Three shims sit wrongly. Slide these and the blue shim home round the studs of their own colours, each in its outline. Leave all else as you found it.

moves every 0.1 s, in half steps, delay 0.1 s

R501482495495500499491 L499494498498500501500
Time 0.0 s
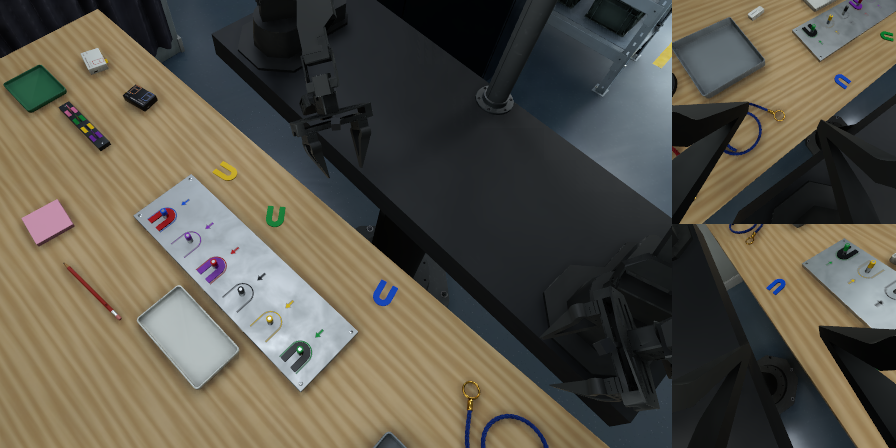C562 R514688375526572435408497460066 L585669282437577494504511599066

R497486490496496505500
R491488485494488513500
R477490474493476527500
R466490462491464543500
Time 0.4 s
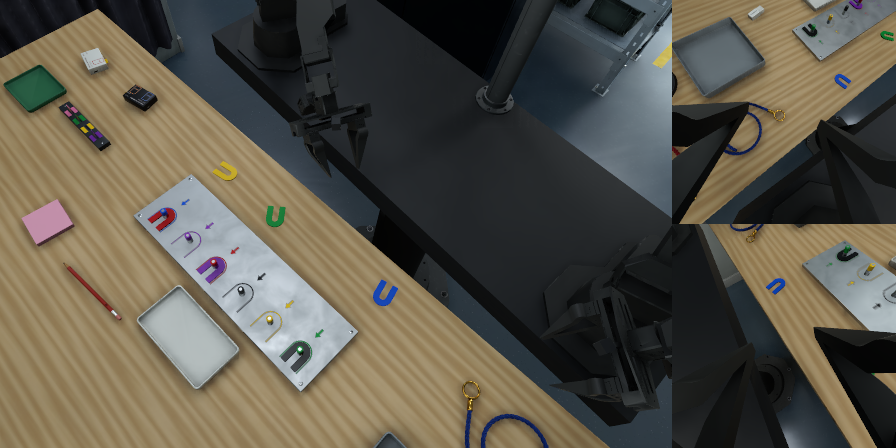C562 R514688375525572436410493457057 L585669282437577494504511599066

R452490454491454555500
R441490449490446564500
R432490445490442569500
R426492442494440571500
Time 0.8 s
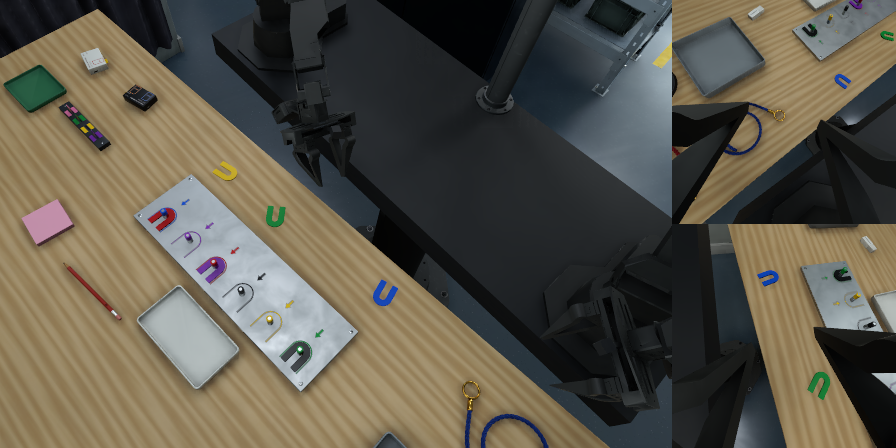C562 R506688369519577439430466437057 L585669282437577494504511599066

R422494440497440572500
R416496438499440573500
R411496437502442573500
R405498436505442574500
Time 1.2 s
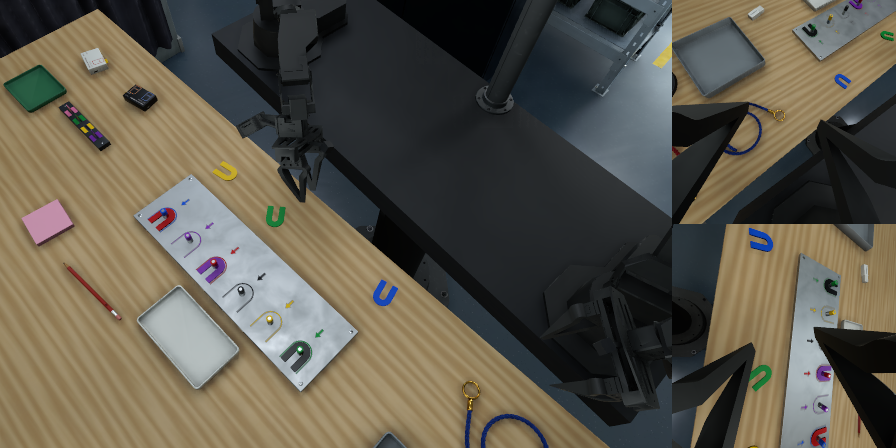C562 R495689361508582443474446420057 L585669282437577494504511599066

R399500437509444574500
R396504439514446573500
R392512444517446571500
R390520445521448569500
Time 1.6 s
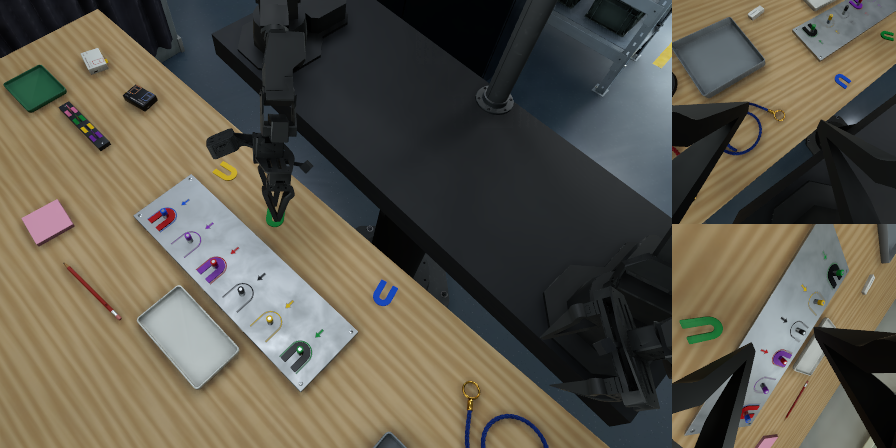C562 R478692352489585449528453416057 L585669282437577494504511599066

R390530449526450566500
R395538453528454562500
R406544463530460554500
R419548469527466545500
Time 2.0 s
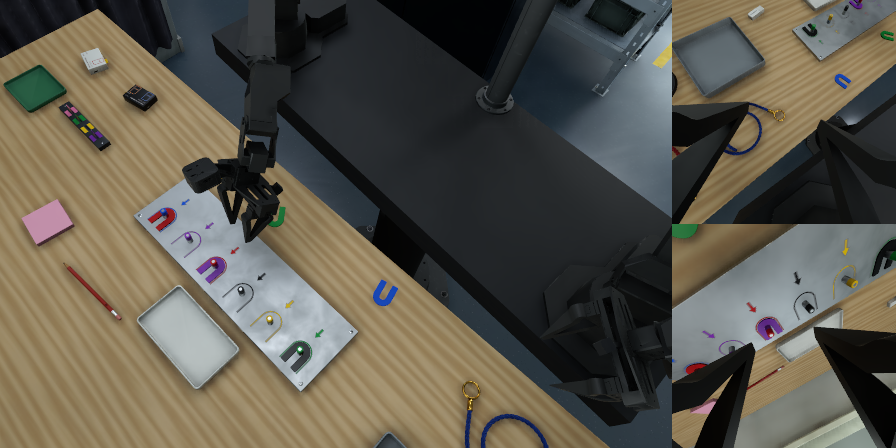C562 R464698346474586457559478422057 L585669282437577494504511599066

R436546475521478532500
R456542477513488518500
R472530480
R484516481500500504500
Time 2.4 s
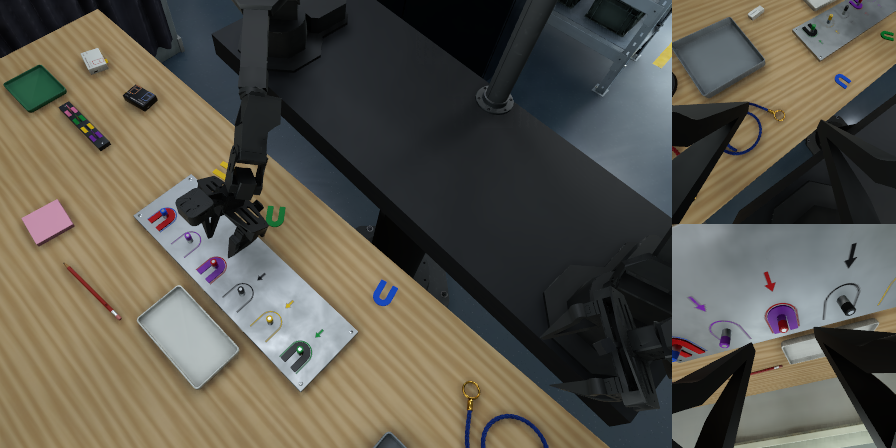C562 R455707343465587464570499429057 L585669282437577494504511599066

R488504484499500503500
R493494485
hold
hold
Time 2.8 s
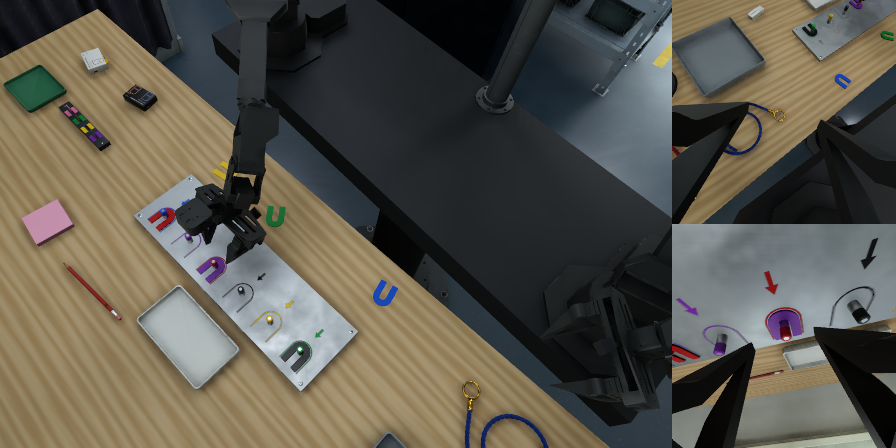C562 R454711342464587466570501429057 L585669282437577494504511599066

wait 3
R491494482496500500500
R486506473494500501500
R481516469
R479522468493500500500
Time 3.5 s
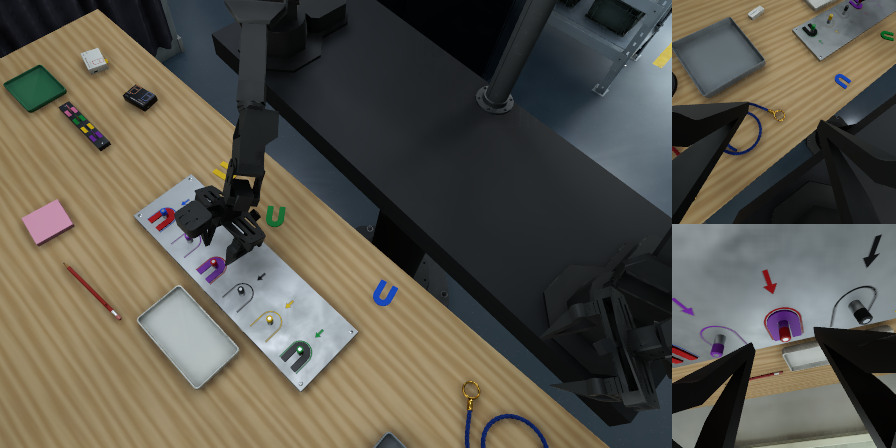C562 R453713341464587466570501429057 L585669282437577494504511599066

R480518470
R482510474
R487502478
R490494480
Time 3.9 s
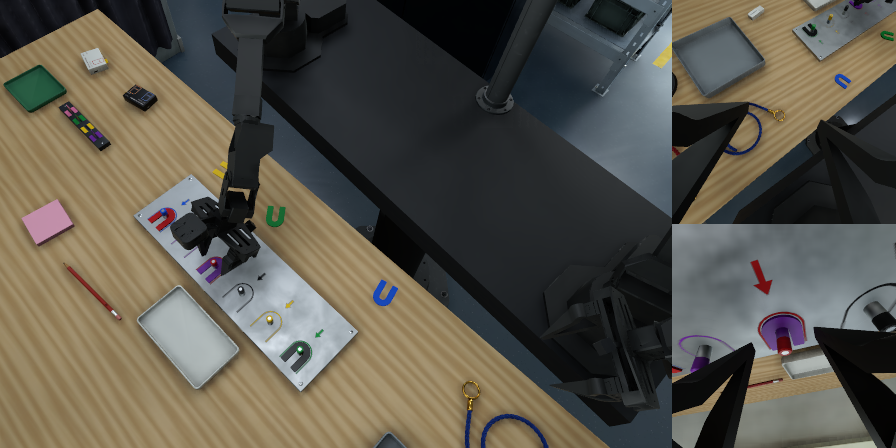C562 R450718339464587465570500429057 L585669282437577494504511599066

hold
hold
hold
R496484486494500501476
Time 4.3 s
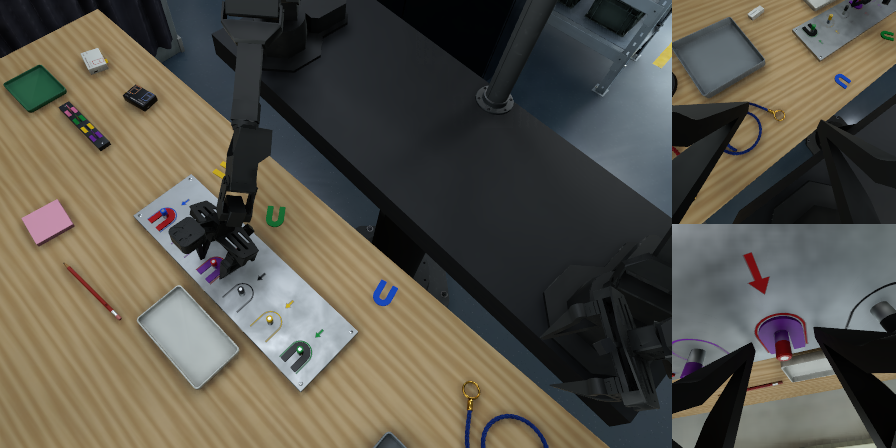C562 R450719338465587465570500429057 L585669282437577494504511599066

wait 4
R496484489496500500494
hold
hold
R512460500491500501500
R527440514488500503500
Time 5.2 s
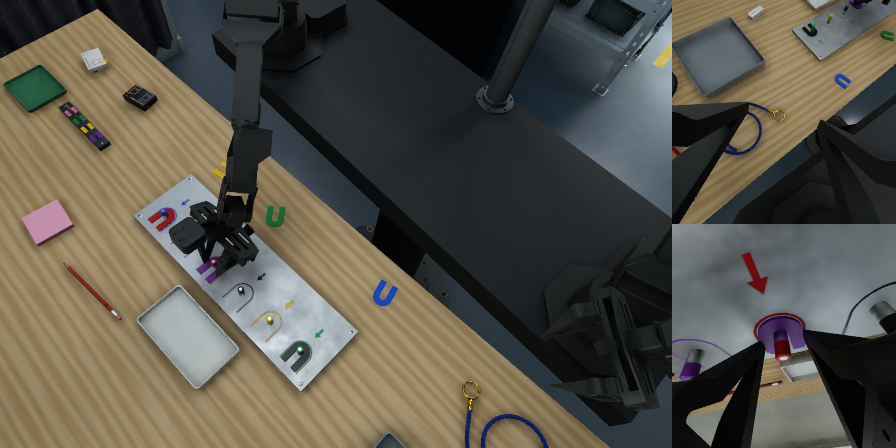C562 R450719338465587465570500429037 L585669282437577494504511599066

R546434531
R555432544
R534432561
R503434580
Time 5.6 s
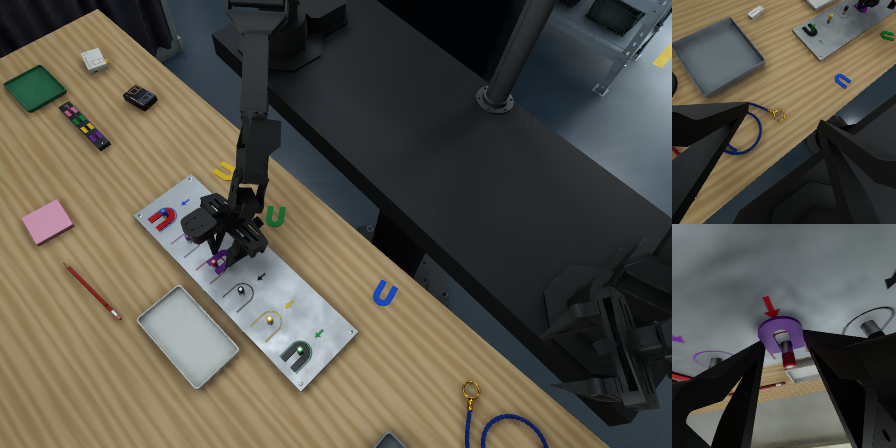C562 R455718343464586465569500428037 L585669282437577494504511599066

R467440585
R441448577491498501500
R429470549494500501500
R432488520496500500500
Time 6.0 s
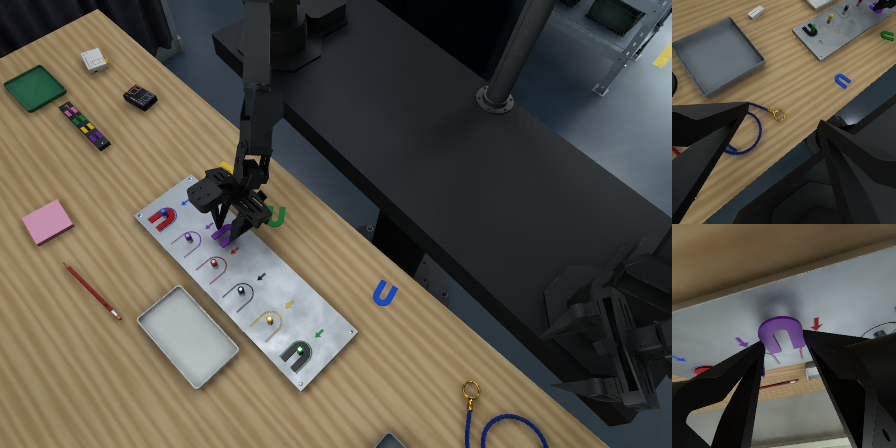C562 R452716359464586465570500429037 L585669282437577494504511599066

R449492496
R466490486
R480492486
R488492484
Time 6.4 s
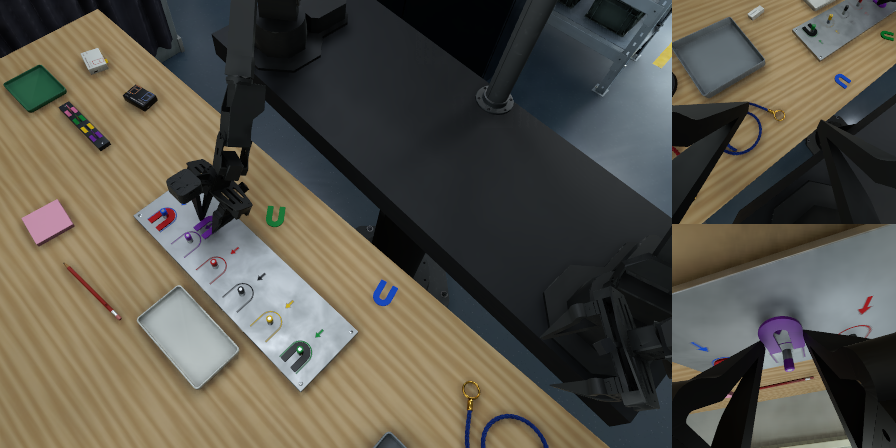C562 R445717361464586465570500429037 L585669282437577494504511599066

R493488485496500500500
hold
hold
hold
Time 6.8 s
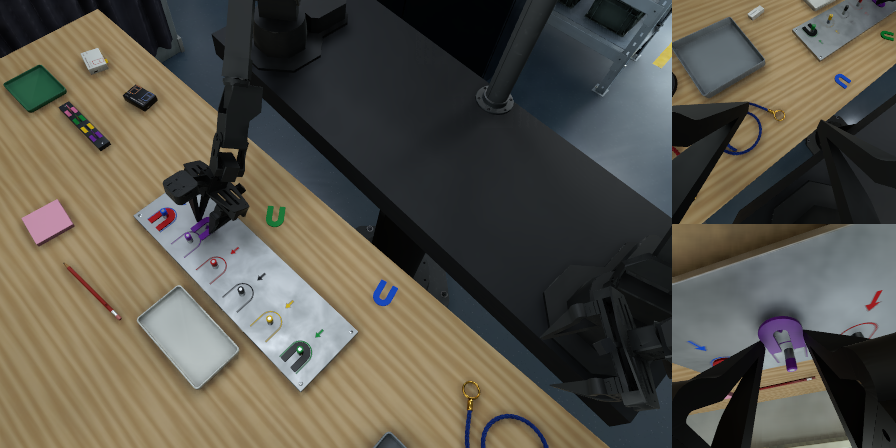C562 R444718360464586465570500428037 L585669282437577494504511599066

hold
R491490485
R483494480
R476494475497502499500
R470494469
R467492461
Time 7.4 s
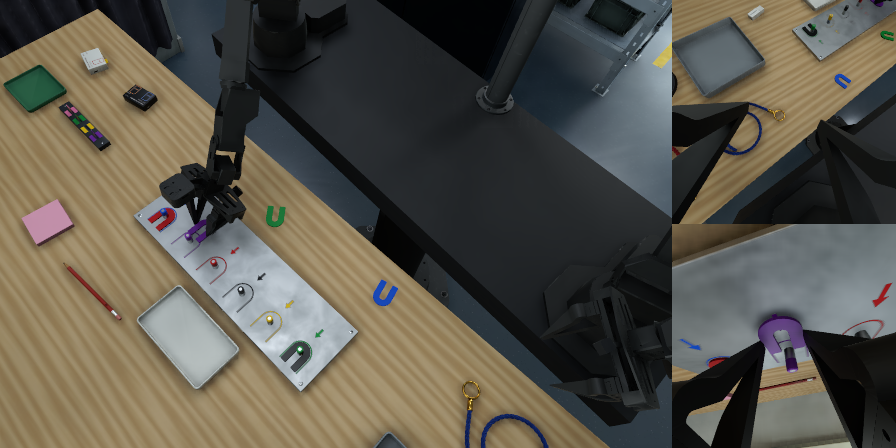C562 R442718359464586465570500428037 L585669282437577494504511599066

R464490459
R465488461
R468488463
R475488470
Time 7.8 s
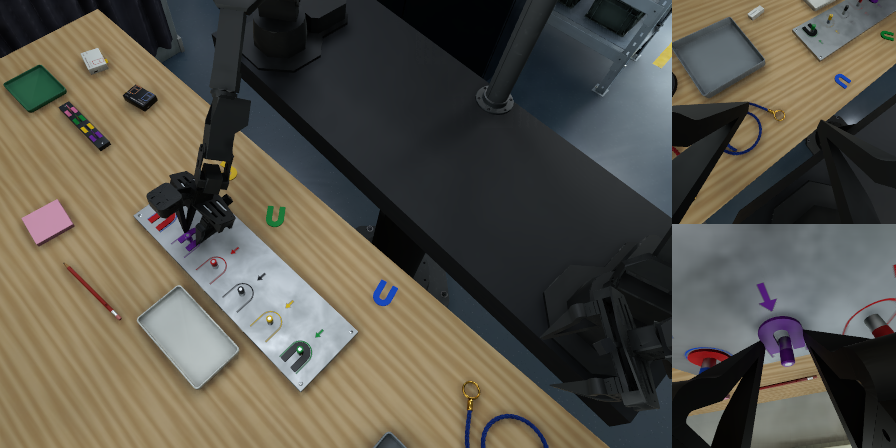C562 R437719354464587465570500428037 L585669282437577494504511599066

R481488476
R487486482497500502500
hold
hold
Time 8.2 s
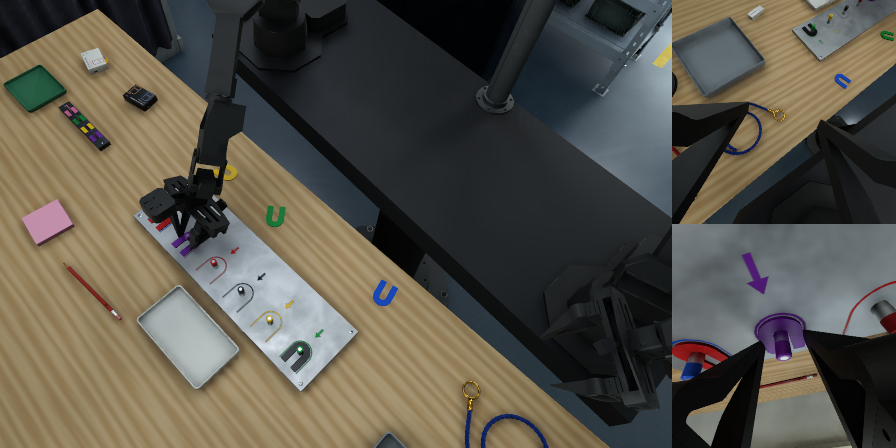C562 R435719352464587465570500428037 L585669282437577494504511599066

R493476488494500501520
R493464485492500502500
R492436484490500503500
R493406485488500503500
R486384511489500502500
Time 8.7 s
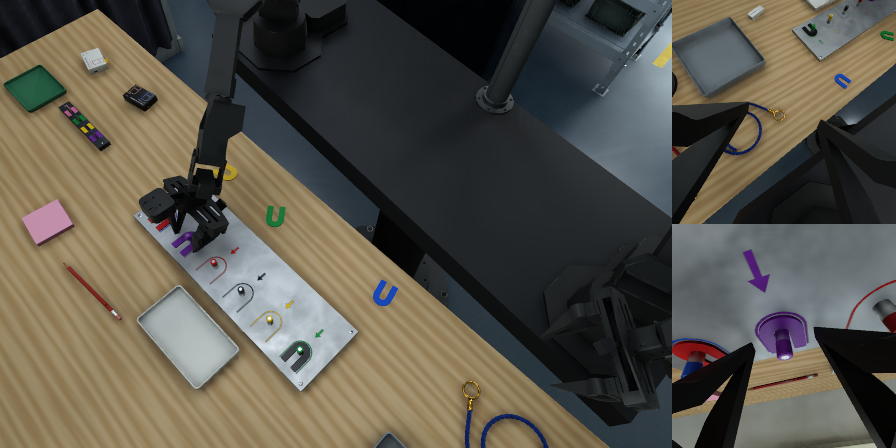C562 R435719352464587465569500428057 L585669282437577494504511599066

R473370540489500502500
R453396573
R437438589492500502500
R433492568492500502500
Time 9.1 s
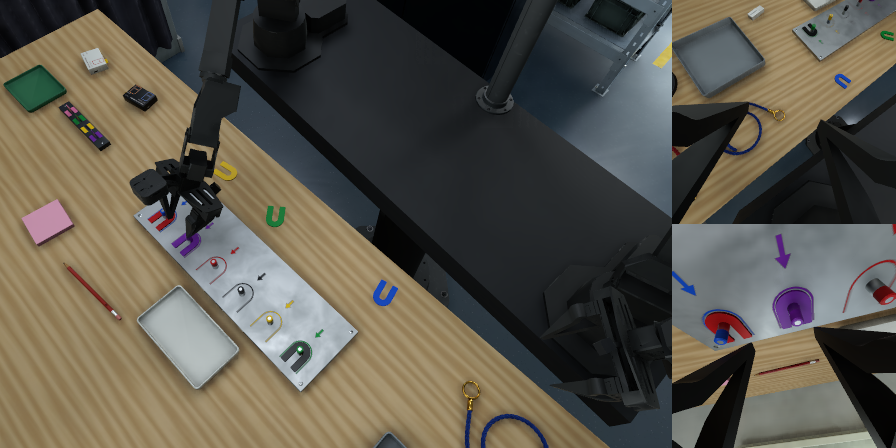C562 R433709358464587465570500429057 L585669282437577494504511599066

R441530538494500501500
R455538506
R467542492
R479536489
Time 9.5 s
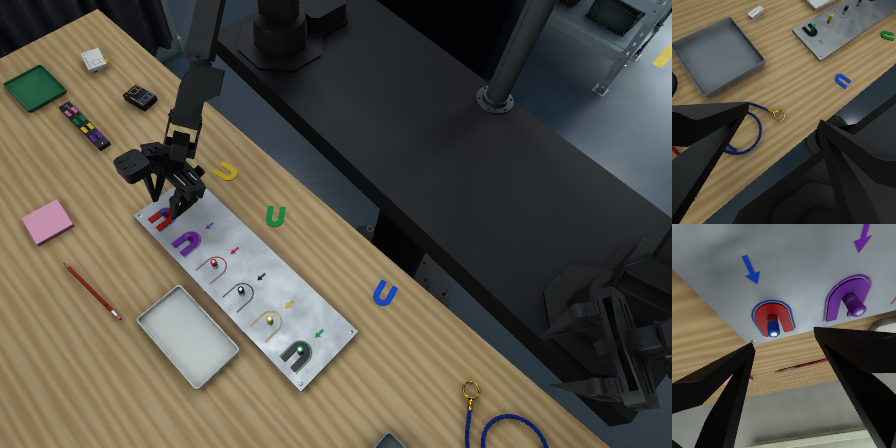C562 R424712366464586464570499428057 L585669282437577494504511599066

R484518484
hold
R490494483
hold
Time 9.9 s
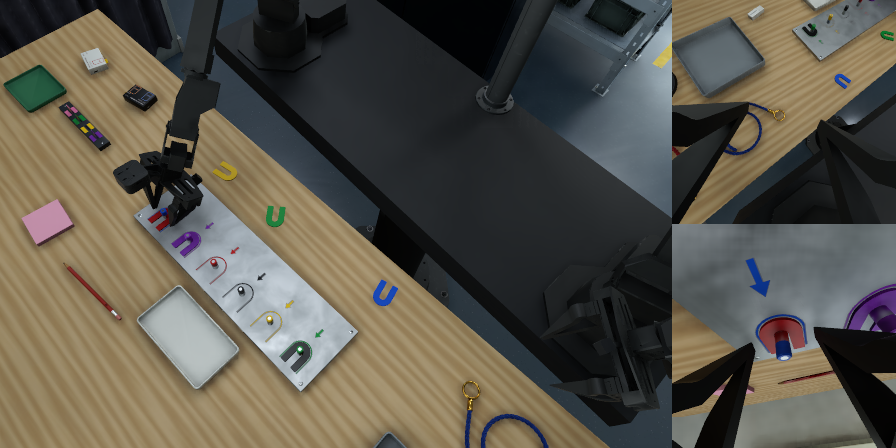C562 R422719366465587465570500429057 L585669282437577494504511599066

hold
hold
hold
R493488488496500500476
hold
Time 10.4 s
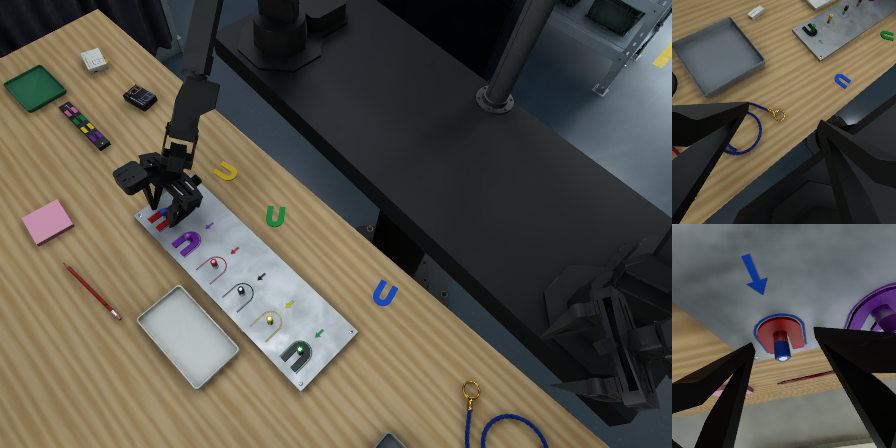C562 R421719366465587465570500429057 L585669282437577494504511599066

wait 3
R494488490497500502494
hold
hold
R509472499492500502500
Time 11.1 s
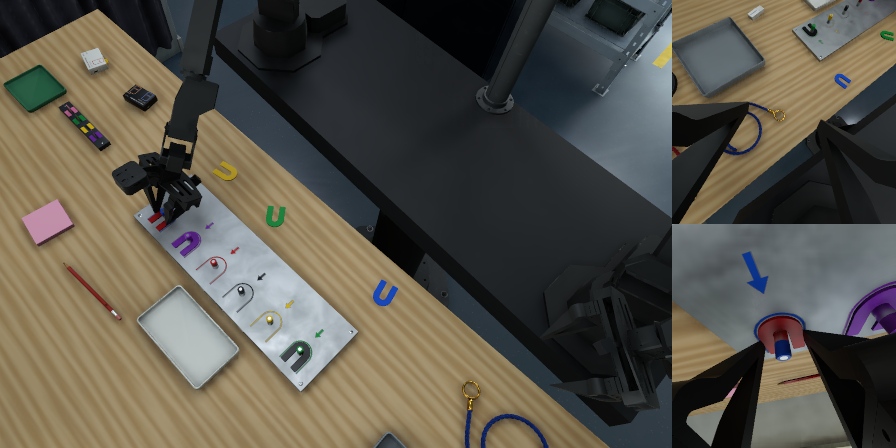C562 R421719366465587465570500429037 L585669282437577494504511599066

R525456511490500503500
R543450528
R555448537492498502500
R572446527
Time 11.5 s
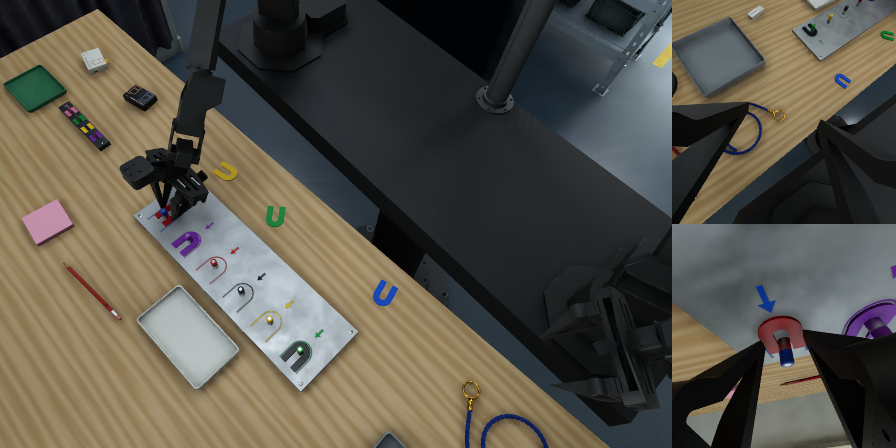C562 R425719370465587465569500428037 L585669282437577494504511599066

R590448507
R607460464494498501500
R616472426497498502500
R618476397
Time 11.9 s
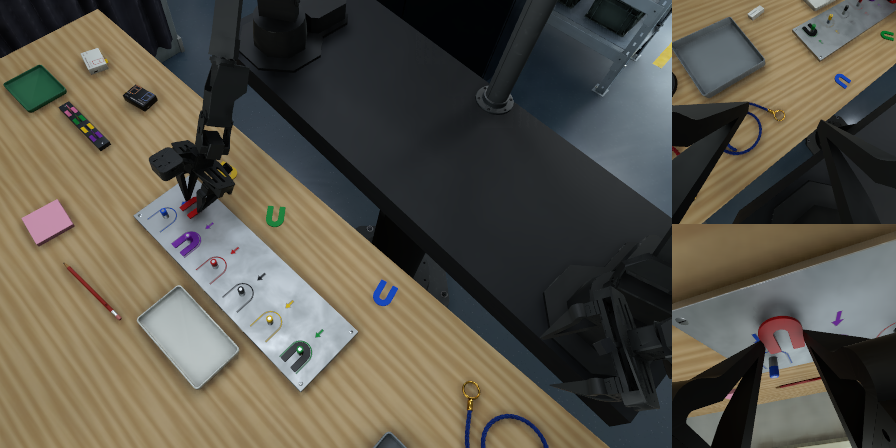C562 R438717371465587465569499428037 L585669282437577494504511599066

R614488387
R599492396
R579492406497498499500
R546494421
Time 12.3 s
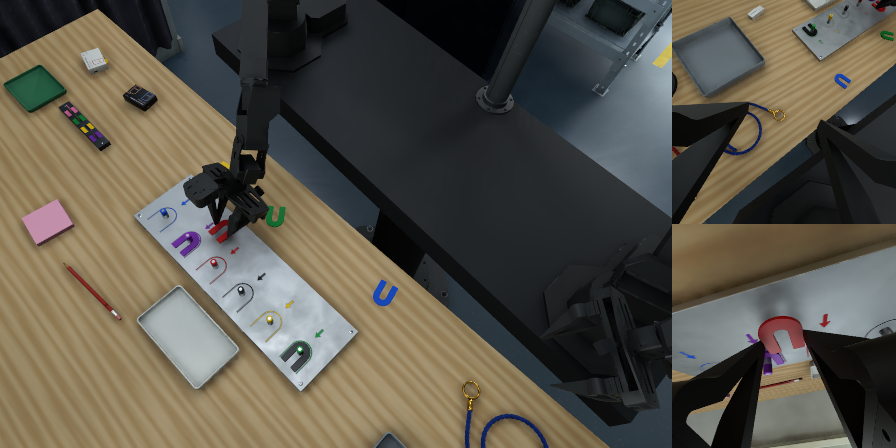C562 R455716356464586465570500429037 L585669282437577494504511599066

R517498436 L496494498
R497498453
R491496466
R488492477
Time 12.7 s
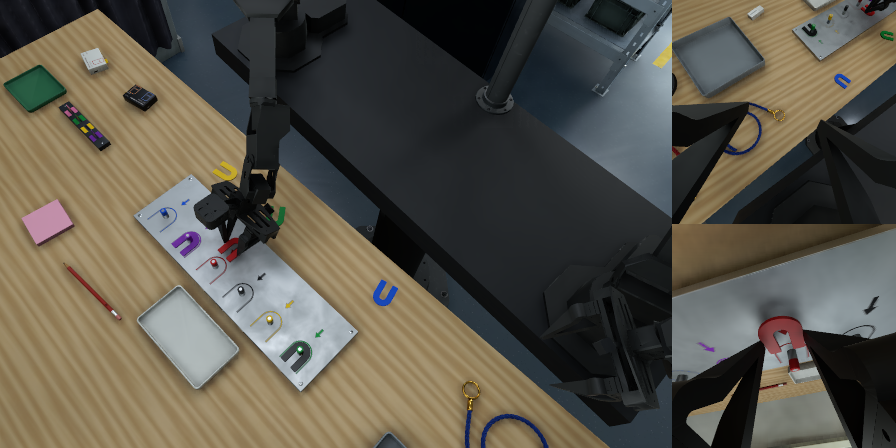C562 R459717347465587464571499429037 L585669283437577494504511599066

hold
L498494497
hold
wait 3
R488488484
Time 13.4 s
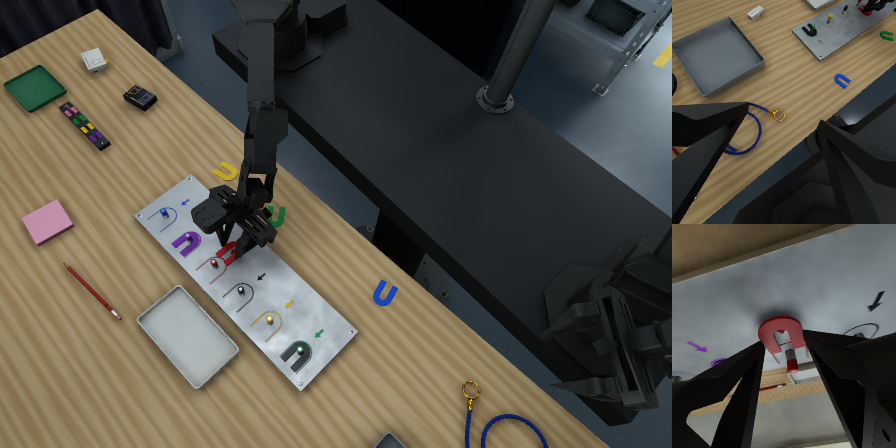C562 R458718347465587464570499429037 L585669283437577494504511599066

R482490478497502502500
R476490472
R474488469
R471488464
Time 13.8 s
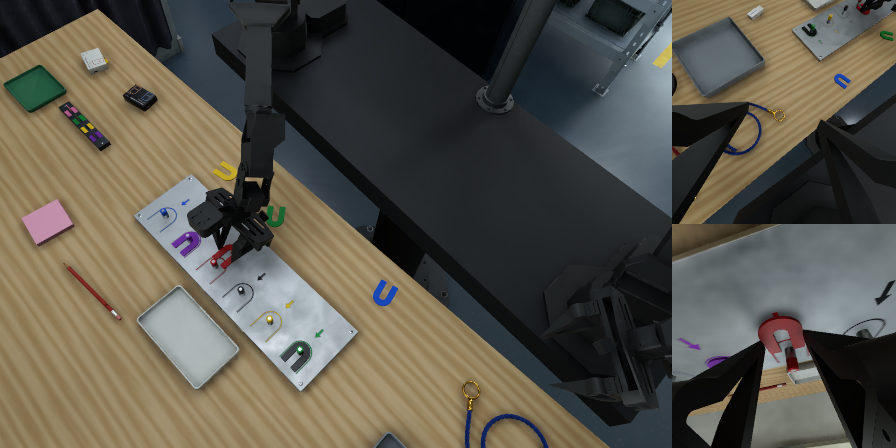C562 R456719345464587465570500429037 L585669283437577494504511599066

R466486460
R464486459
R466486462
R473486470
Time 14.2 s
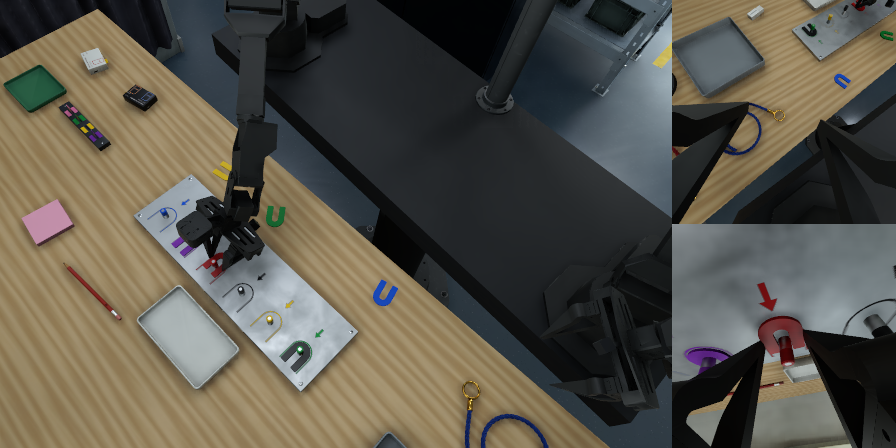C562 R452719340464586465570500429037 L585669283437577494504511599066

R481484476
R487484482
hold
hold
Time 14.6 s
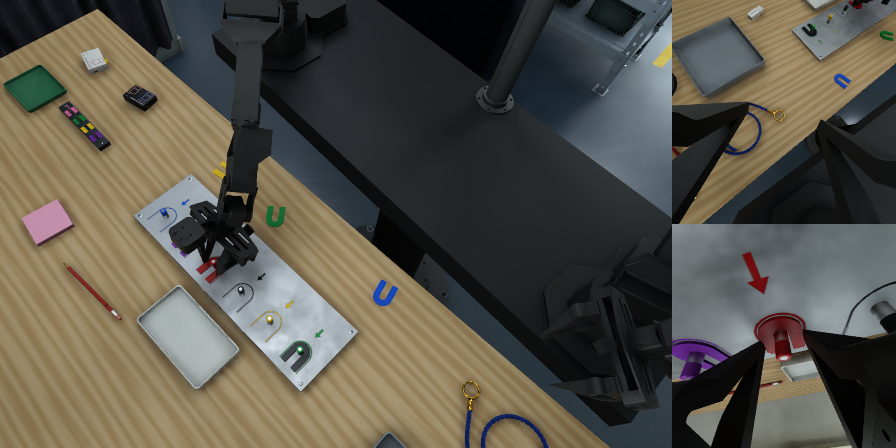C562 R450719338464587465570500429037 L585669283437577494504511599066

R492474486494500501520 L491500505493508497491
R493460485492500502500 L485506514486518492500
R497428483489500502500 L469512526473536486500
R500394484488500503500 L456514536464550482500
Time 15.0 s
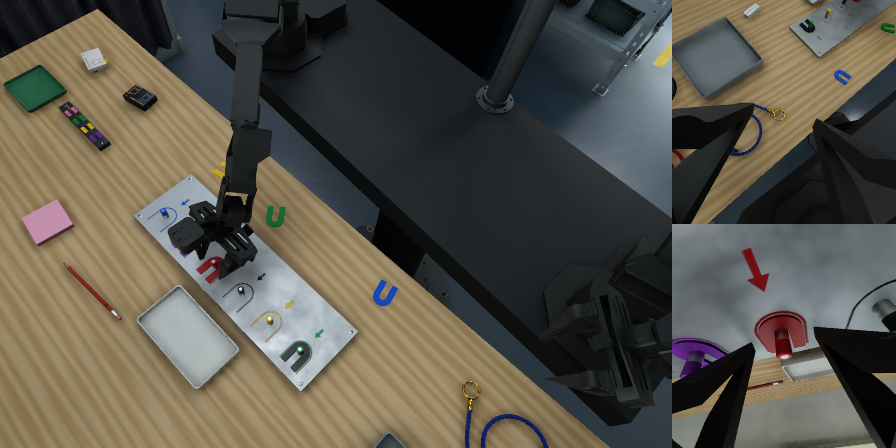C562 R449719338464587465570500428057 L584670284439579494510515598057

R498360497 L444522547455562476500
R498332515487500501500 L435524555451570473500
R492338554 L431528560446576472500
R484368594 L430532563446578472500
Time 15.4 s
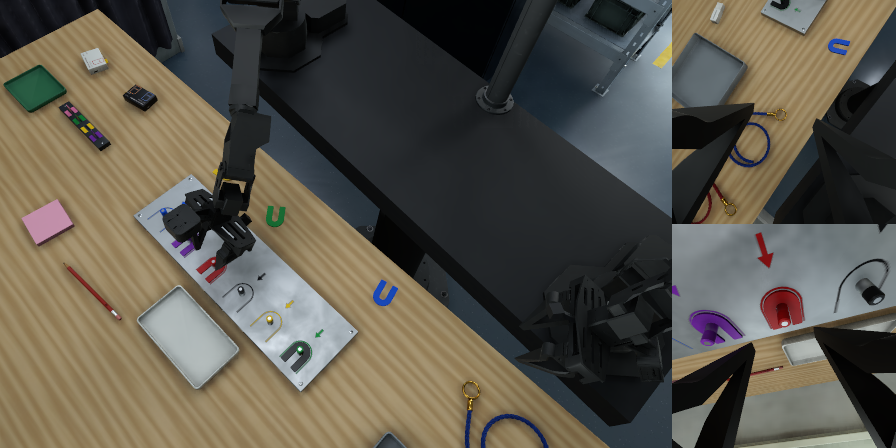C562 R449706341464587465570500428057 L576675293450587494548533581057

R476402627 L427534565446578472500
R472428643489500502500 L425536566446578472500
R472444652 L422538565446578472500
R473454654492500502500 L424542567448578471500
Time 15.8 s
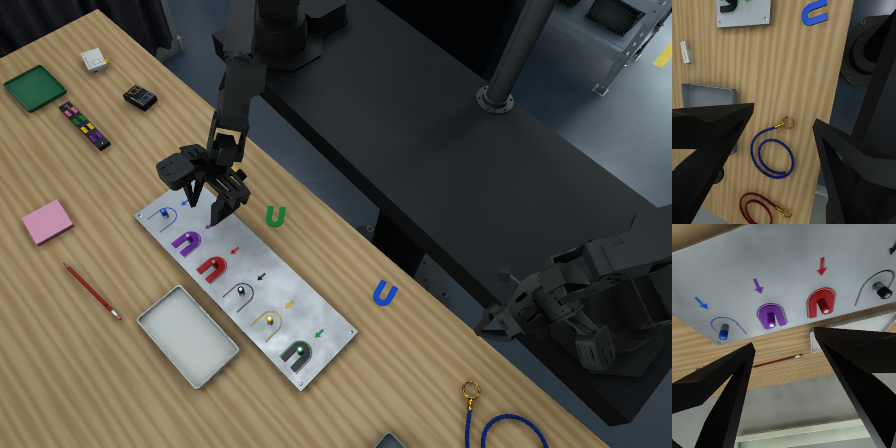C562 R446700363464587465570500428057 L566682302463592487581539544057

R476460643 L422546568448578471500
R478464630492498502500 L421548571448578471500
R481466609 L420554573448576471500
R484468589 L419560574448574471500
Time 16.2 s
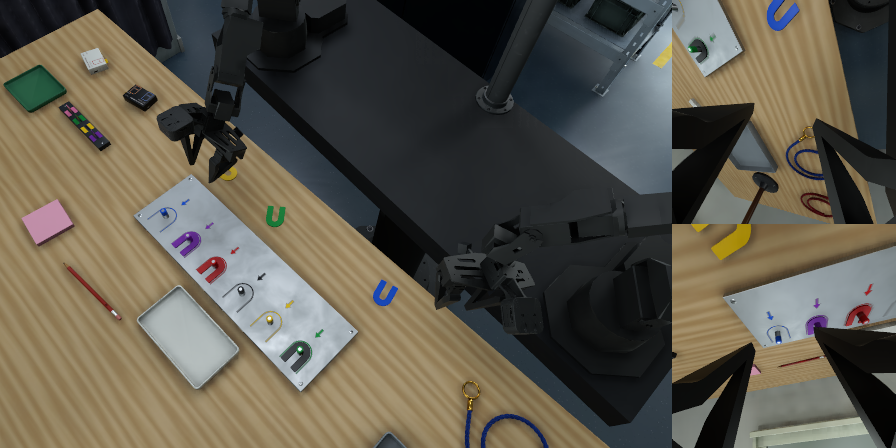C562 R443699383464587466570501428057 L557690311470592476595532502057

R487470564 L419566574450570472500
R490472541 L420568573454564474500
R493472523 L429566568464554479500
L438562563473540486500
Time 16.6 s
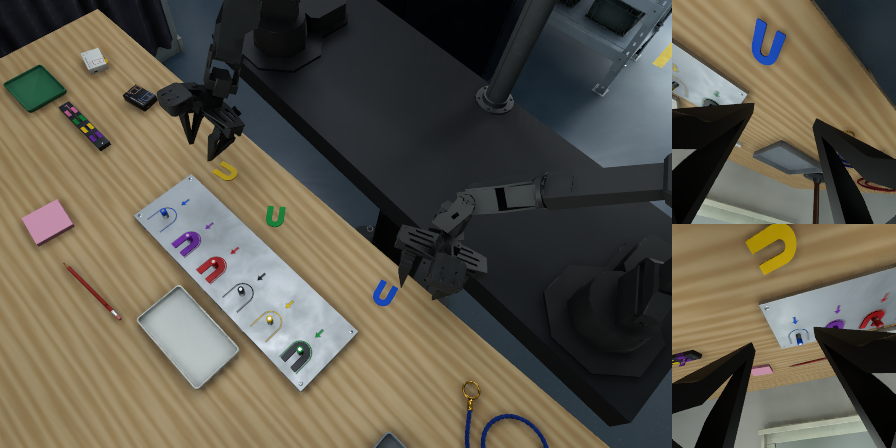C562 R441698393464587465570500429057 L546701322474589463592511461057

L448554552484524493500
R498476497494500501500 L458544544
L468528533
L475516524
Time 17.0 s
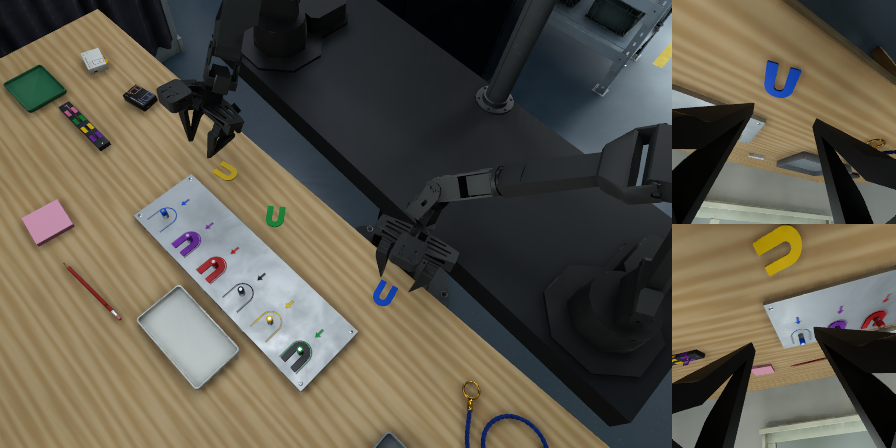C562 R441698394464587465570500429057 L539711330474587458586502449057

L480506517
hold
hold
hold
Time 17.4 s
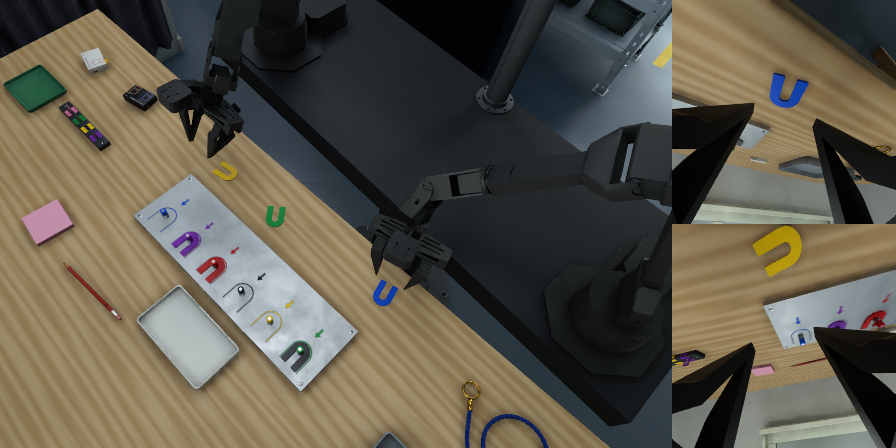C562 R441698394464587465570500429057 L538712331474587458586501449057

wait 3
R497476495 L491510501
L491528493501502502500
L492544486503500501500
L492550479502500499500
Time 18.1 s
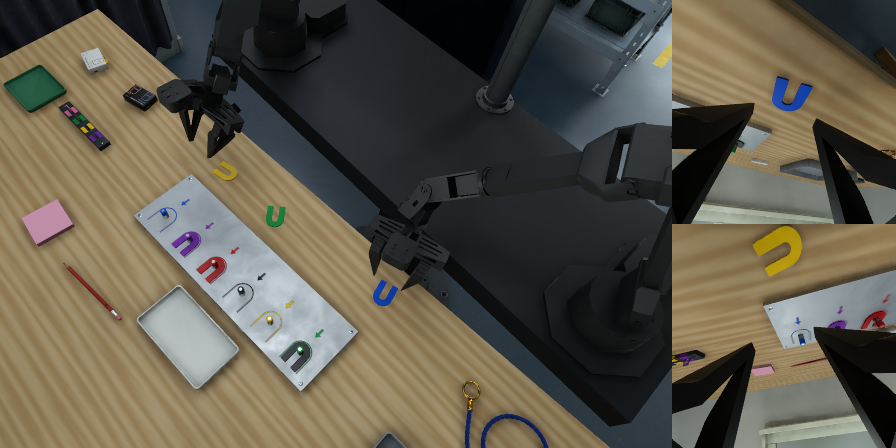C562 R441698394464587465570500429057 L537715331473587459586502449057

L492544479
L491532482
L492522486
hold
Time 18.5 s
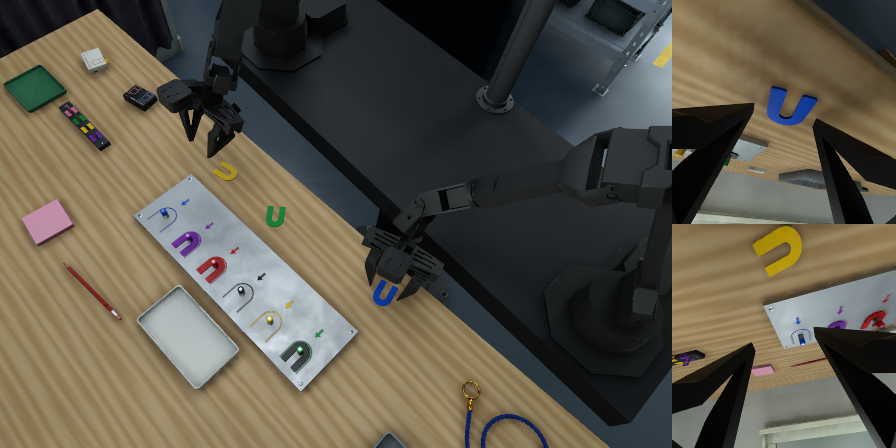C562 R441698394464587465570500429057 L536721328473587459586502449057

L495506496
hold
hold
L495504496501500502476
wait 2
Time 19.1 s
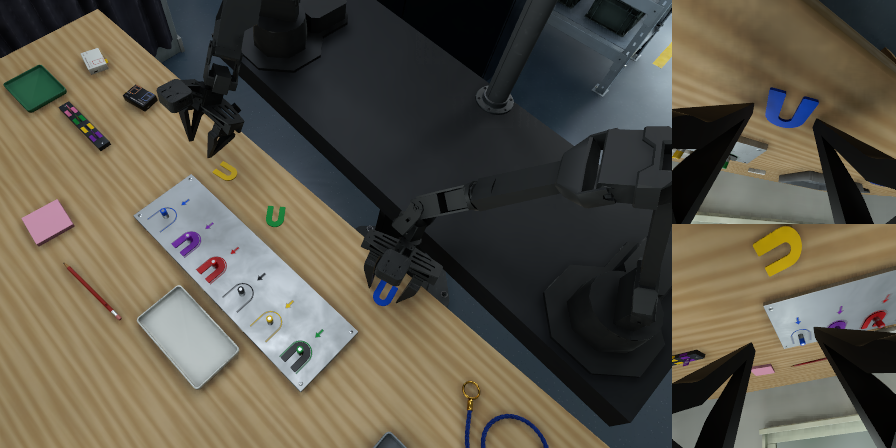C562 R441698394464587465570500429057 L536722328474587459586502449054

R499488494496500500500 L493486504502500503506
hold
hold
hold
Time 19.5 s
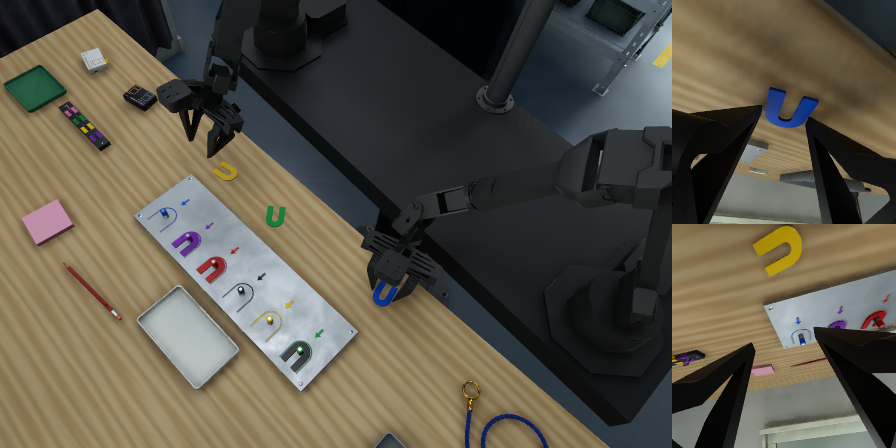C562 R441698394464587465570500429057 L535722328473587459585502448043

hold
L495488503502498503491
hold
hold
L495488503502498503494
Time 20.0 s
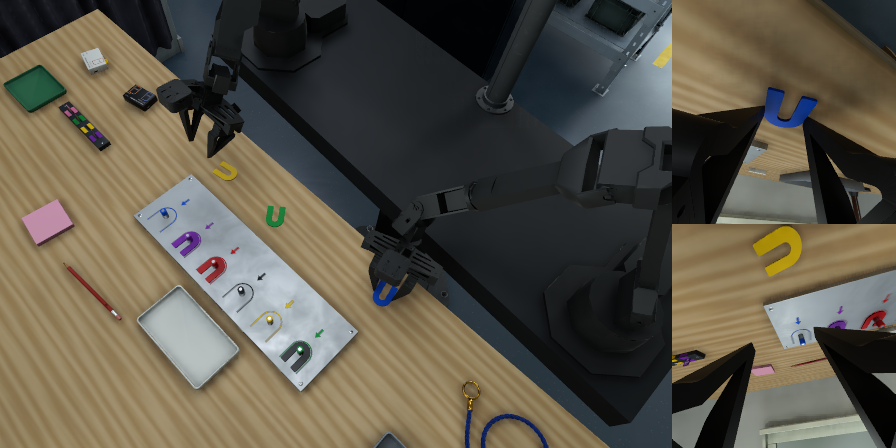C562 R441698394464587465570500429057 L536722327473587459585501448037

L495488503502498503494
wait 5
L490466503503498505500
L486446504
L477432504502498508500
L464426505
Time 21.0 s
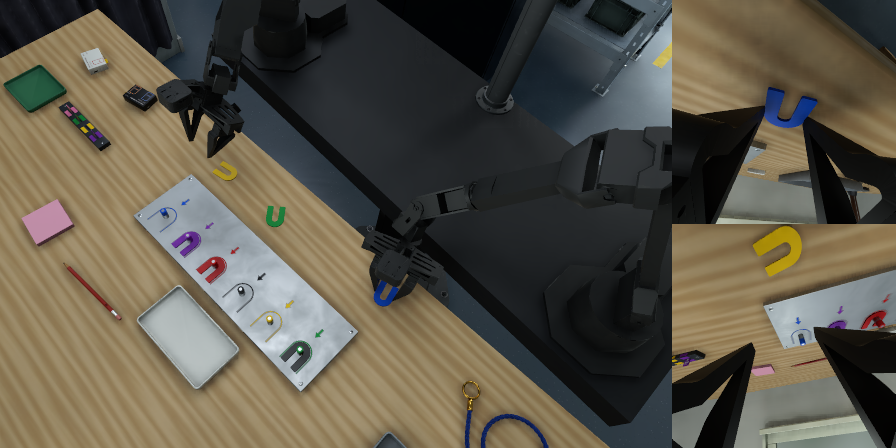C562 R441698394464587465570500429057 L536721327475588458586500448037

L464444505502498508500
L470466504502498503500
hold
hold
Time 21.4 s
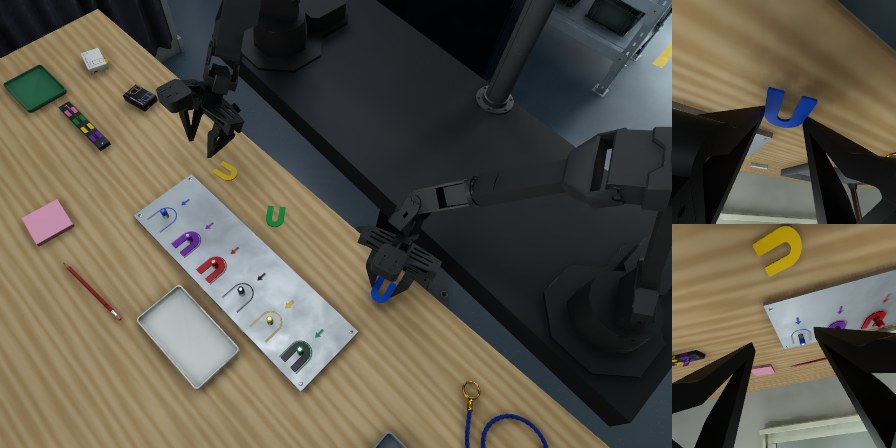C562 R441698394464587465570500429057 L533717328475587458586500449037

L485484502
L487486501500500504500
hold
hold
L473492505500504504500
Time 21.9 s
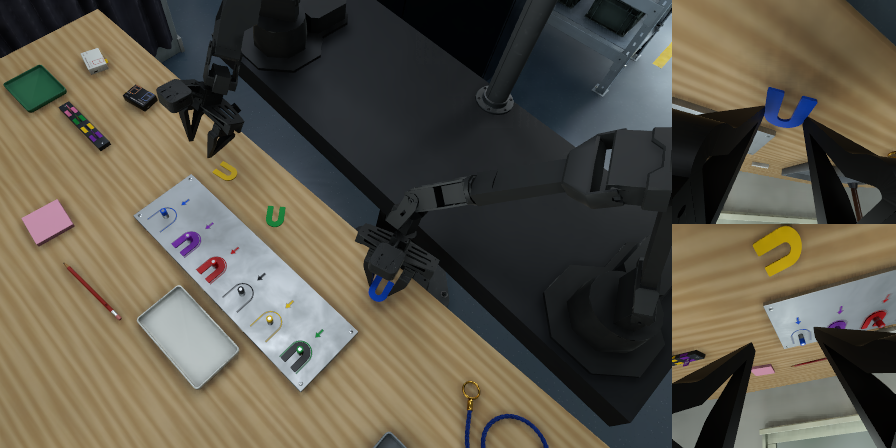C562 R441698394464587465570500429057 L533716328475588458586500449037

L454494509501512502500
L422494519499534503500
L395492528500556504500
L381490534501574506500
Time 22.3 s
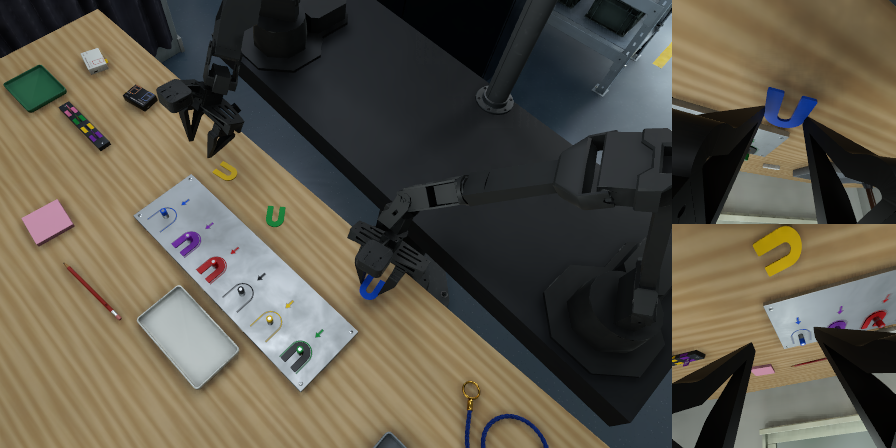C562 R441698394464587465570500429057 L527716329472588461580499440037

L373488534501586509500
L374484531501592509500
L376482530501594509500
L379480528502594511500
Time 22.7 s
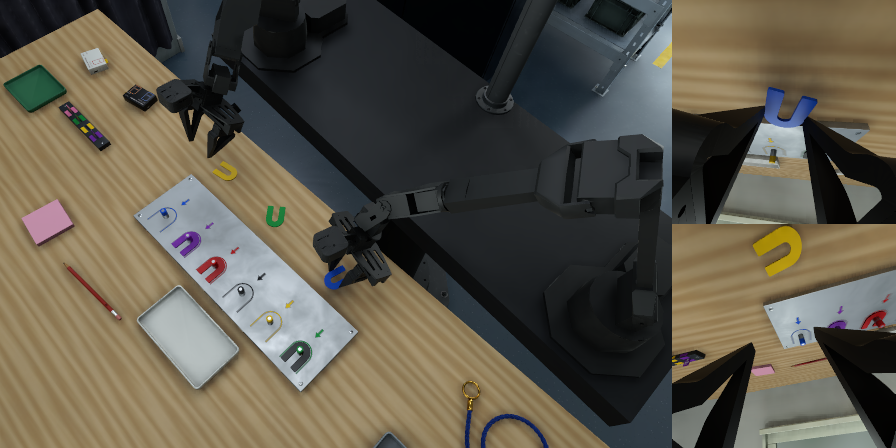C562 R441698394464587465570500429057 L509716334456587478543499410037

L383478526502594511500
L385480522502592511500
L387480521502588508500
L388482523504582507500
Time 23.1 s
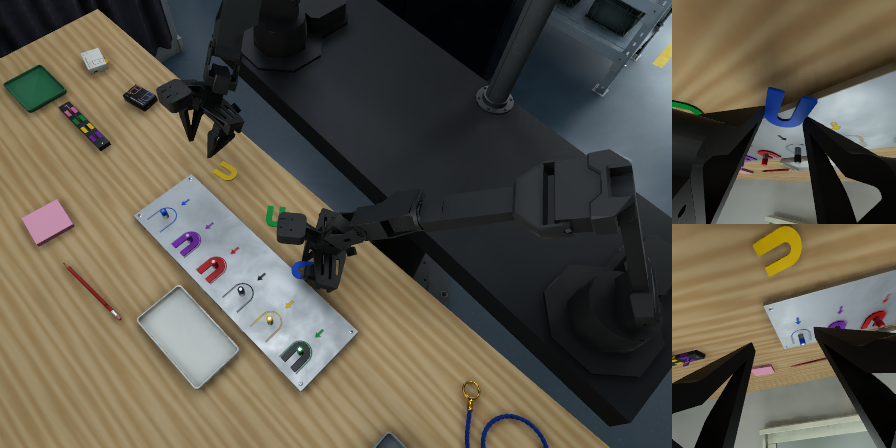C562 R441698394464587465570500429057 L493715338450586504488497401037

L389482525505576504500
L396484525505564504500
L406488522505550504500
L429498517505534504500
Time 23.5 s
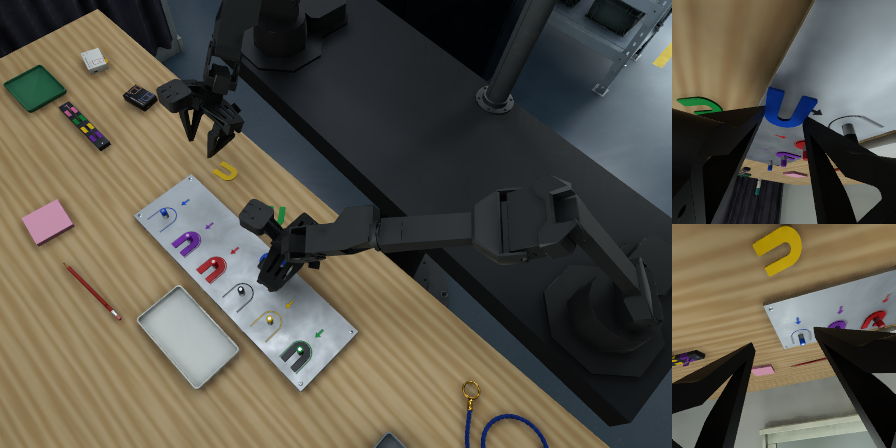C562 R441698394464587465570500429057 L477715342455586524448497415037

L449506512
L466504506502508503500
L476496503
L482488501501502506500
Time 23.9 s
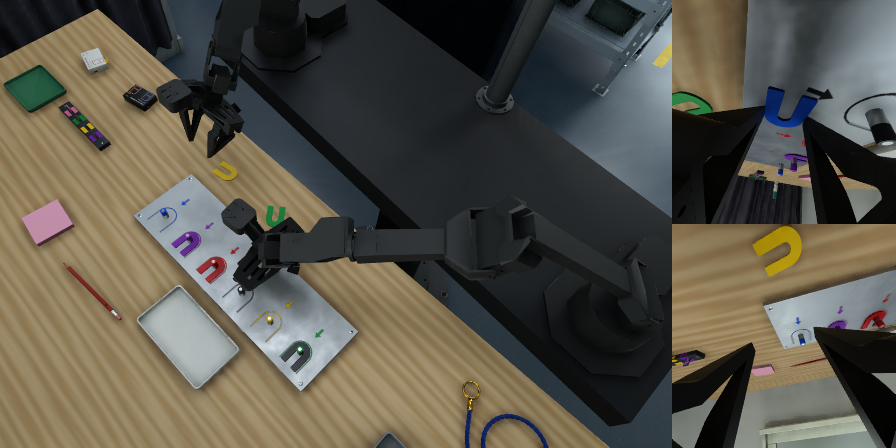C562 R441698394464587465570500429057 L471718344458586530439498421037

hold
hold
L492476498500498507520
R499488491497498502500 L491458496501498509500
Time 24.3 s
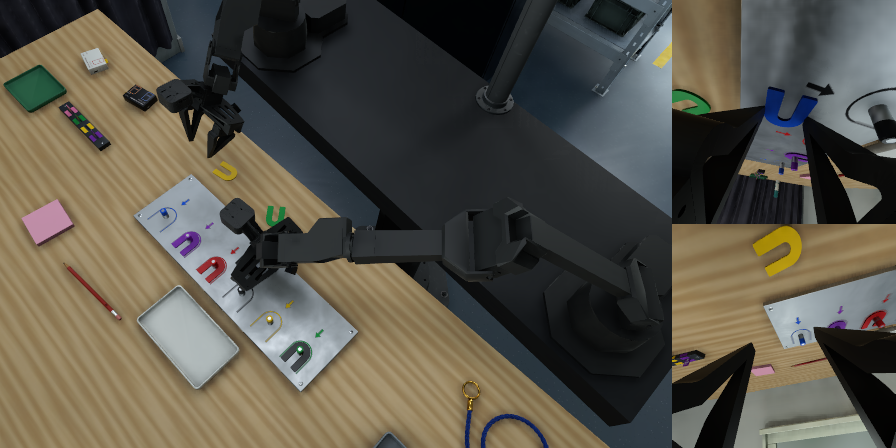C562 R441698394464587465570500429057 L470718344458585531438498421038

R508496474498490501500 L490424499500496512500
R517506455498480501500 L491384501500498512500
R531512428497462499500 L505350497500500512500
R540512411497444499500 L524324490
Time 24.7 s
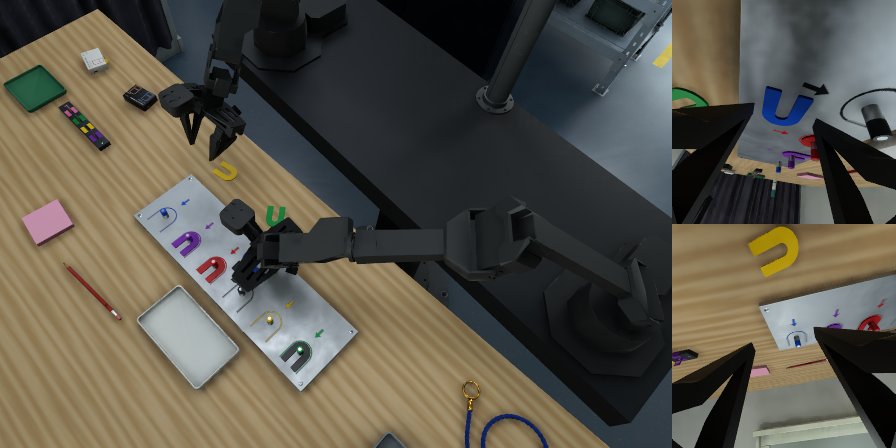C562 R443699391468587463576501435057 L471715343457585530440497420057

R544510399497428499500 L560336471
R543510397495420499500 L595366448500500512500
R545508401495416496500 L619400431
R543506404494414494500 L634426424
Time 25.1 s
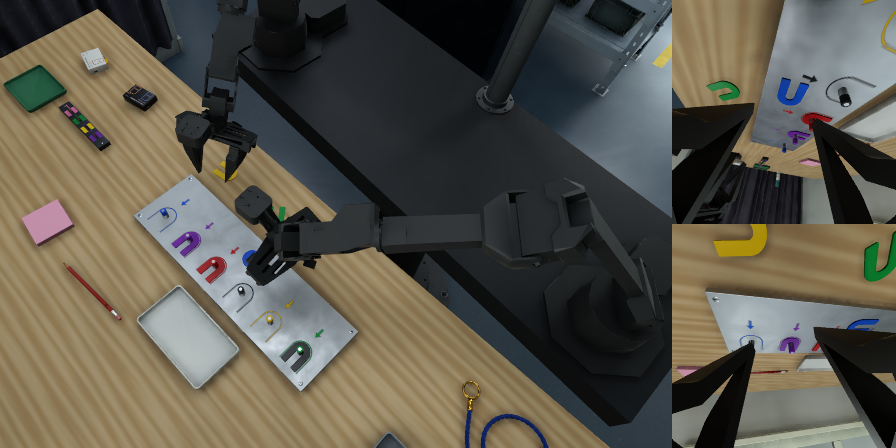C562 R450703379483588455595502469057 L481702339457585530438497421057

R542504407494414494500 L643440424501496509500
R543502409494414494500 L646448424
R543502409494414494500 L636452428
R546502409494414494500 L622456436499496510500
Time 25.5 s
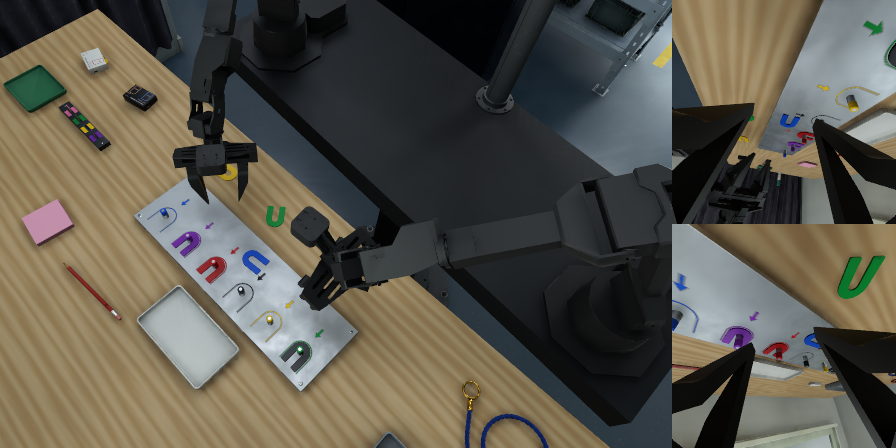C562 R457705366508588453598501519057 L504700328458586530438497421057

R549504410497416495500 L601462447498496508500
R551506414498422497500 L582466458
R549514422497432499500 L559468467500496507500
R546520433497442499500 L540468474
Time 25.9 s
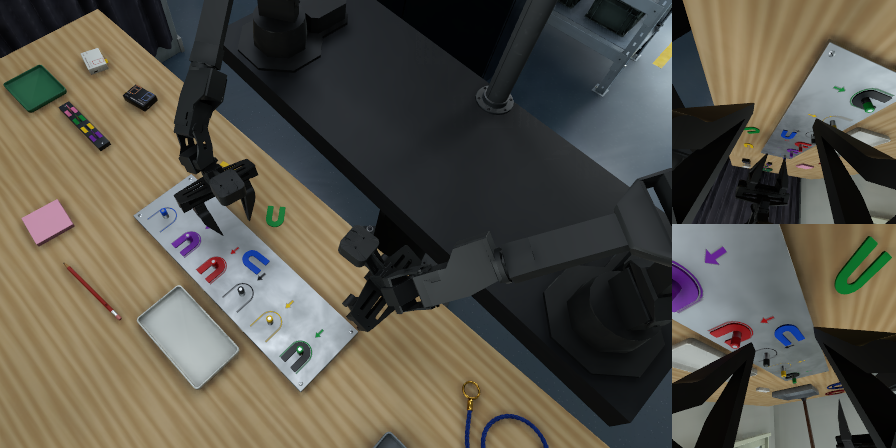C562 R465708352531587463577500564057 L522699319458586529439496421057

R538522447497460499500 L520468483
R529520459497474499500
R521512469
R512504474495494499500
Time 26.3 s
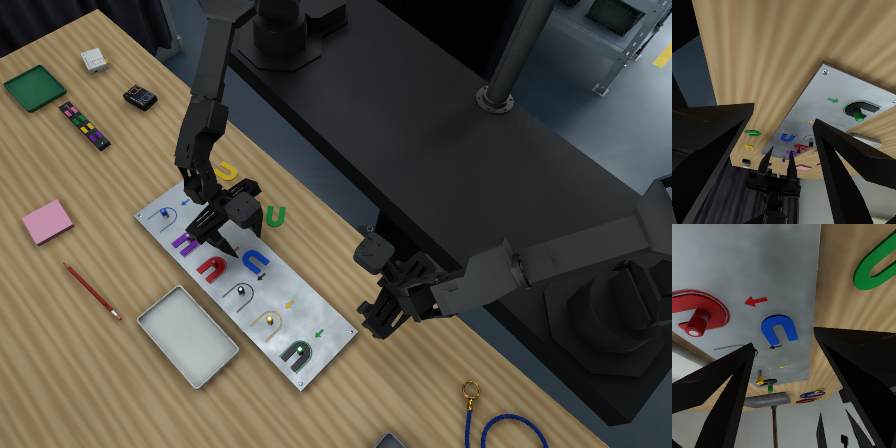C562 R470713346538587469564499576057 L525699318458586528440497420057

hold
R504490484
hold
hold
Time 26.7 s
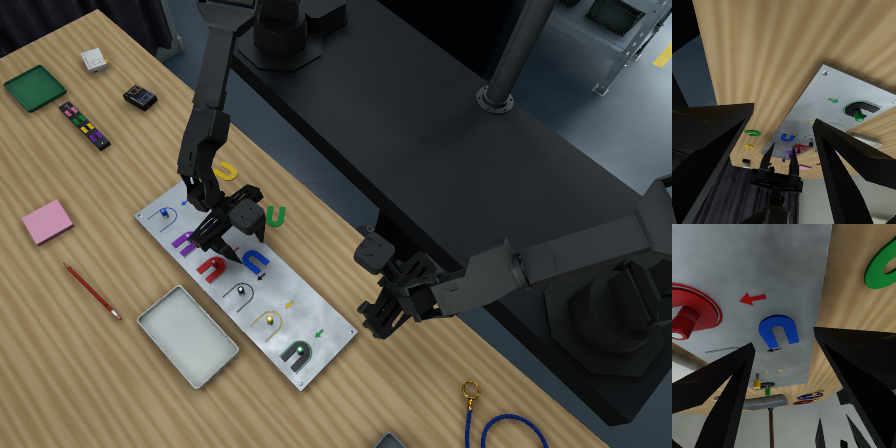C562 R471715345539587470563499577057 L525699318458586528440497420057

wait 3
R503492482
R506500475493500500500
R509504472
R510504473
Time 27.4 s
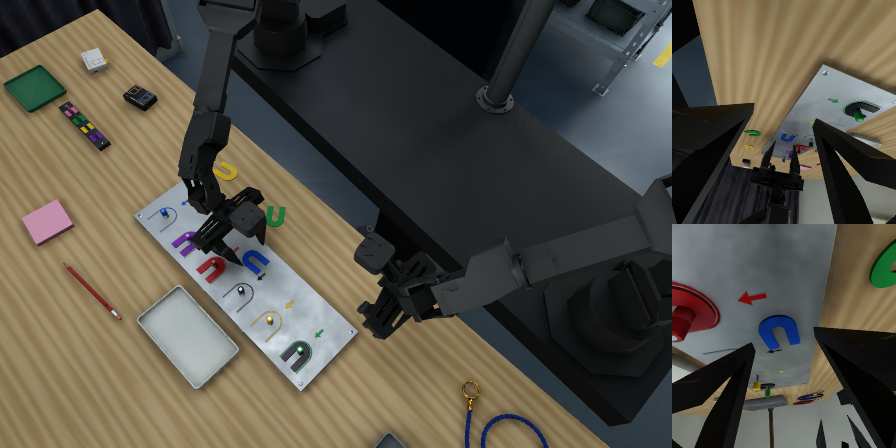C562 R471716344539587470563499577057 L525699318458586528440497420057

R507500477
R505494481495500499500
hold
hold
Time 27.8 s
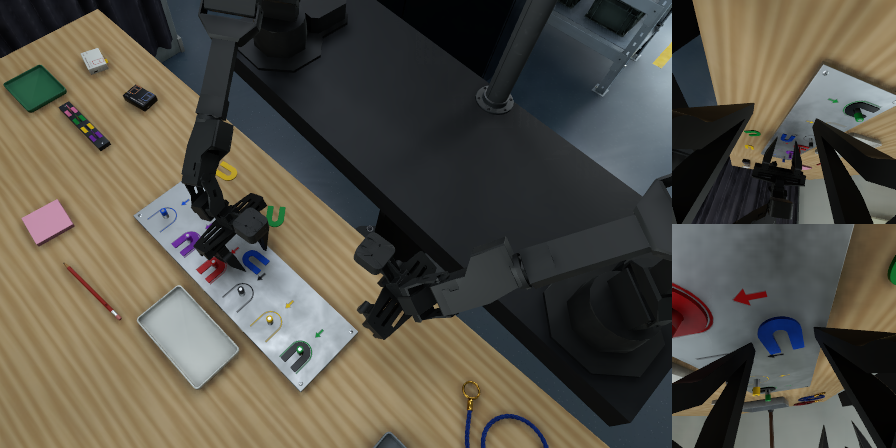C562 R472719342539587469563499577057 L525699318458586528440497420057

hold
hold
R503488489496500500476
hold
hold
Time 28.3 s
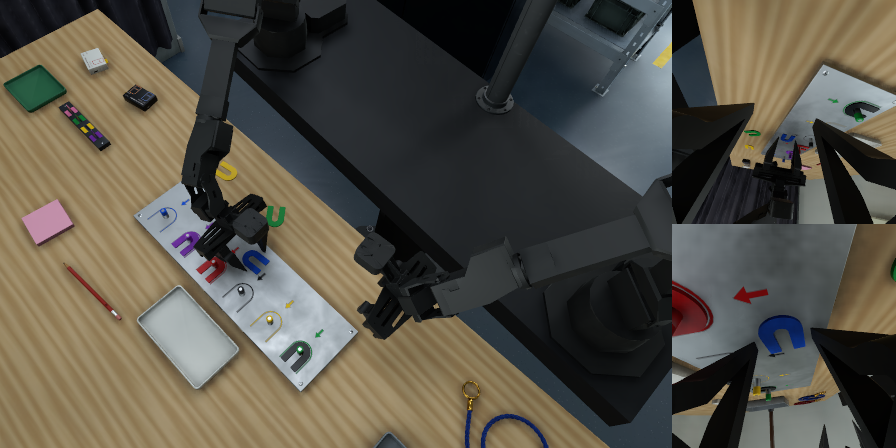C562 R472719342540587469563499577038 L525699318458586528440497420057

hold
hold
R500486488496500500494
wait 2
R490454492492506502500
R477426497490514503500
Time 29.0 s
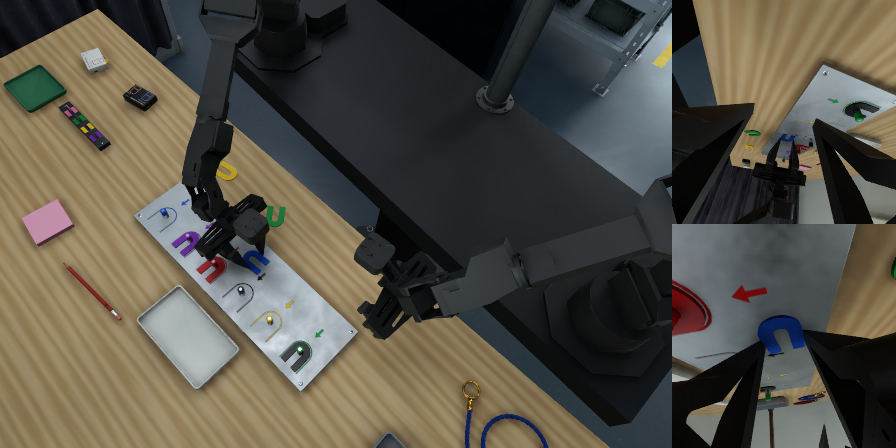C562 R472719342540586469563499577037 L525699317458586528440497420057

R457420514490534503500
R437420531488552503500
R424430541488572503500
R421444547488584503500
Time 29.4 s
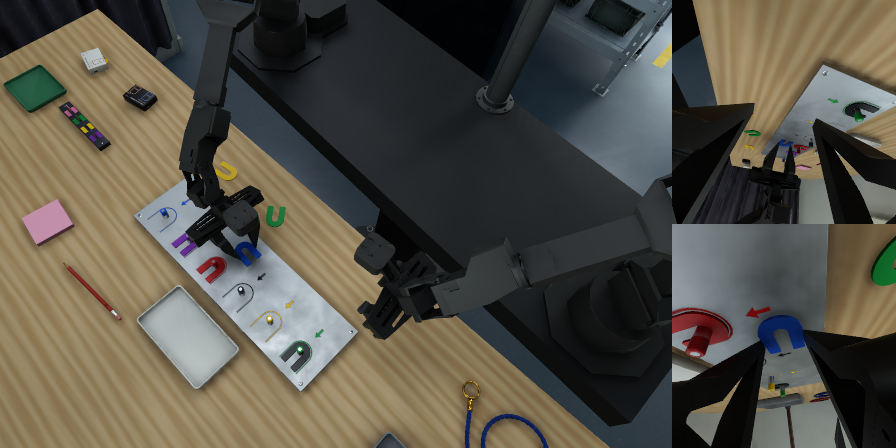C562 R467716346533587463576498565037 L525699317458586528440497420057

R422450549489590502500
R425454550490592503500
R429456549490592503500
R433458547489592504500
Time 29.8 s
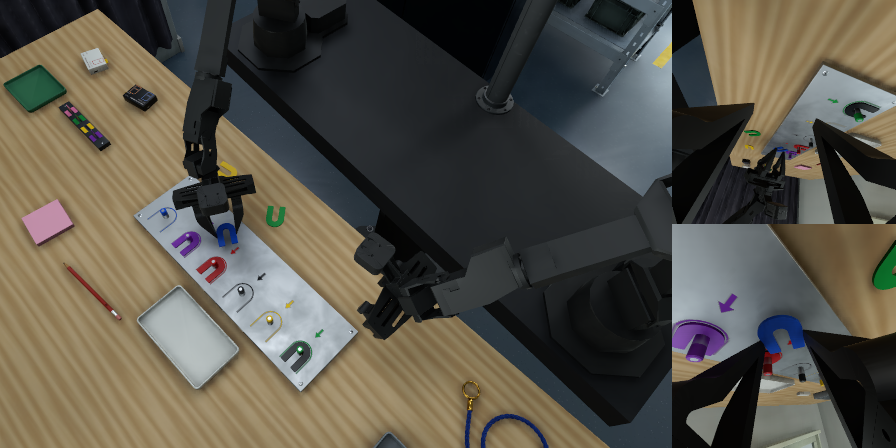C562 R456716356511588453598498520037 L525699317458586528440497420057

R434458549489590504500
R434460549490588506500
R430460554491584508500
R425464557493578509500
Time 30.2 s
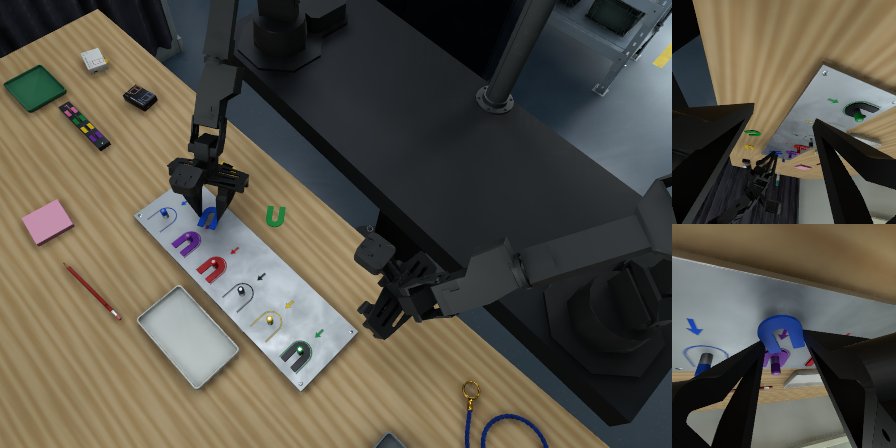C562 R444716367483588456592498460037 L525699317458586528440497420057

R426478556496564509500
R429494549500552507500
R435494527499538505500
R446490504498524504500
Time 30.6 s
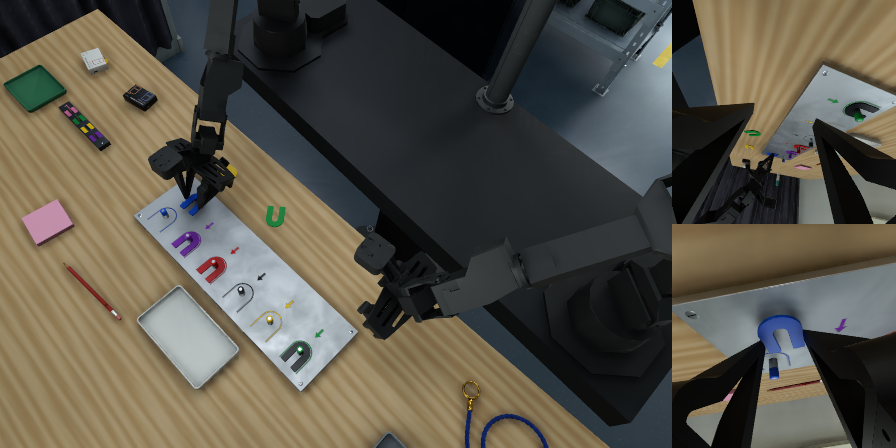C562 R434717375467588464574500432037 L525699317458586528440497420057

R460492491498512504500
R473494481
R481494481
hold
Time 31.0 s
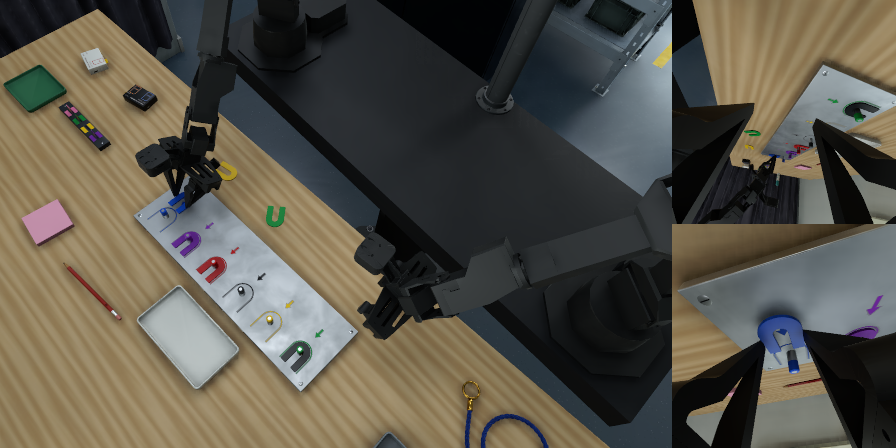C562 R430718375465587466570501429037 L525699317458586528440497420057

R490490487
hold
hold
hold
hold
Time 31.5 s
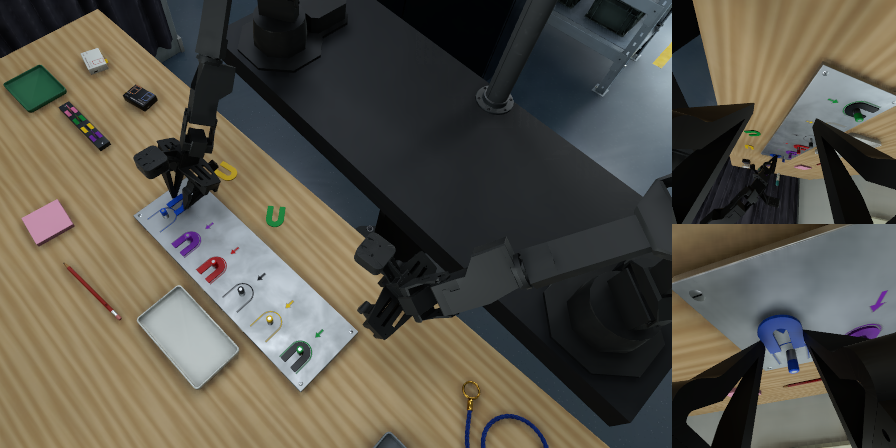C562 R429718374465587466570501429037 L525699317458586528440497420057

R488490484
R481492476
R475492470
R472492468
R468490466
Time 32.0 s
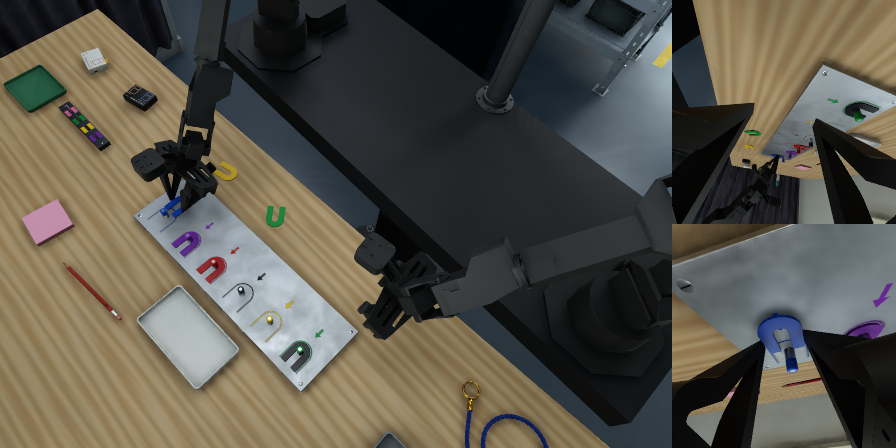C562 R428718373465587466570501429037 L525699317458586528440497420057

R466490462
R463490462
R466490462
R472488468
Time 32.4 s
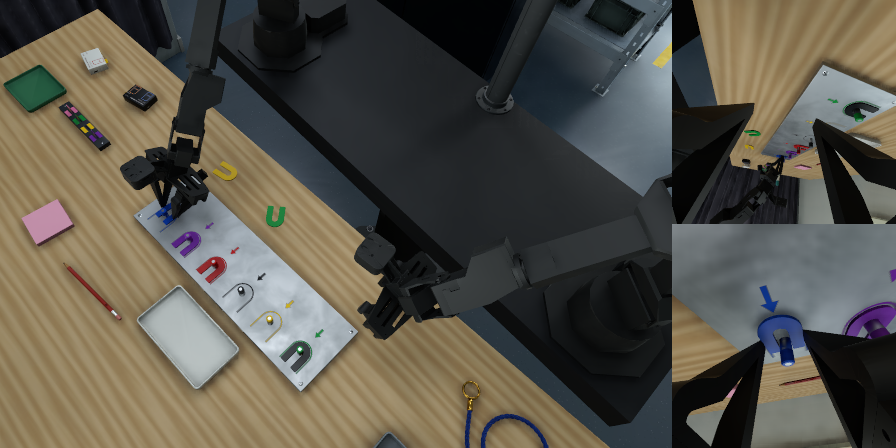C562 R424719368465587466570501429037 L525699317458586528440497420057

R478488476
R485486483
hold
hold
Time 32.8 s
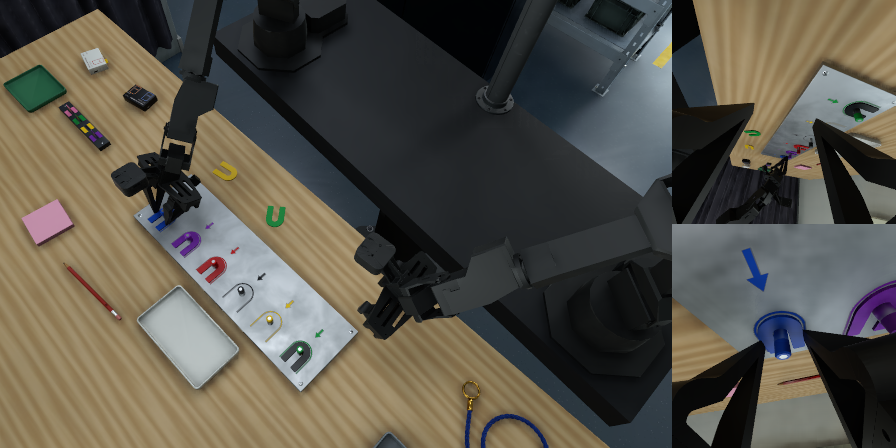C562 R421719366465587467570501429037 L525699317458586528440497420057

R490476487495500503520 L483486491501488509500
R491462485493500504500 L471502487502476508500
R490438483491500505500 L462514479503456510500
R491412485 L460528475505440509500
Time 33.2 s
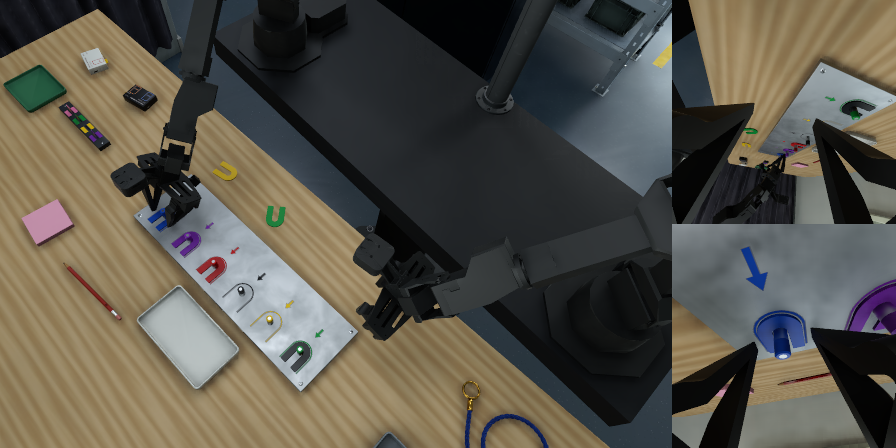C562 R421719366465587467570501429057 L524698317455585527444496418057

R495386491 L458528474506432510500
R497362499489500504500 L458522476504432511500
R498362508 L458514481504438514500
R499384522489500502500 L462506488504450514500
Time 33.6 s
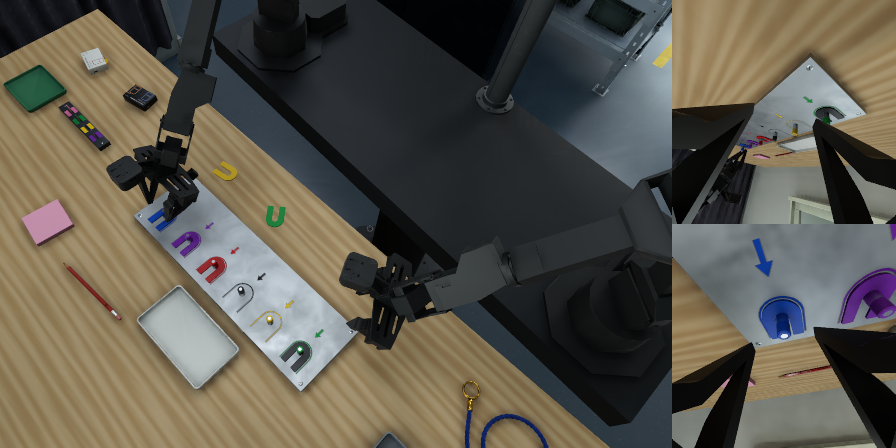C562 R421712366465588468570502429057 L517702312445582512476498403057

R498408532 L465500496501462513500
R497424534 L466496497501468513500
R496428535 L462492499500470512500
R498434539 L458492497498468513500
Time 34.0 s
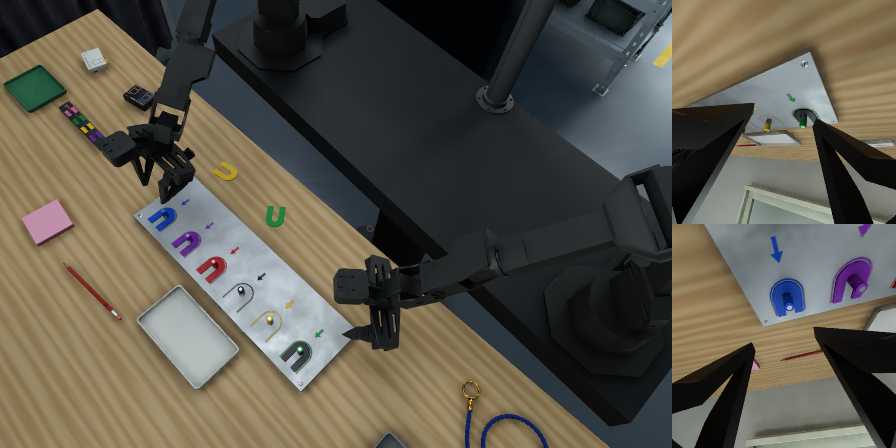C562 R421702371465588467570501429057 L513705310440580496510502400057

R497440542 L458498492496460512500
R497448546 L458502485493452511500
R496452540 L453506479490444511500
R496454533 L448508475488438512500
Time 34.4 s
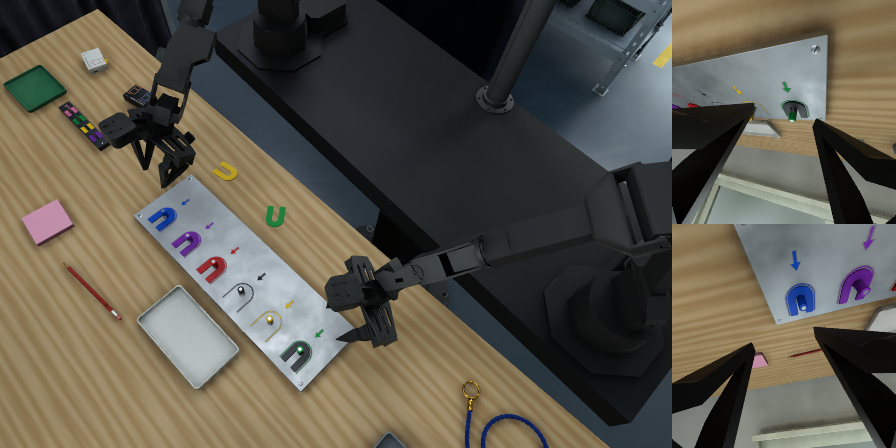C562 R421699378465588467570501429057 L509707308439578483531504405057

R496456521 L449510473489436513500
L451512473491442512500
L457512475493454509500
L461512474494468506500
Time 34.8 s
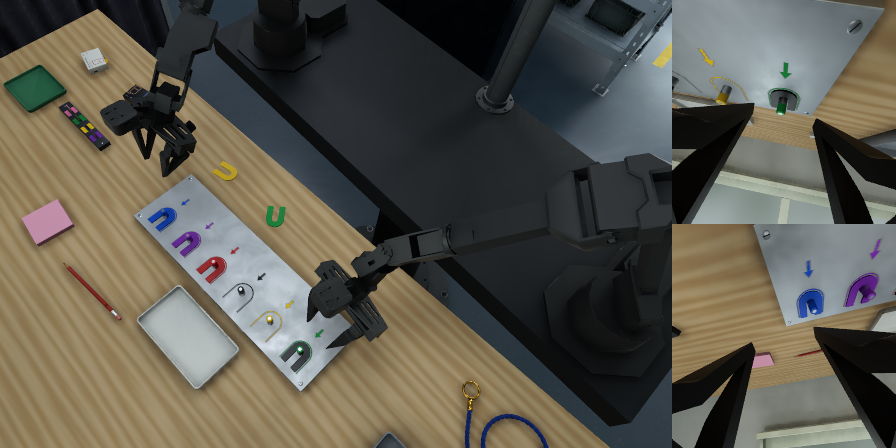C562 R421697382465588467570501429057 L503710304446574460561502421057

L467510480
L474504488499492505500
L479498492
L484492493
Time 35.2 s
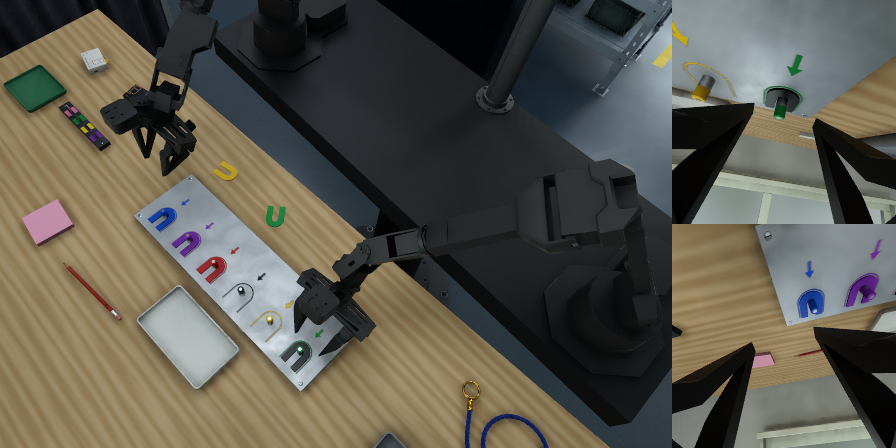C562 R421697383465588467570501429057 L499714301451572451571501430057

L485490495
hold
hold
hold
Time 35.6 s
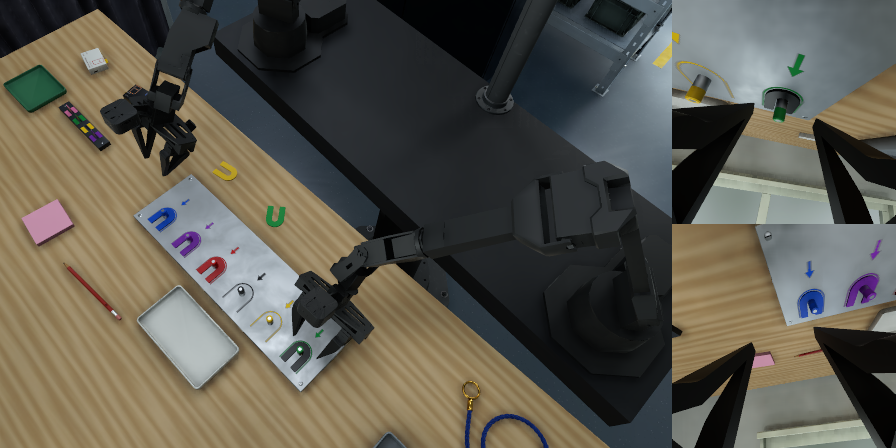C562 R421697383465588467570501429057 L499714300451572451572501430057

hold
L477498493
L468508486500502504500
L464514482
L467512480500502507500
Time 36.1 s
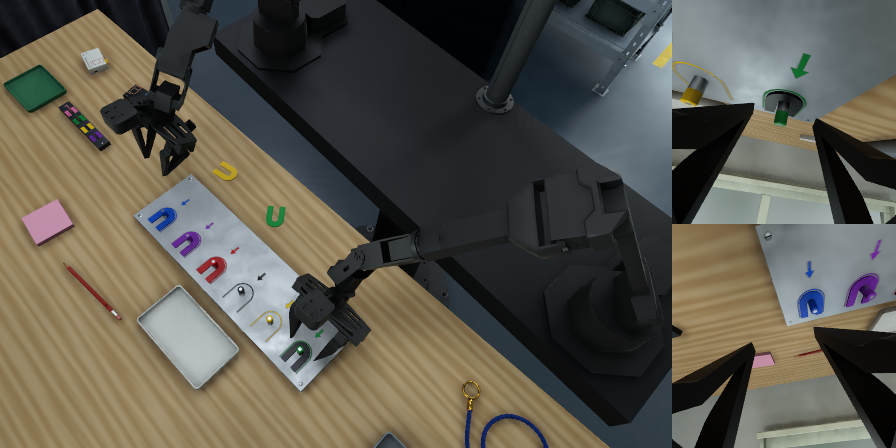C562 R421697383465588467570501429057 L497716299451572451572501430057

L472506484
L478500490
L481494495500502504500
hold
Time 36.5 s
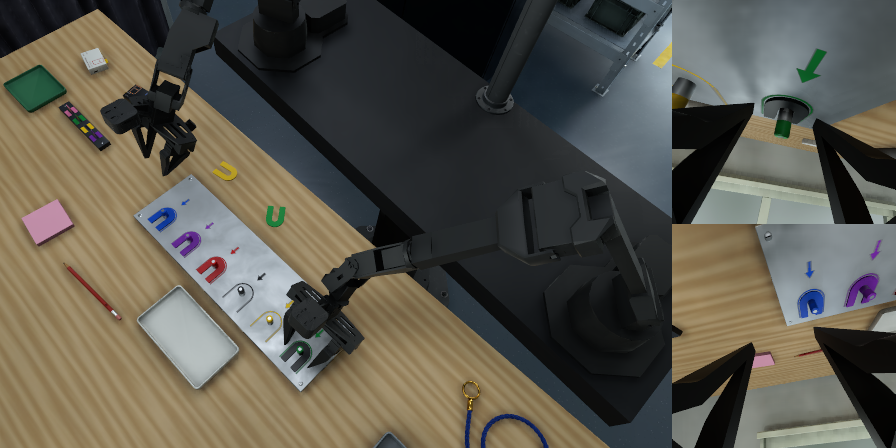C562 R421697383465588467570501429057 L494719297450571451571502430057

hold
hold
L490492495499500503476
hold
hold
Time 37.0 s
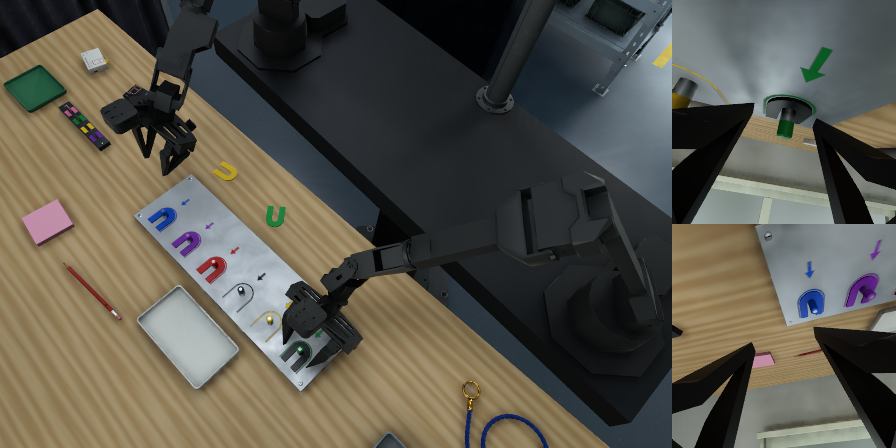C562 R421697383465588467570501429057 L494719297449571451571502429057

L490492499502500503500
hold
L490492499502500503494
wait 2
L503472512501500506500
L516454527501500509500
L533448543
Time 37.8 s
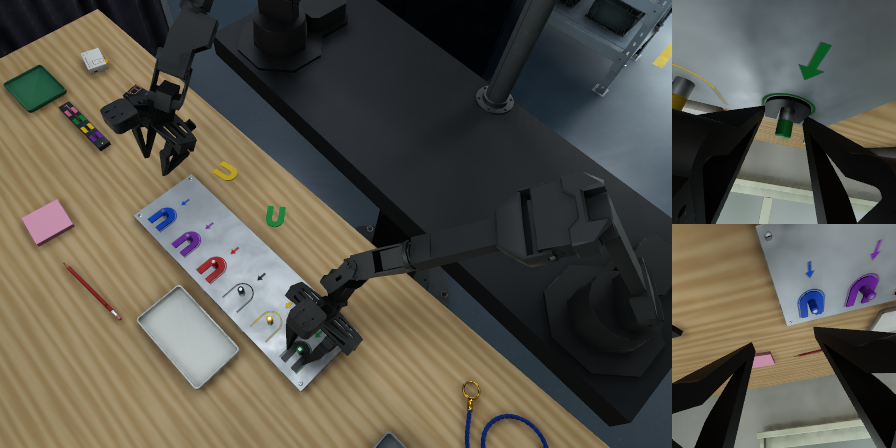C562 R421697383465588467570501429057 L494719297450571451571501429037

L539446558
L527440572
L505440590
L466454607500502507500
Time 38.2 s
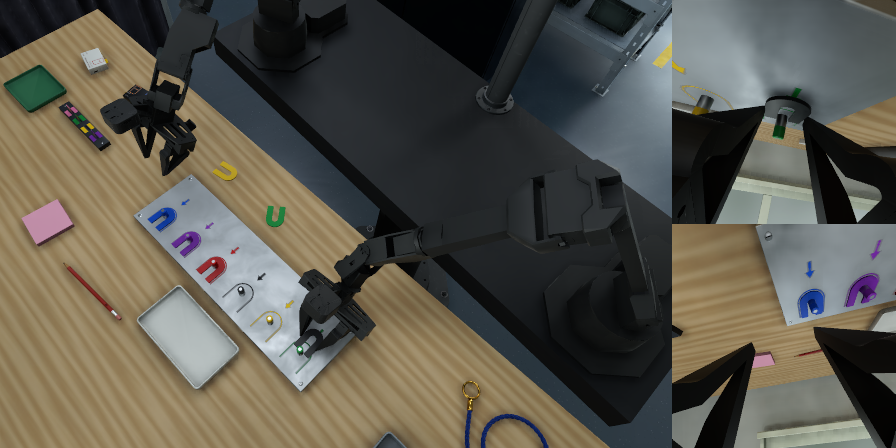C562 R421697383465588467570501429057 L500718304450571451571501430037

L427468619500504504500
L398480617
L392494611
L395492598502502503500
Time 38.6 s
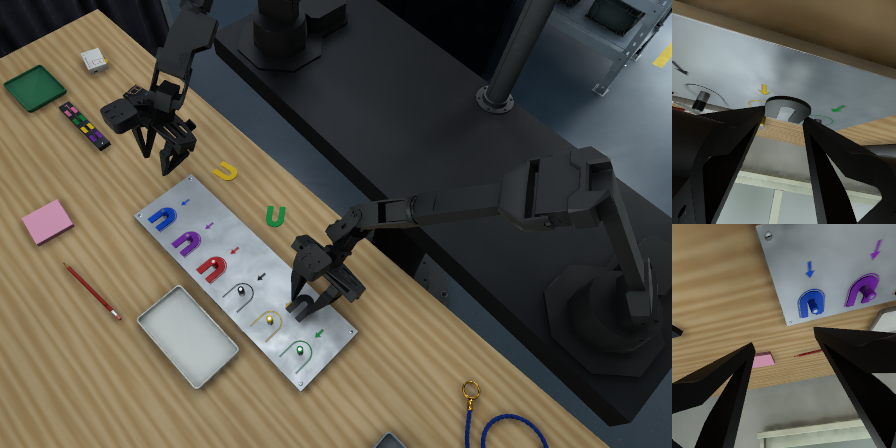C562 R421697383465588467570501429057 L493715320449570451570501428037

L405492583
L419494551
L435498520500498504500
L451496499
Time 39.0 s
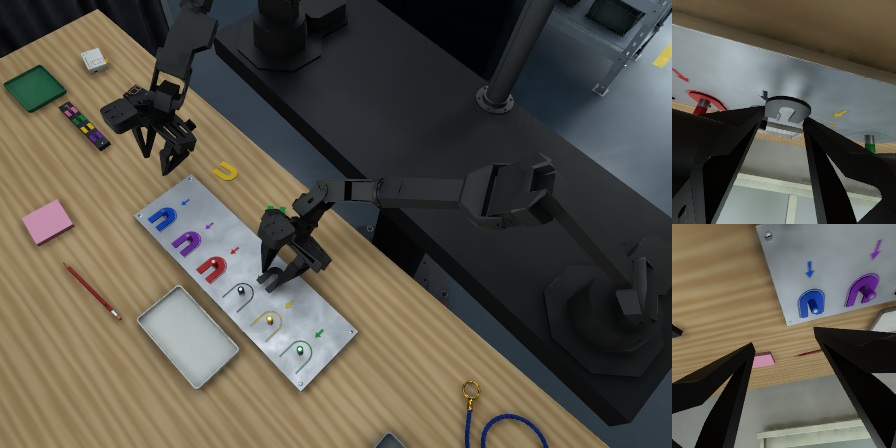C562 R421697383465588467570501429057 L479716334448571452569501427037

L464492491
L475488489
hold
hold
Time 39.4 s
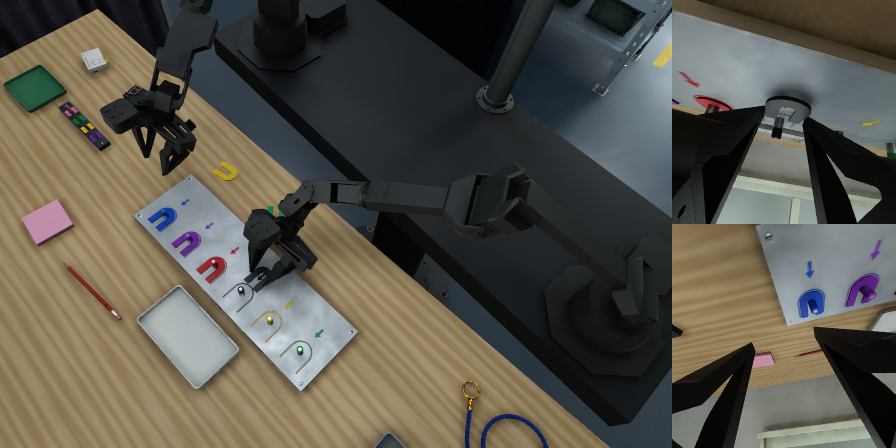C562 R421697383465588467570501429057 L474718334448571451569501428037

hold
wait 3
L485482490
L479482485
L474484476500498504500
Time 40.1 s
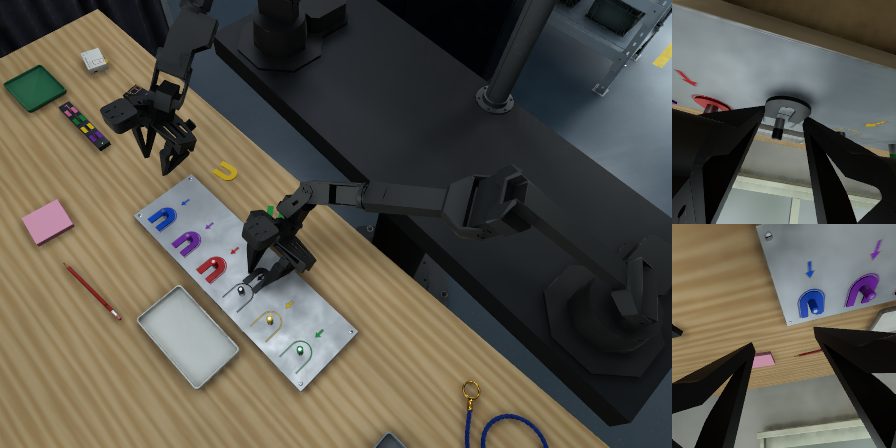C562 R421697383465588467570501429057 L473718333448571451569501428037

L468484475
L464482470
L460482468
L462480467
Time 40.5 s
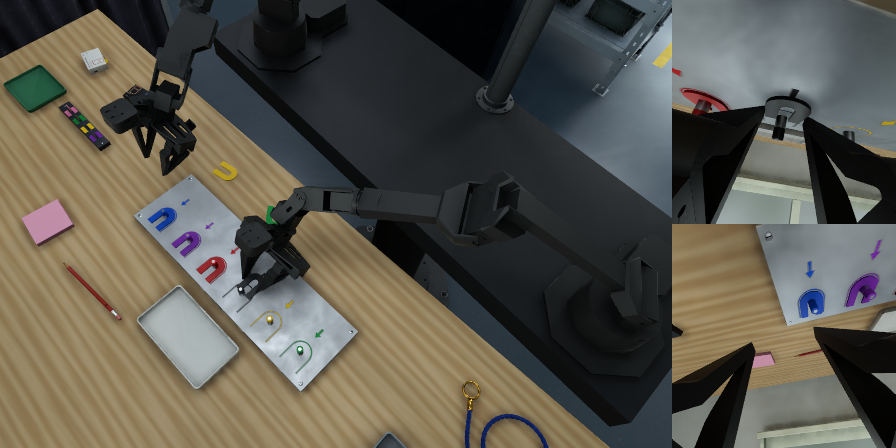C562 R421697383465588467570501429057 L470719330448570451569501428037

L464480470
L471480478
L476480484
hold
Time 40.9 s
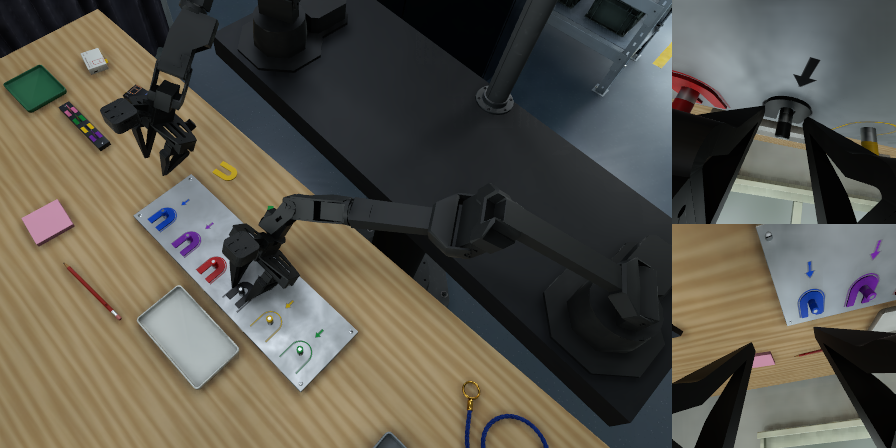C562 R421697383465588467570501429057 L466719325449570451569501428037

hold
L491480496
hold
L491478496500500504520
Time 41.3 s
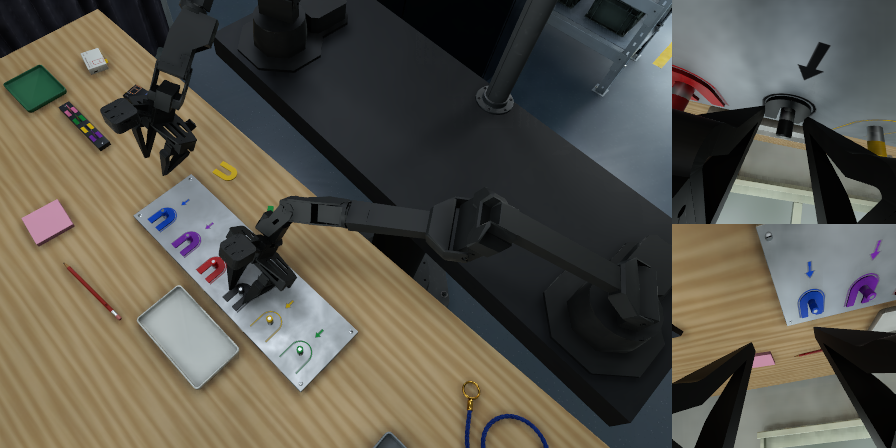C562 R421697383465588467570501429057 L465719325449571451570501428037

L490466499501500506500
L488450500502500508500
L487416501503500512500
L487380501504500514500
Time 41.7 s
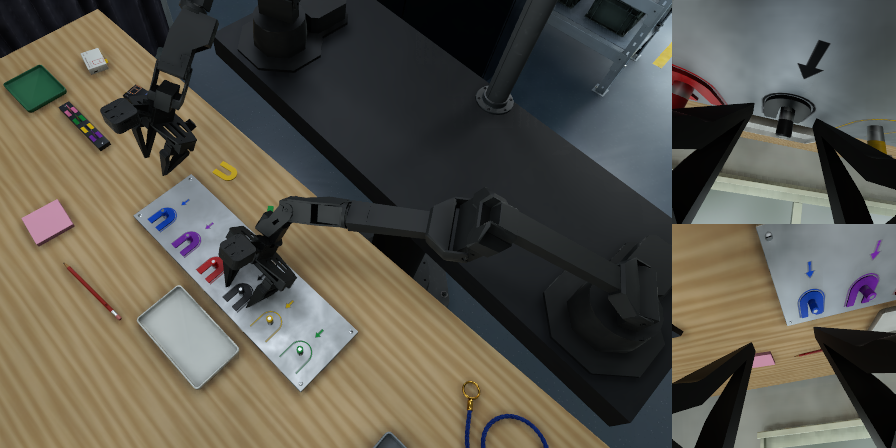C562 R421697383465588467570501429057 L465719325449571451570501428057

L498348501503500512500
L514324501503500512500
L552332497
L587354494
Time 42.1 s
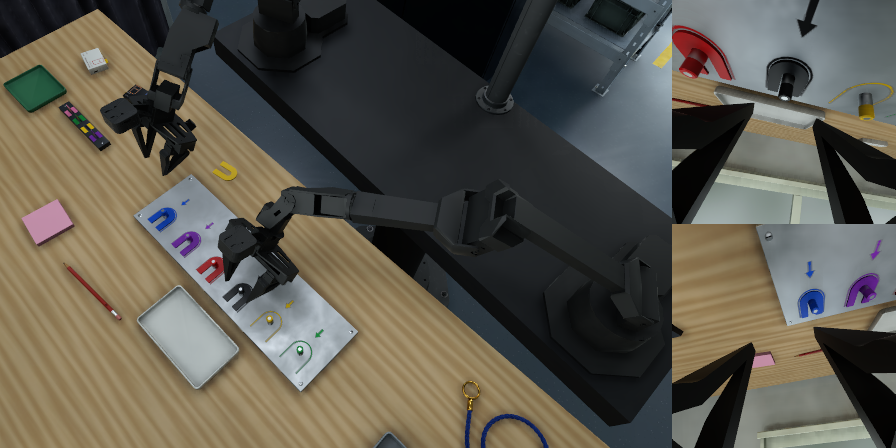C562 R421697383465588467570501429057 L468706324449571451570501429057

L609384495
L612408496502504511500
L600428496
L584438496502504508500
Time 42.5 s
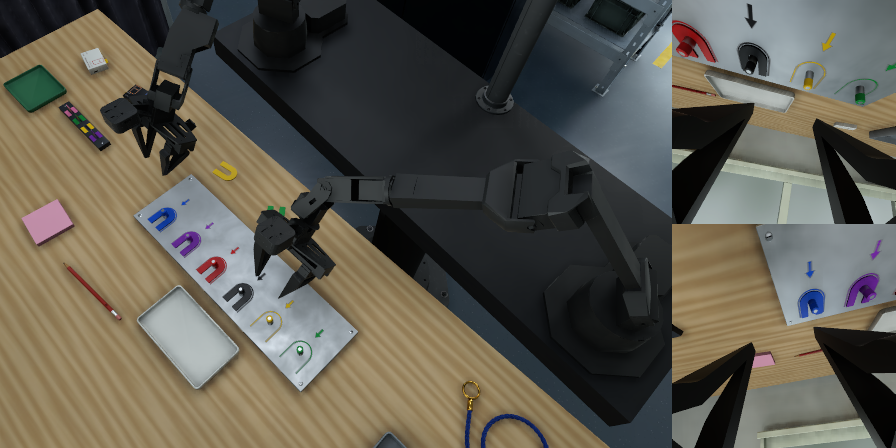C562 R421697383465588467570501429057 L483699323449571451570501429057

L560444499
L539446500
L520448502
hold
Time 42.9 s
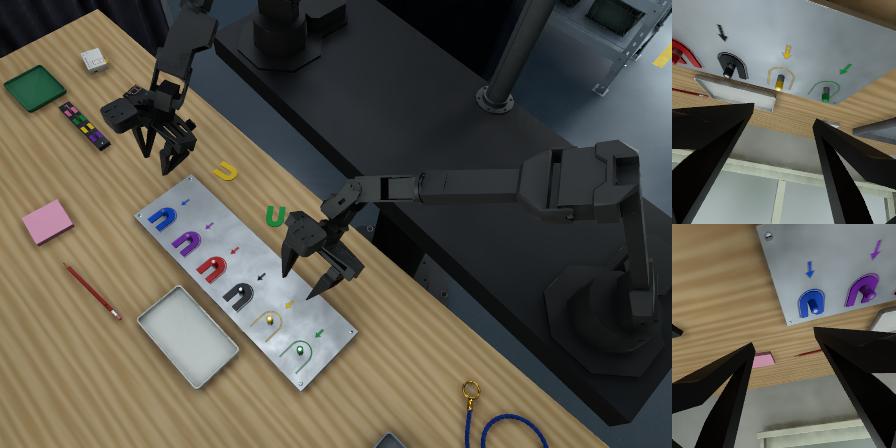C562 R421697383465588467570501429057 L494698322450571451570501429057

L499450505
hold
hold
hold
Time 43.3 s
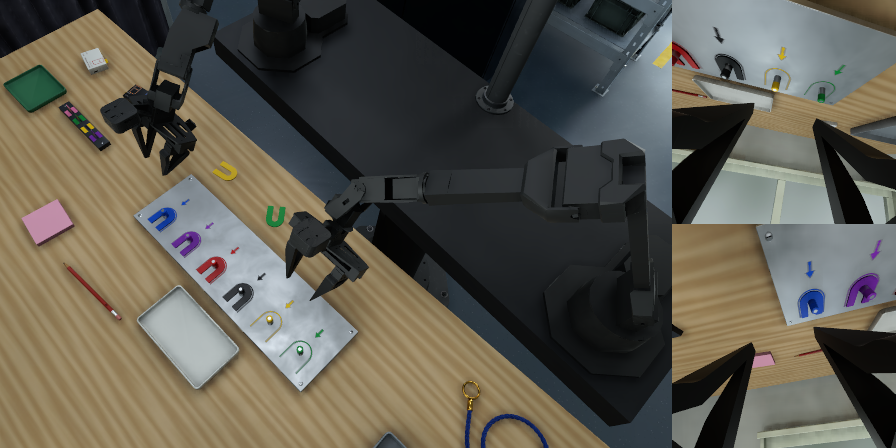C562 R421697383465588467570501429057 L495698322450571451570500429057

hold
hold
hold
hold
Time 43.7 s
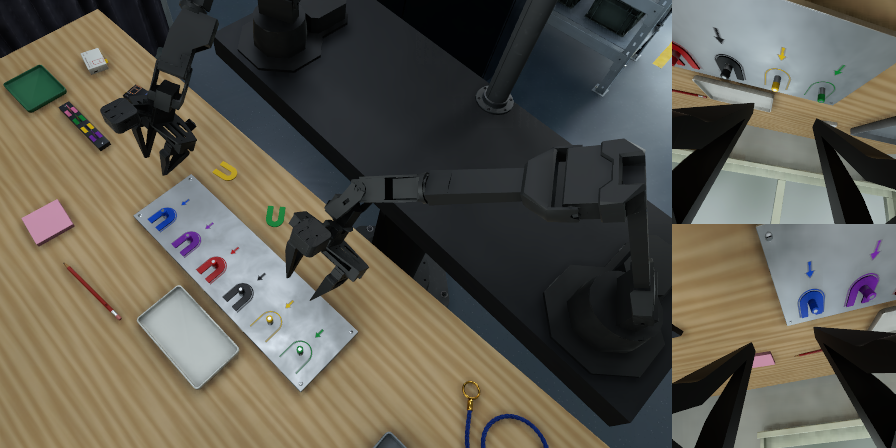C562 R421697383465588467570501429057 L495698322450571451570500428057

hold
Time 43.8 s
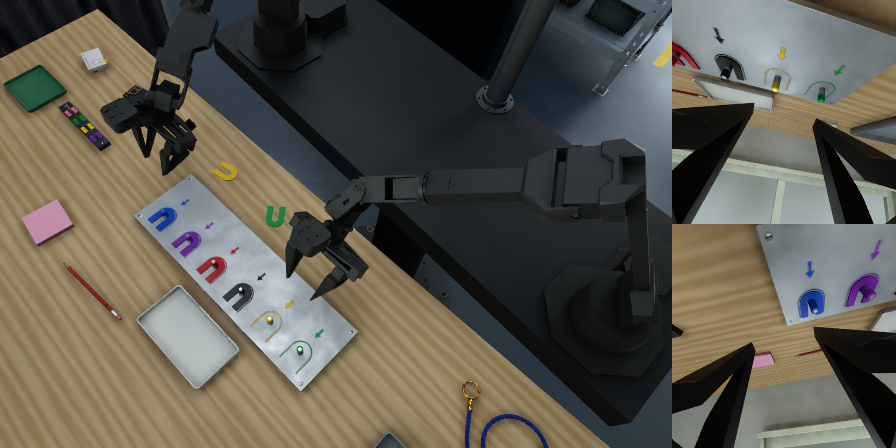C562 R421697383465588467570501429057 L495698322450571451570500428057

hold
hold
hold
hold
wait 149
done
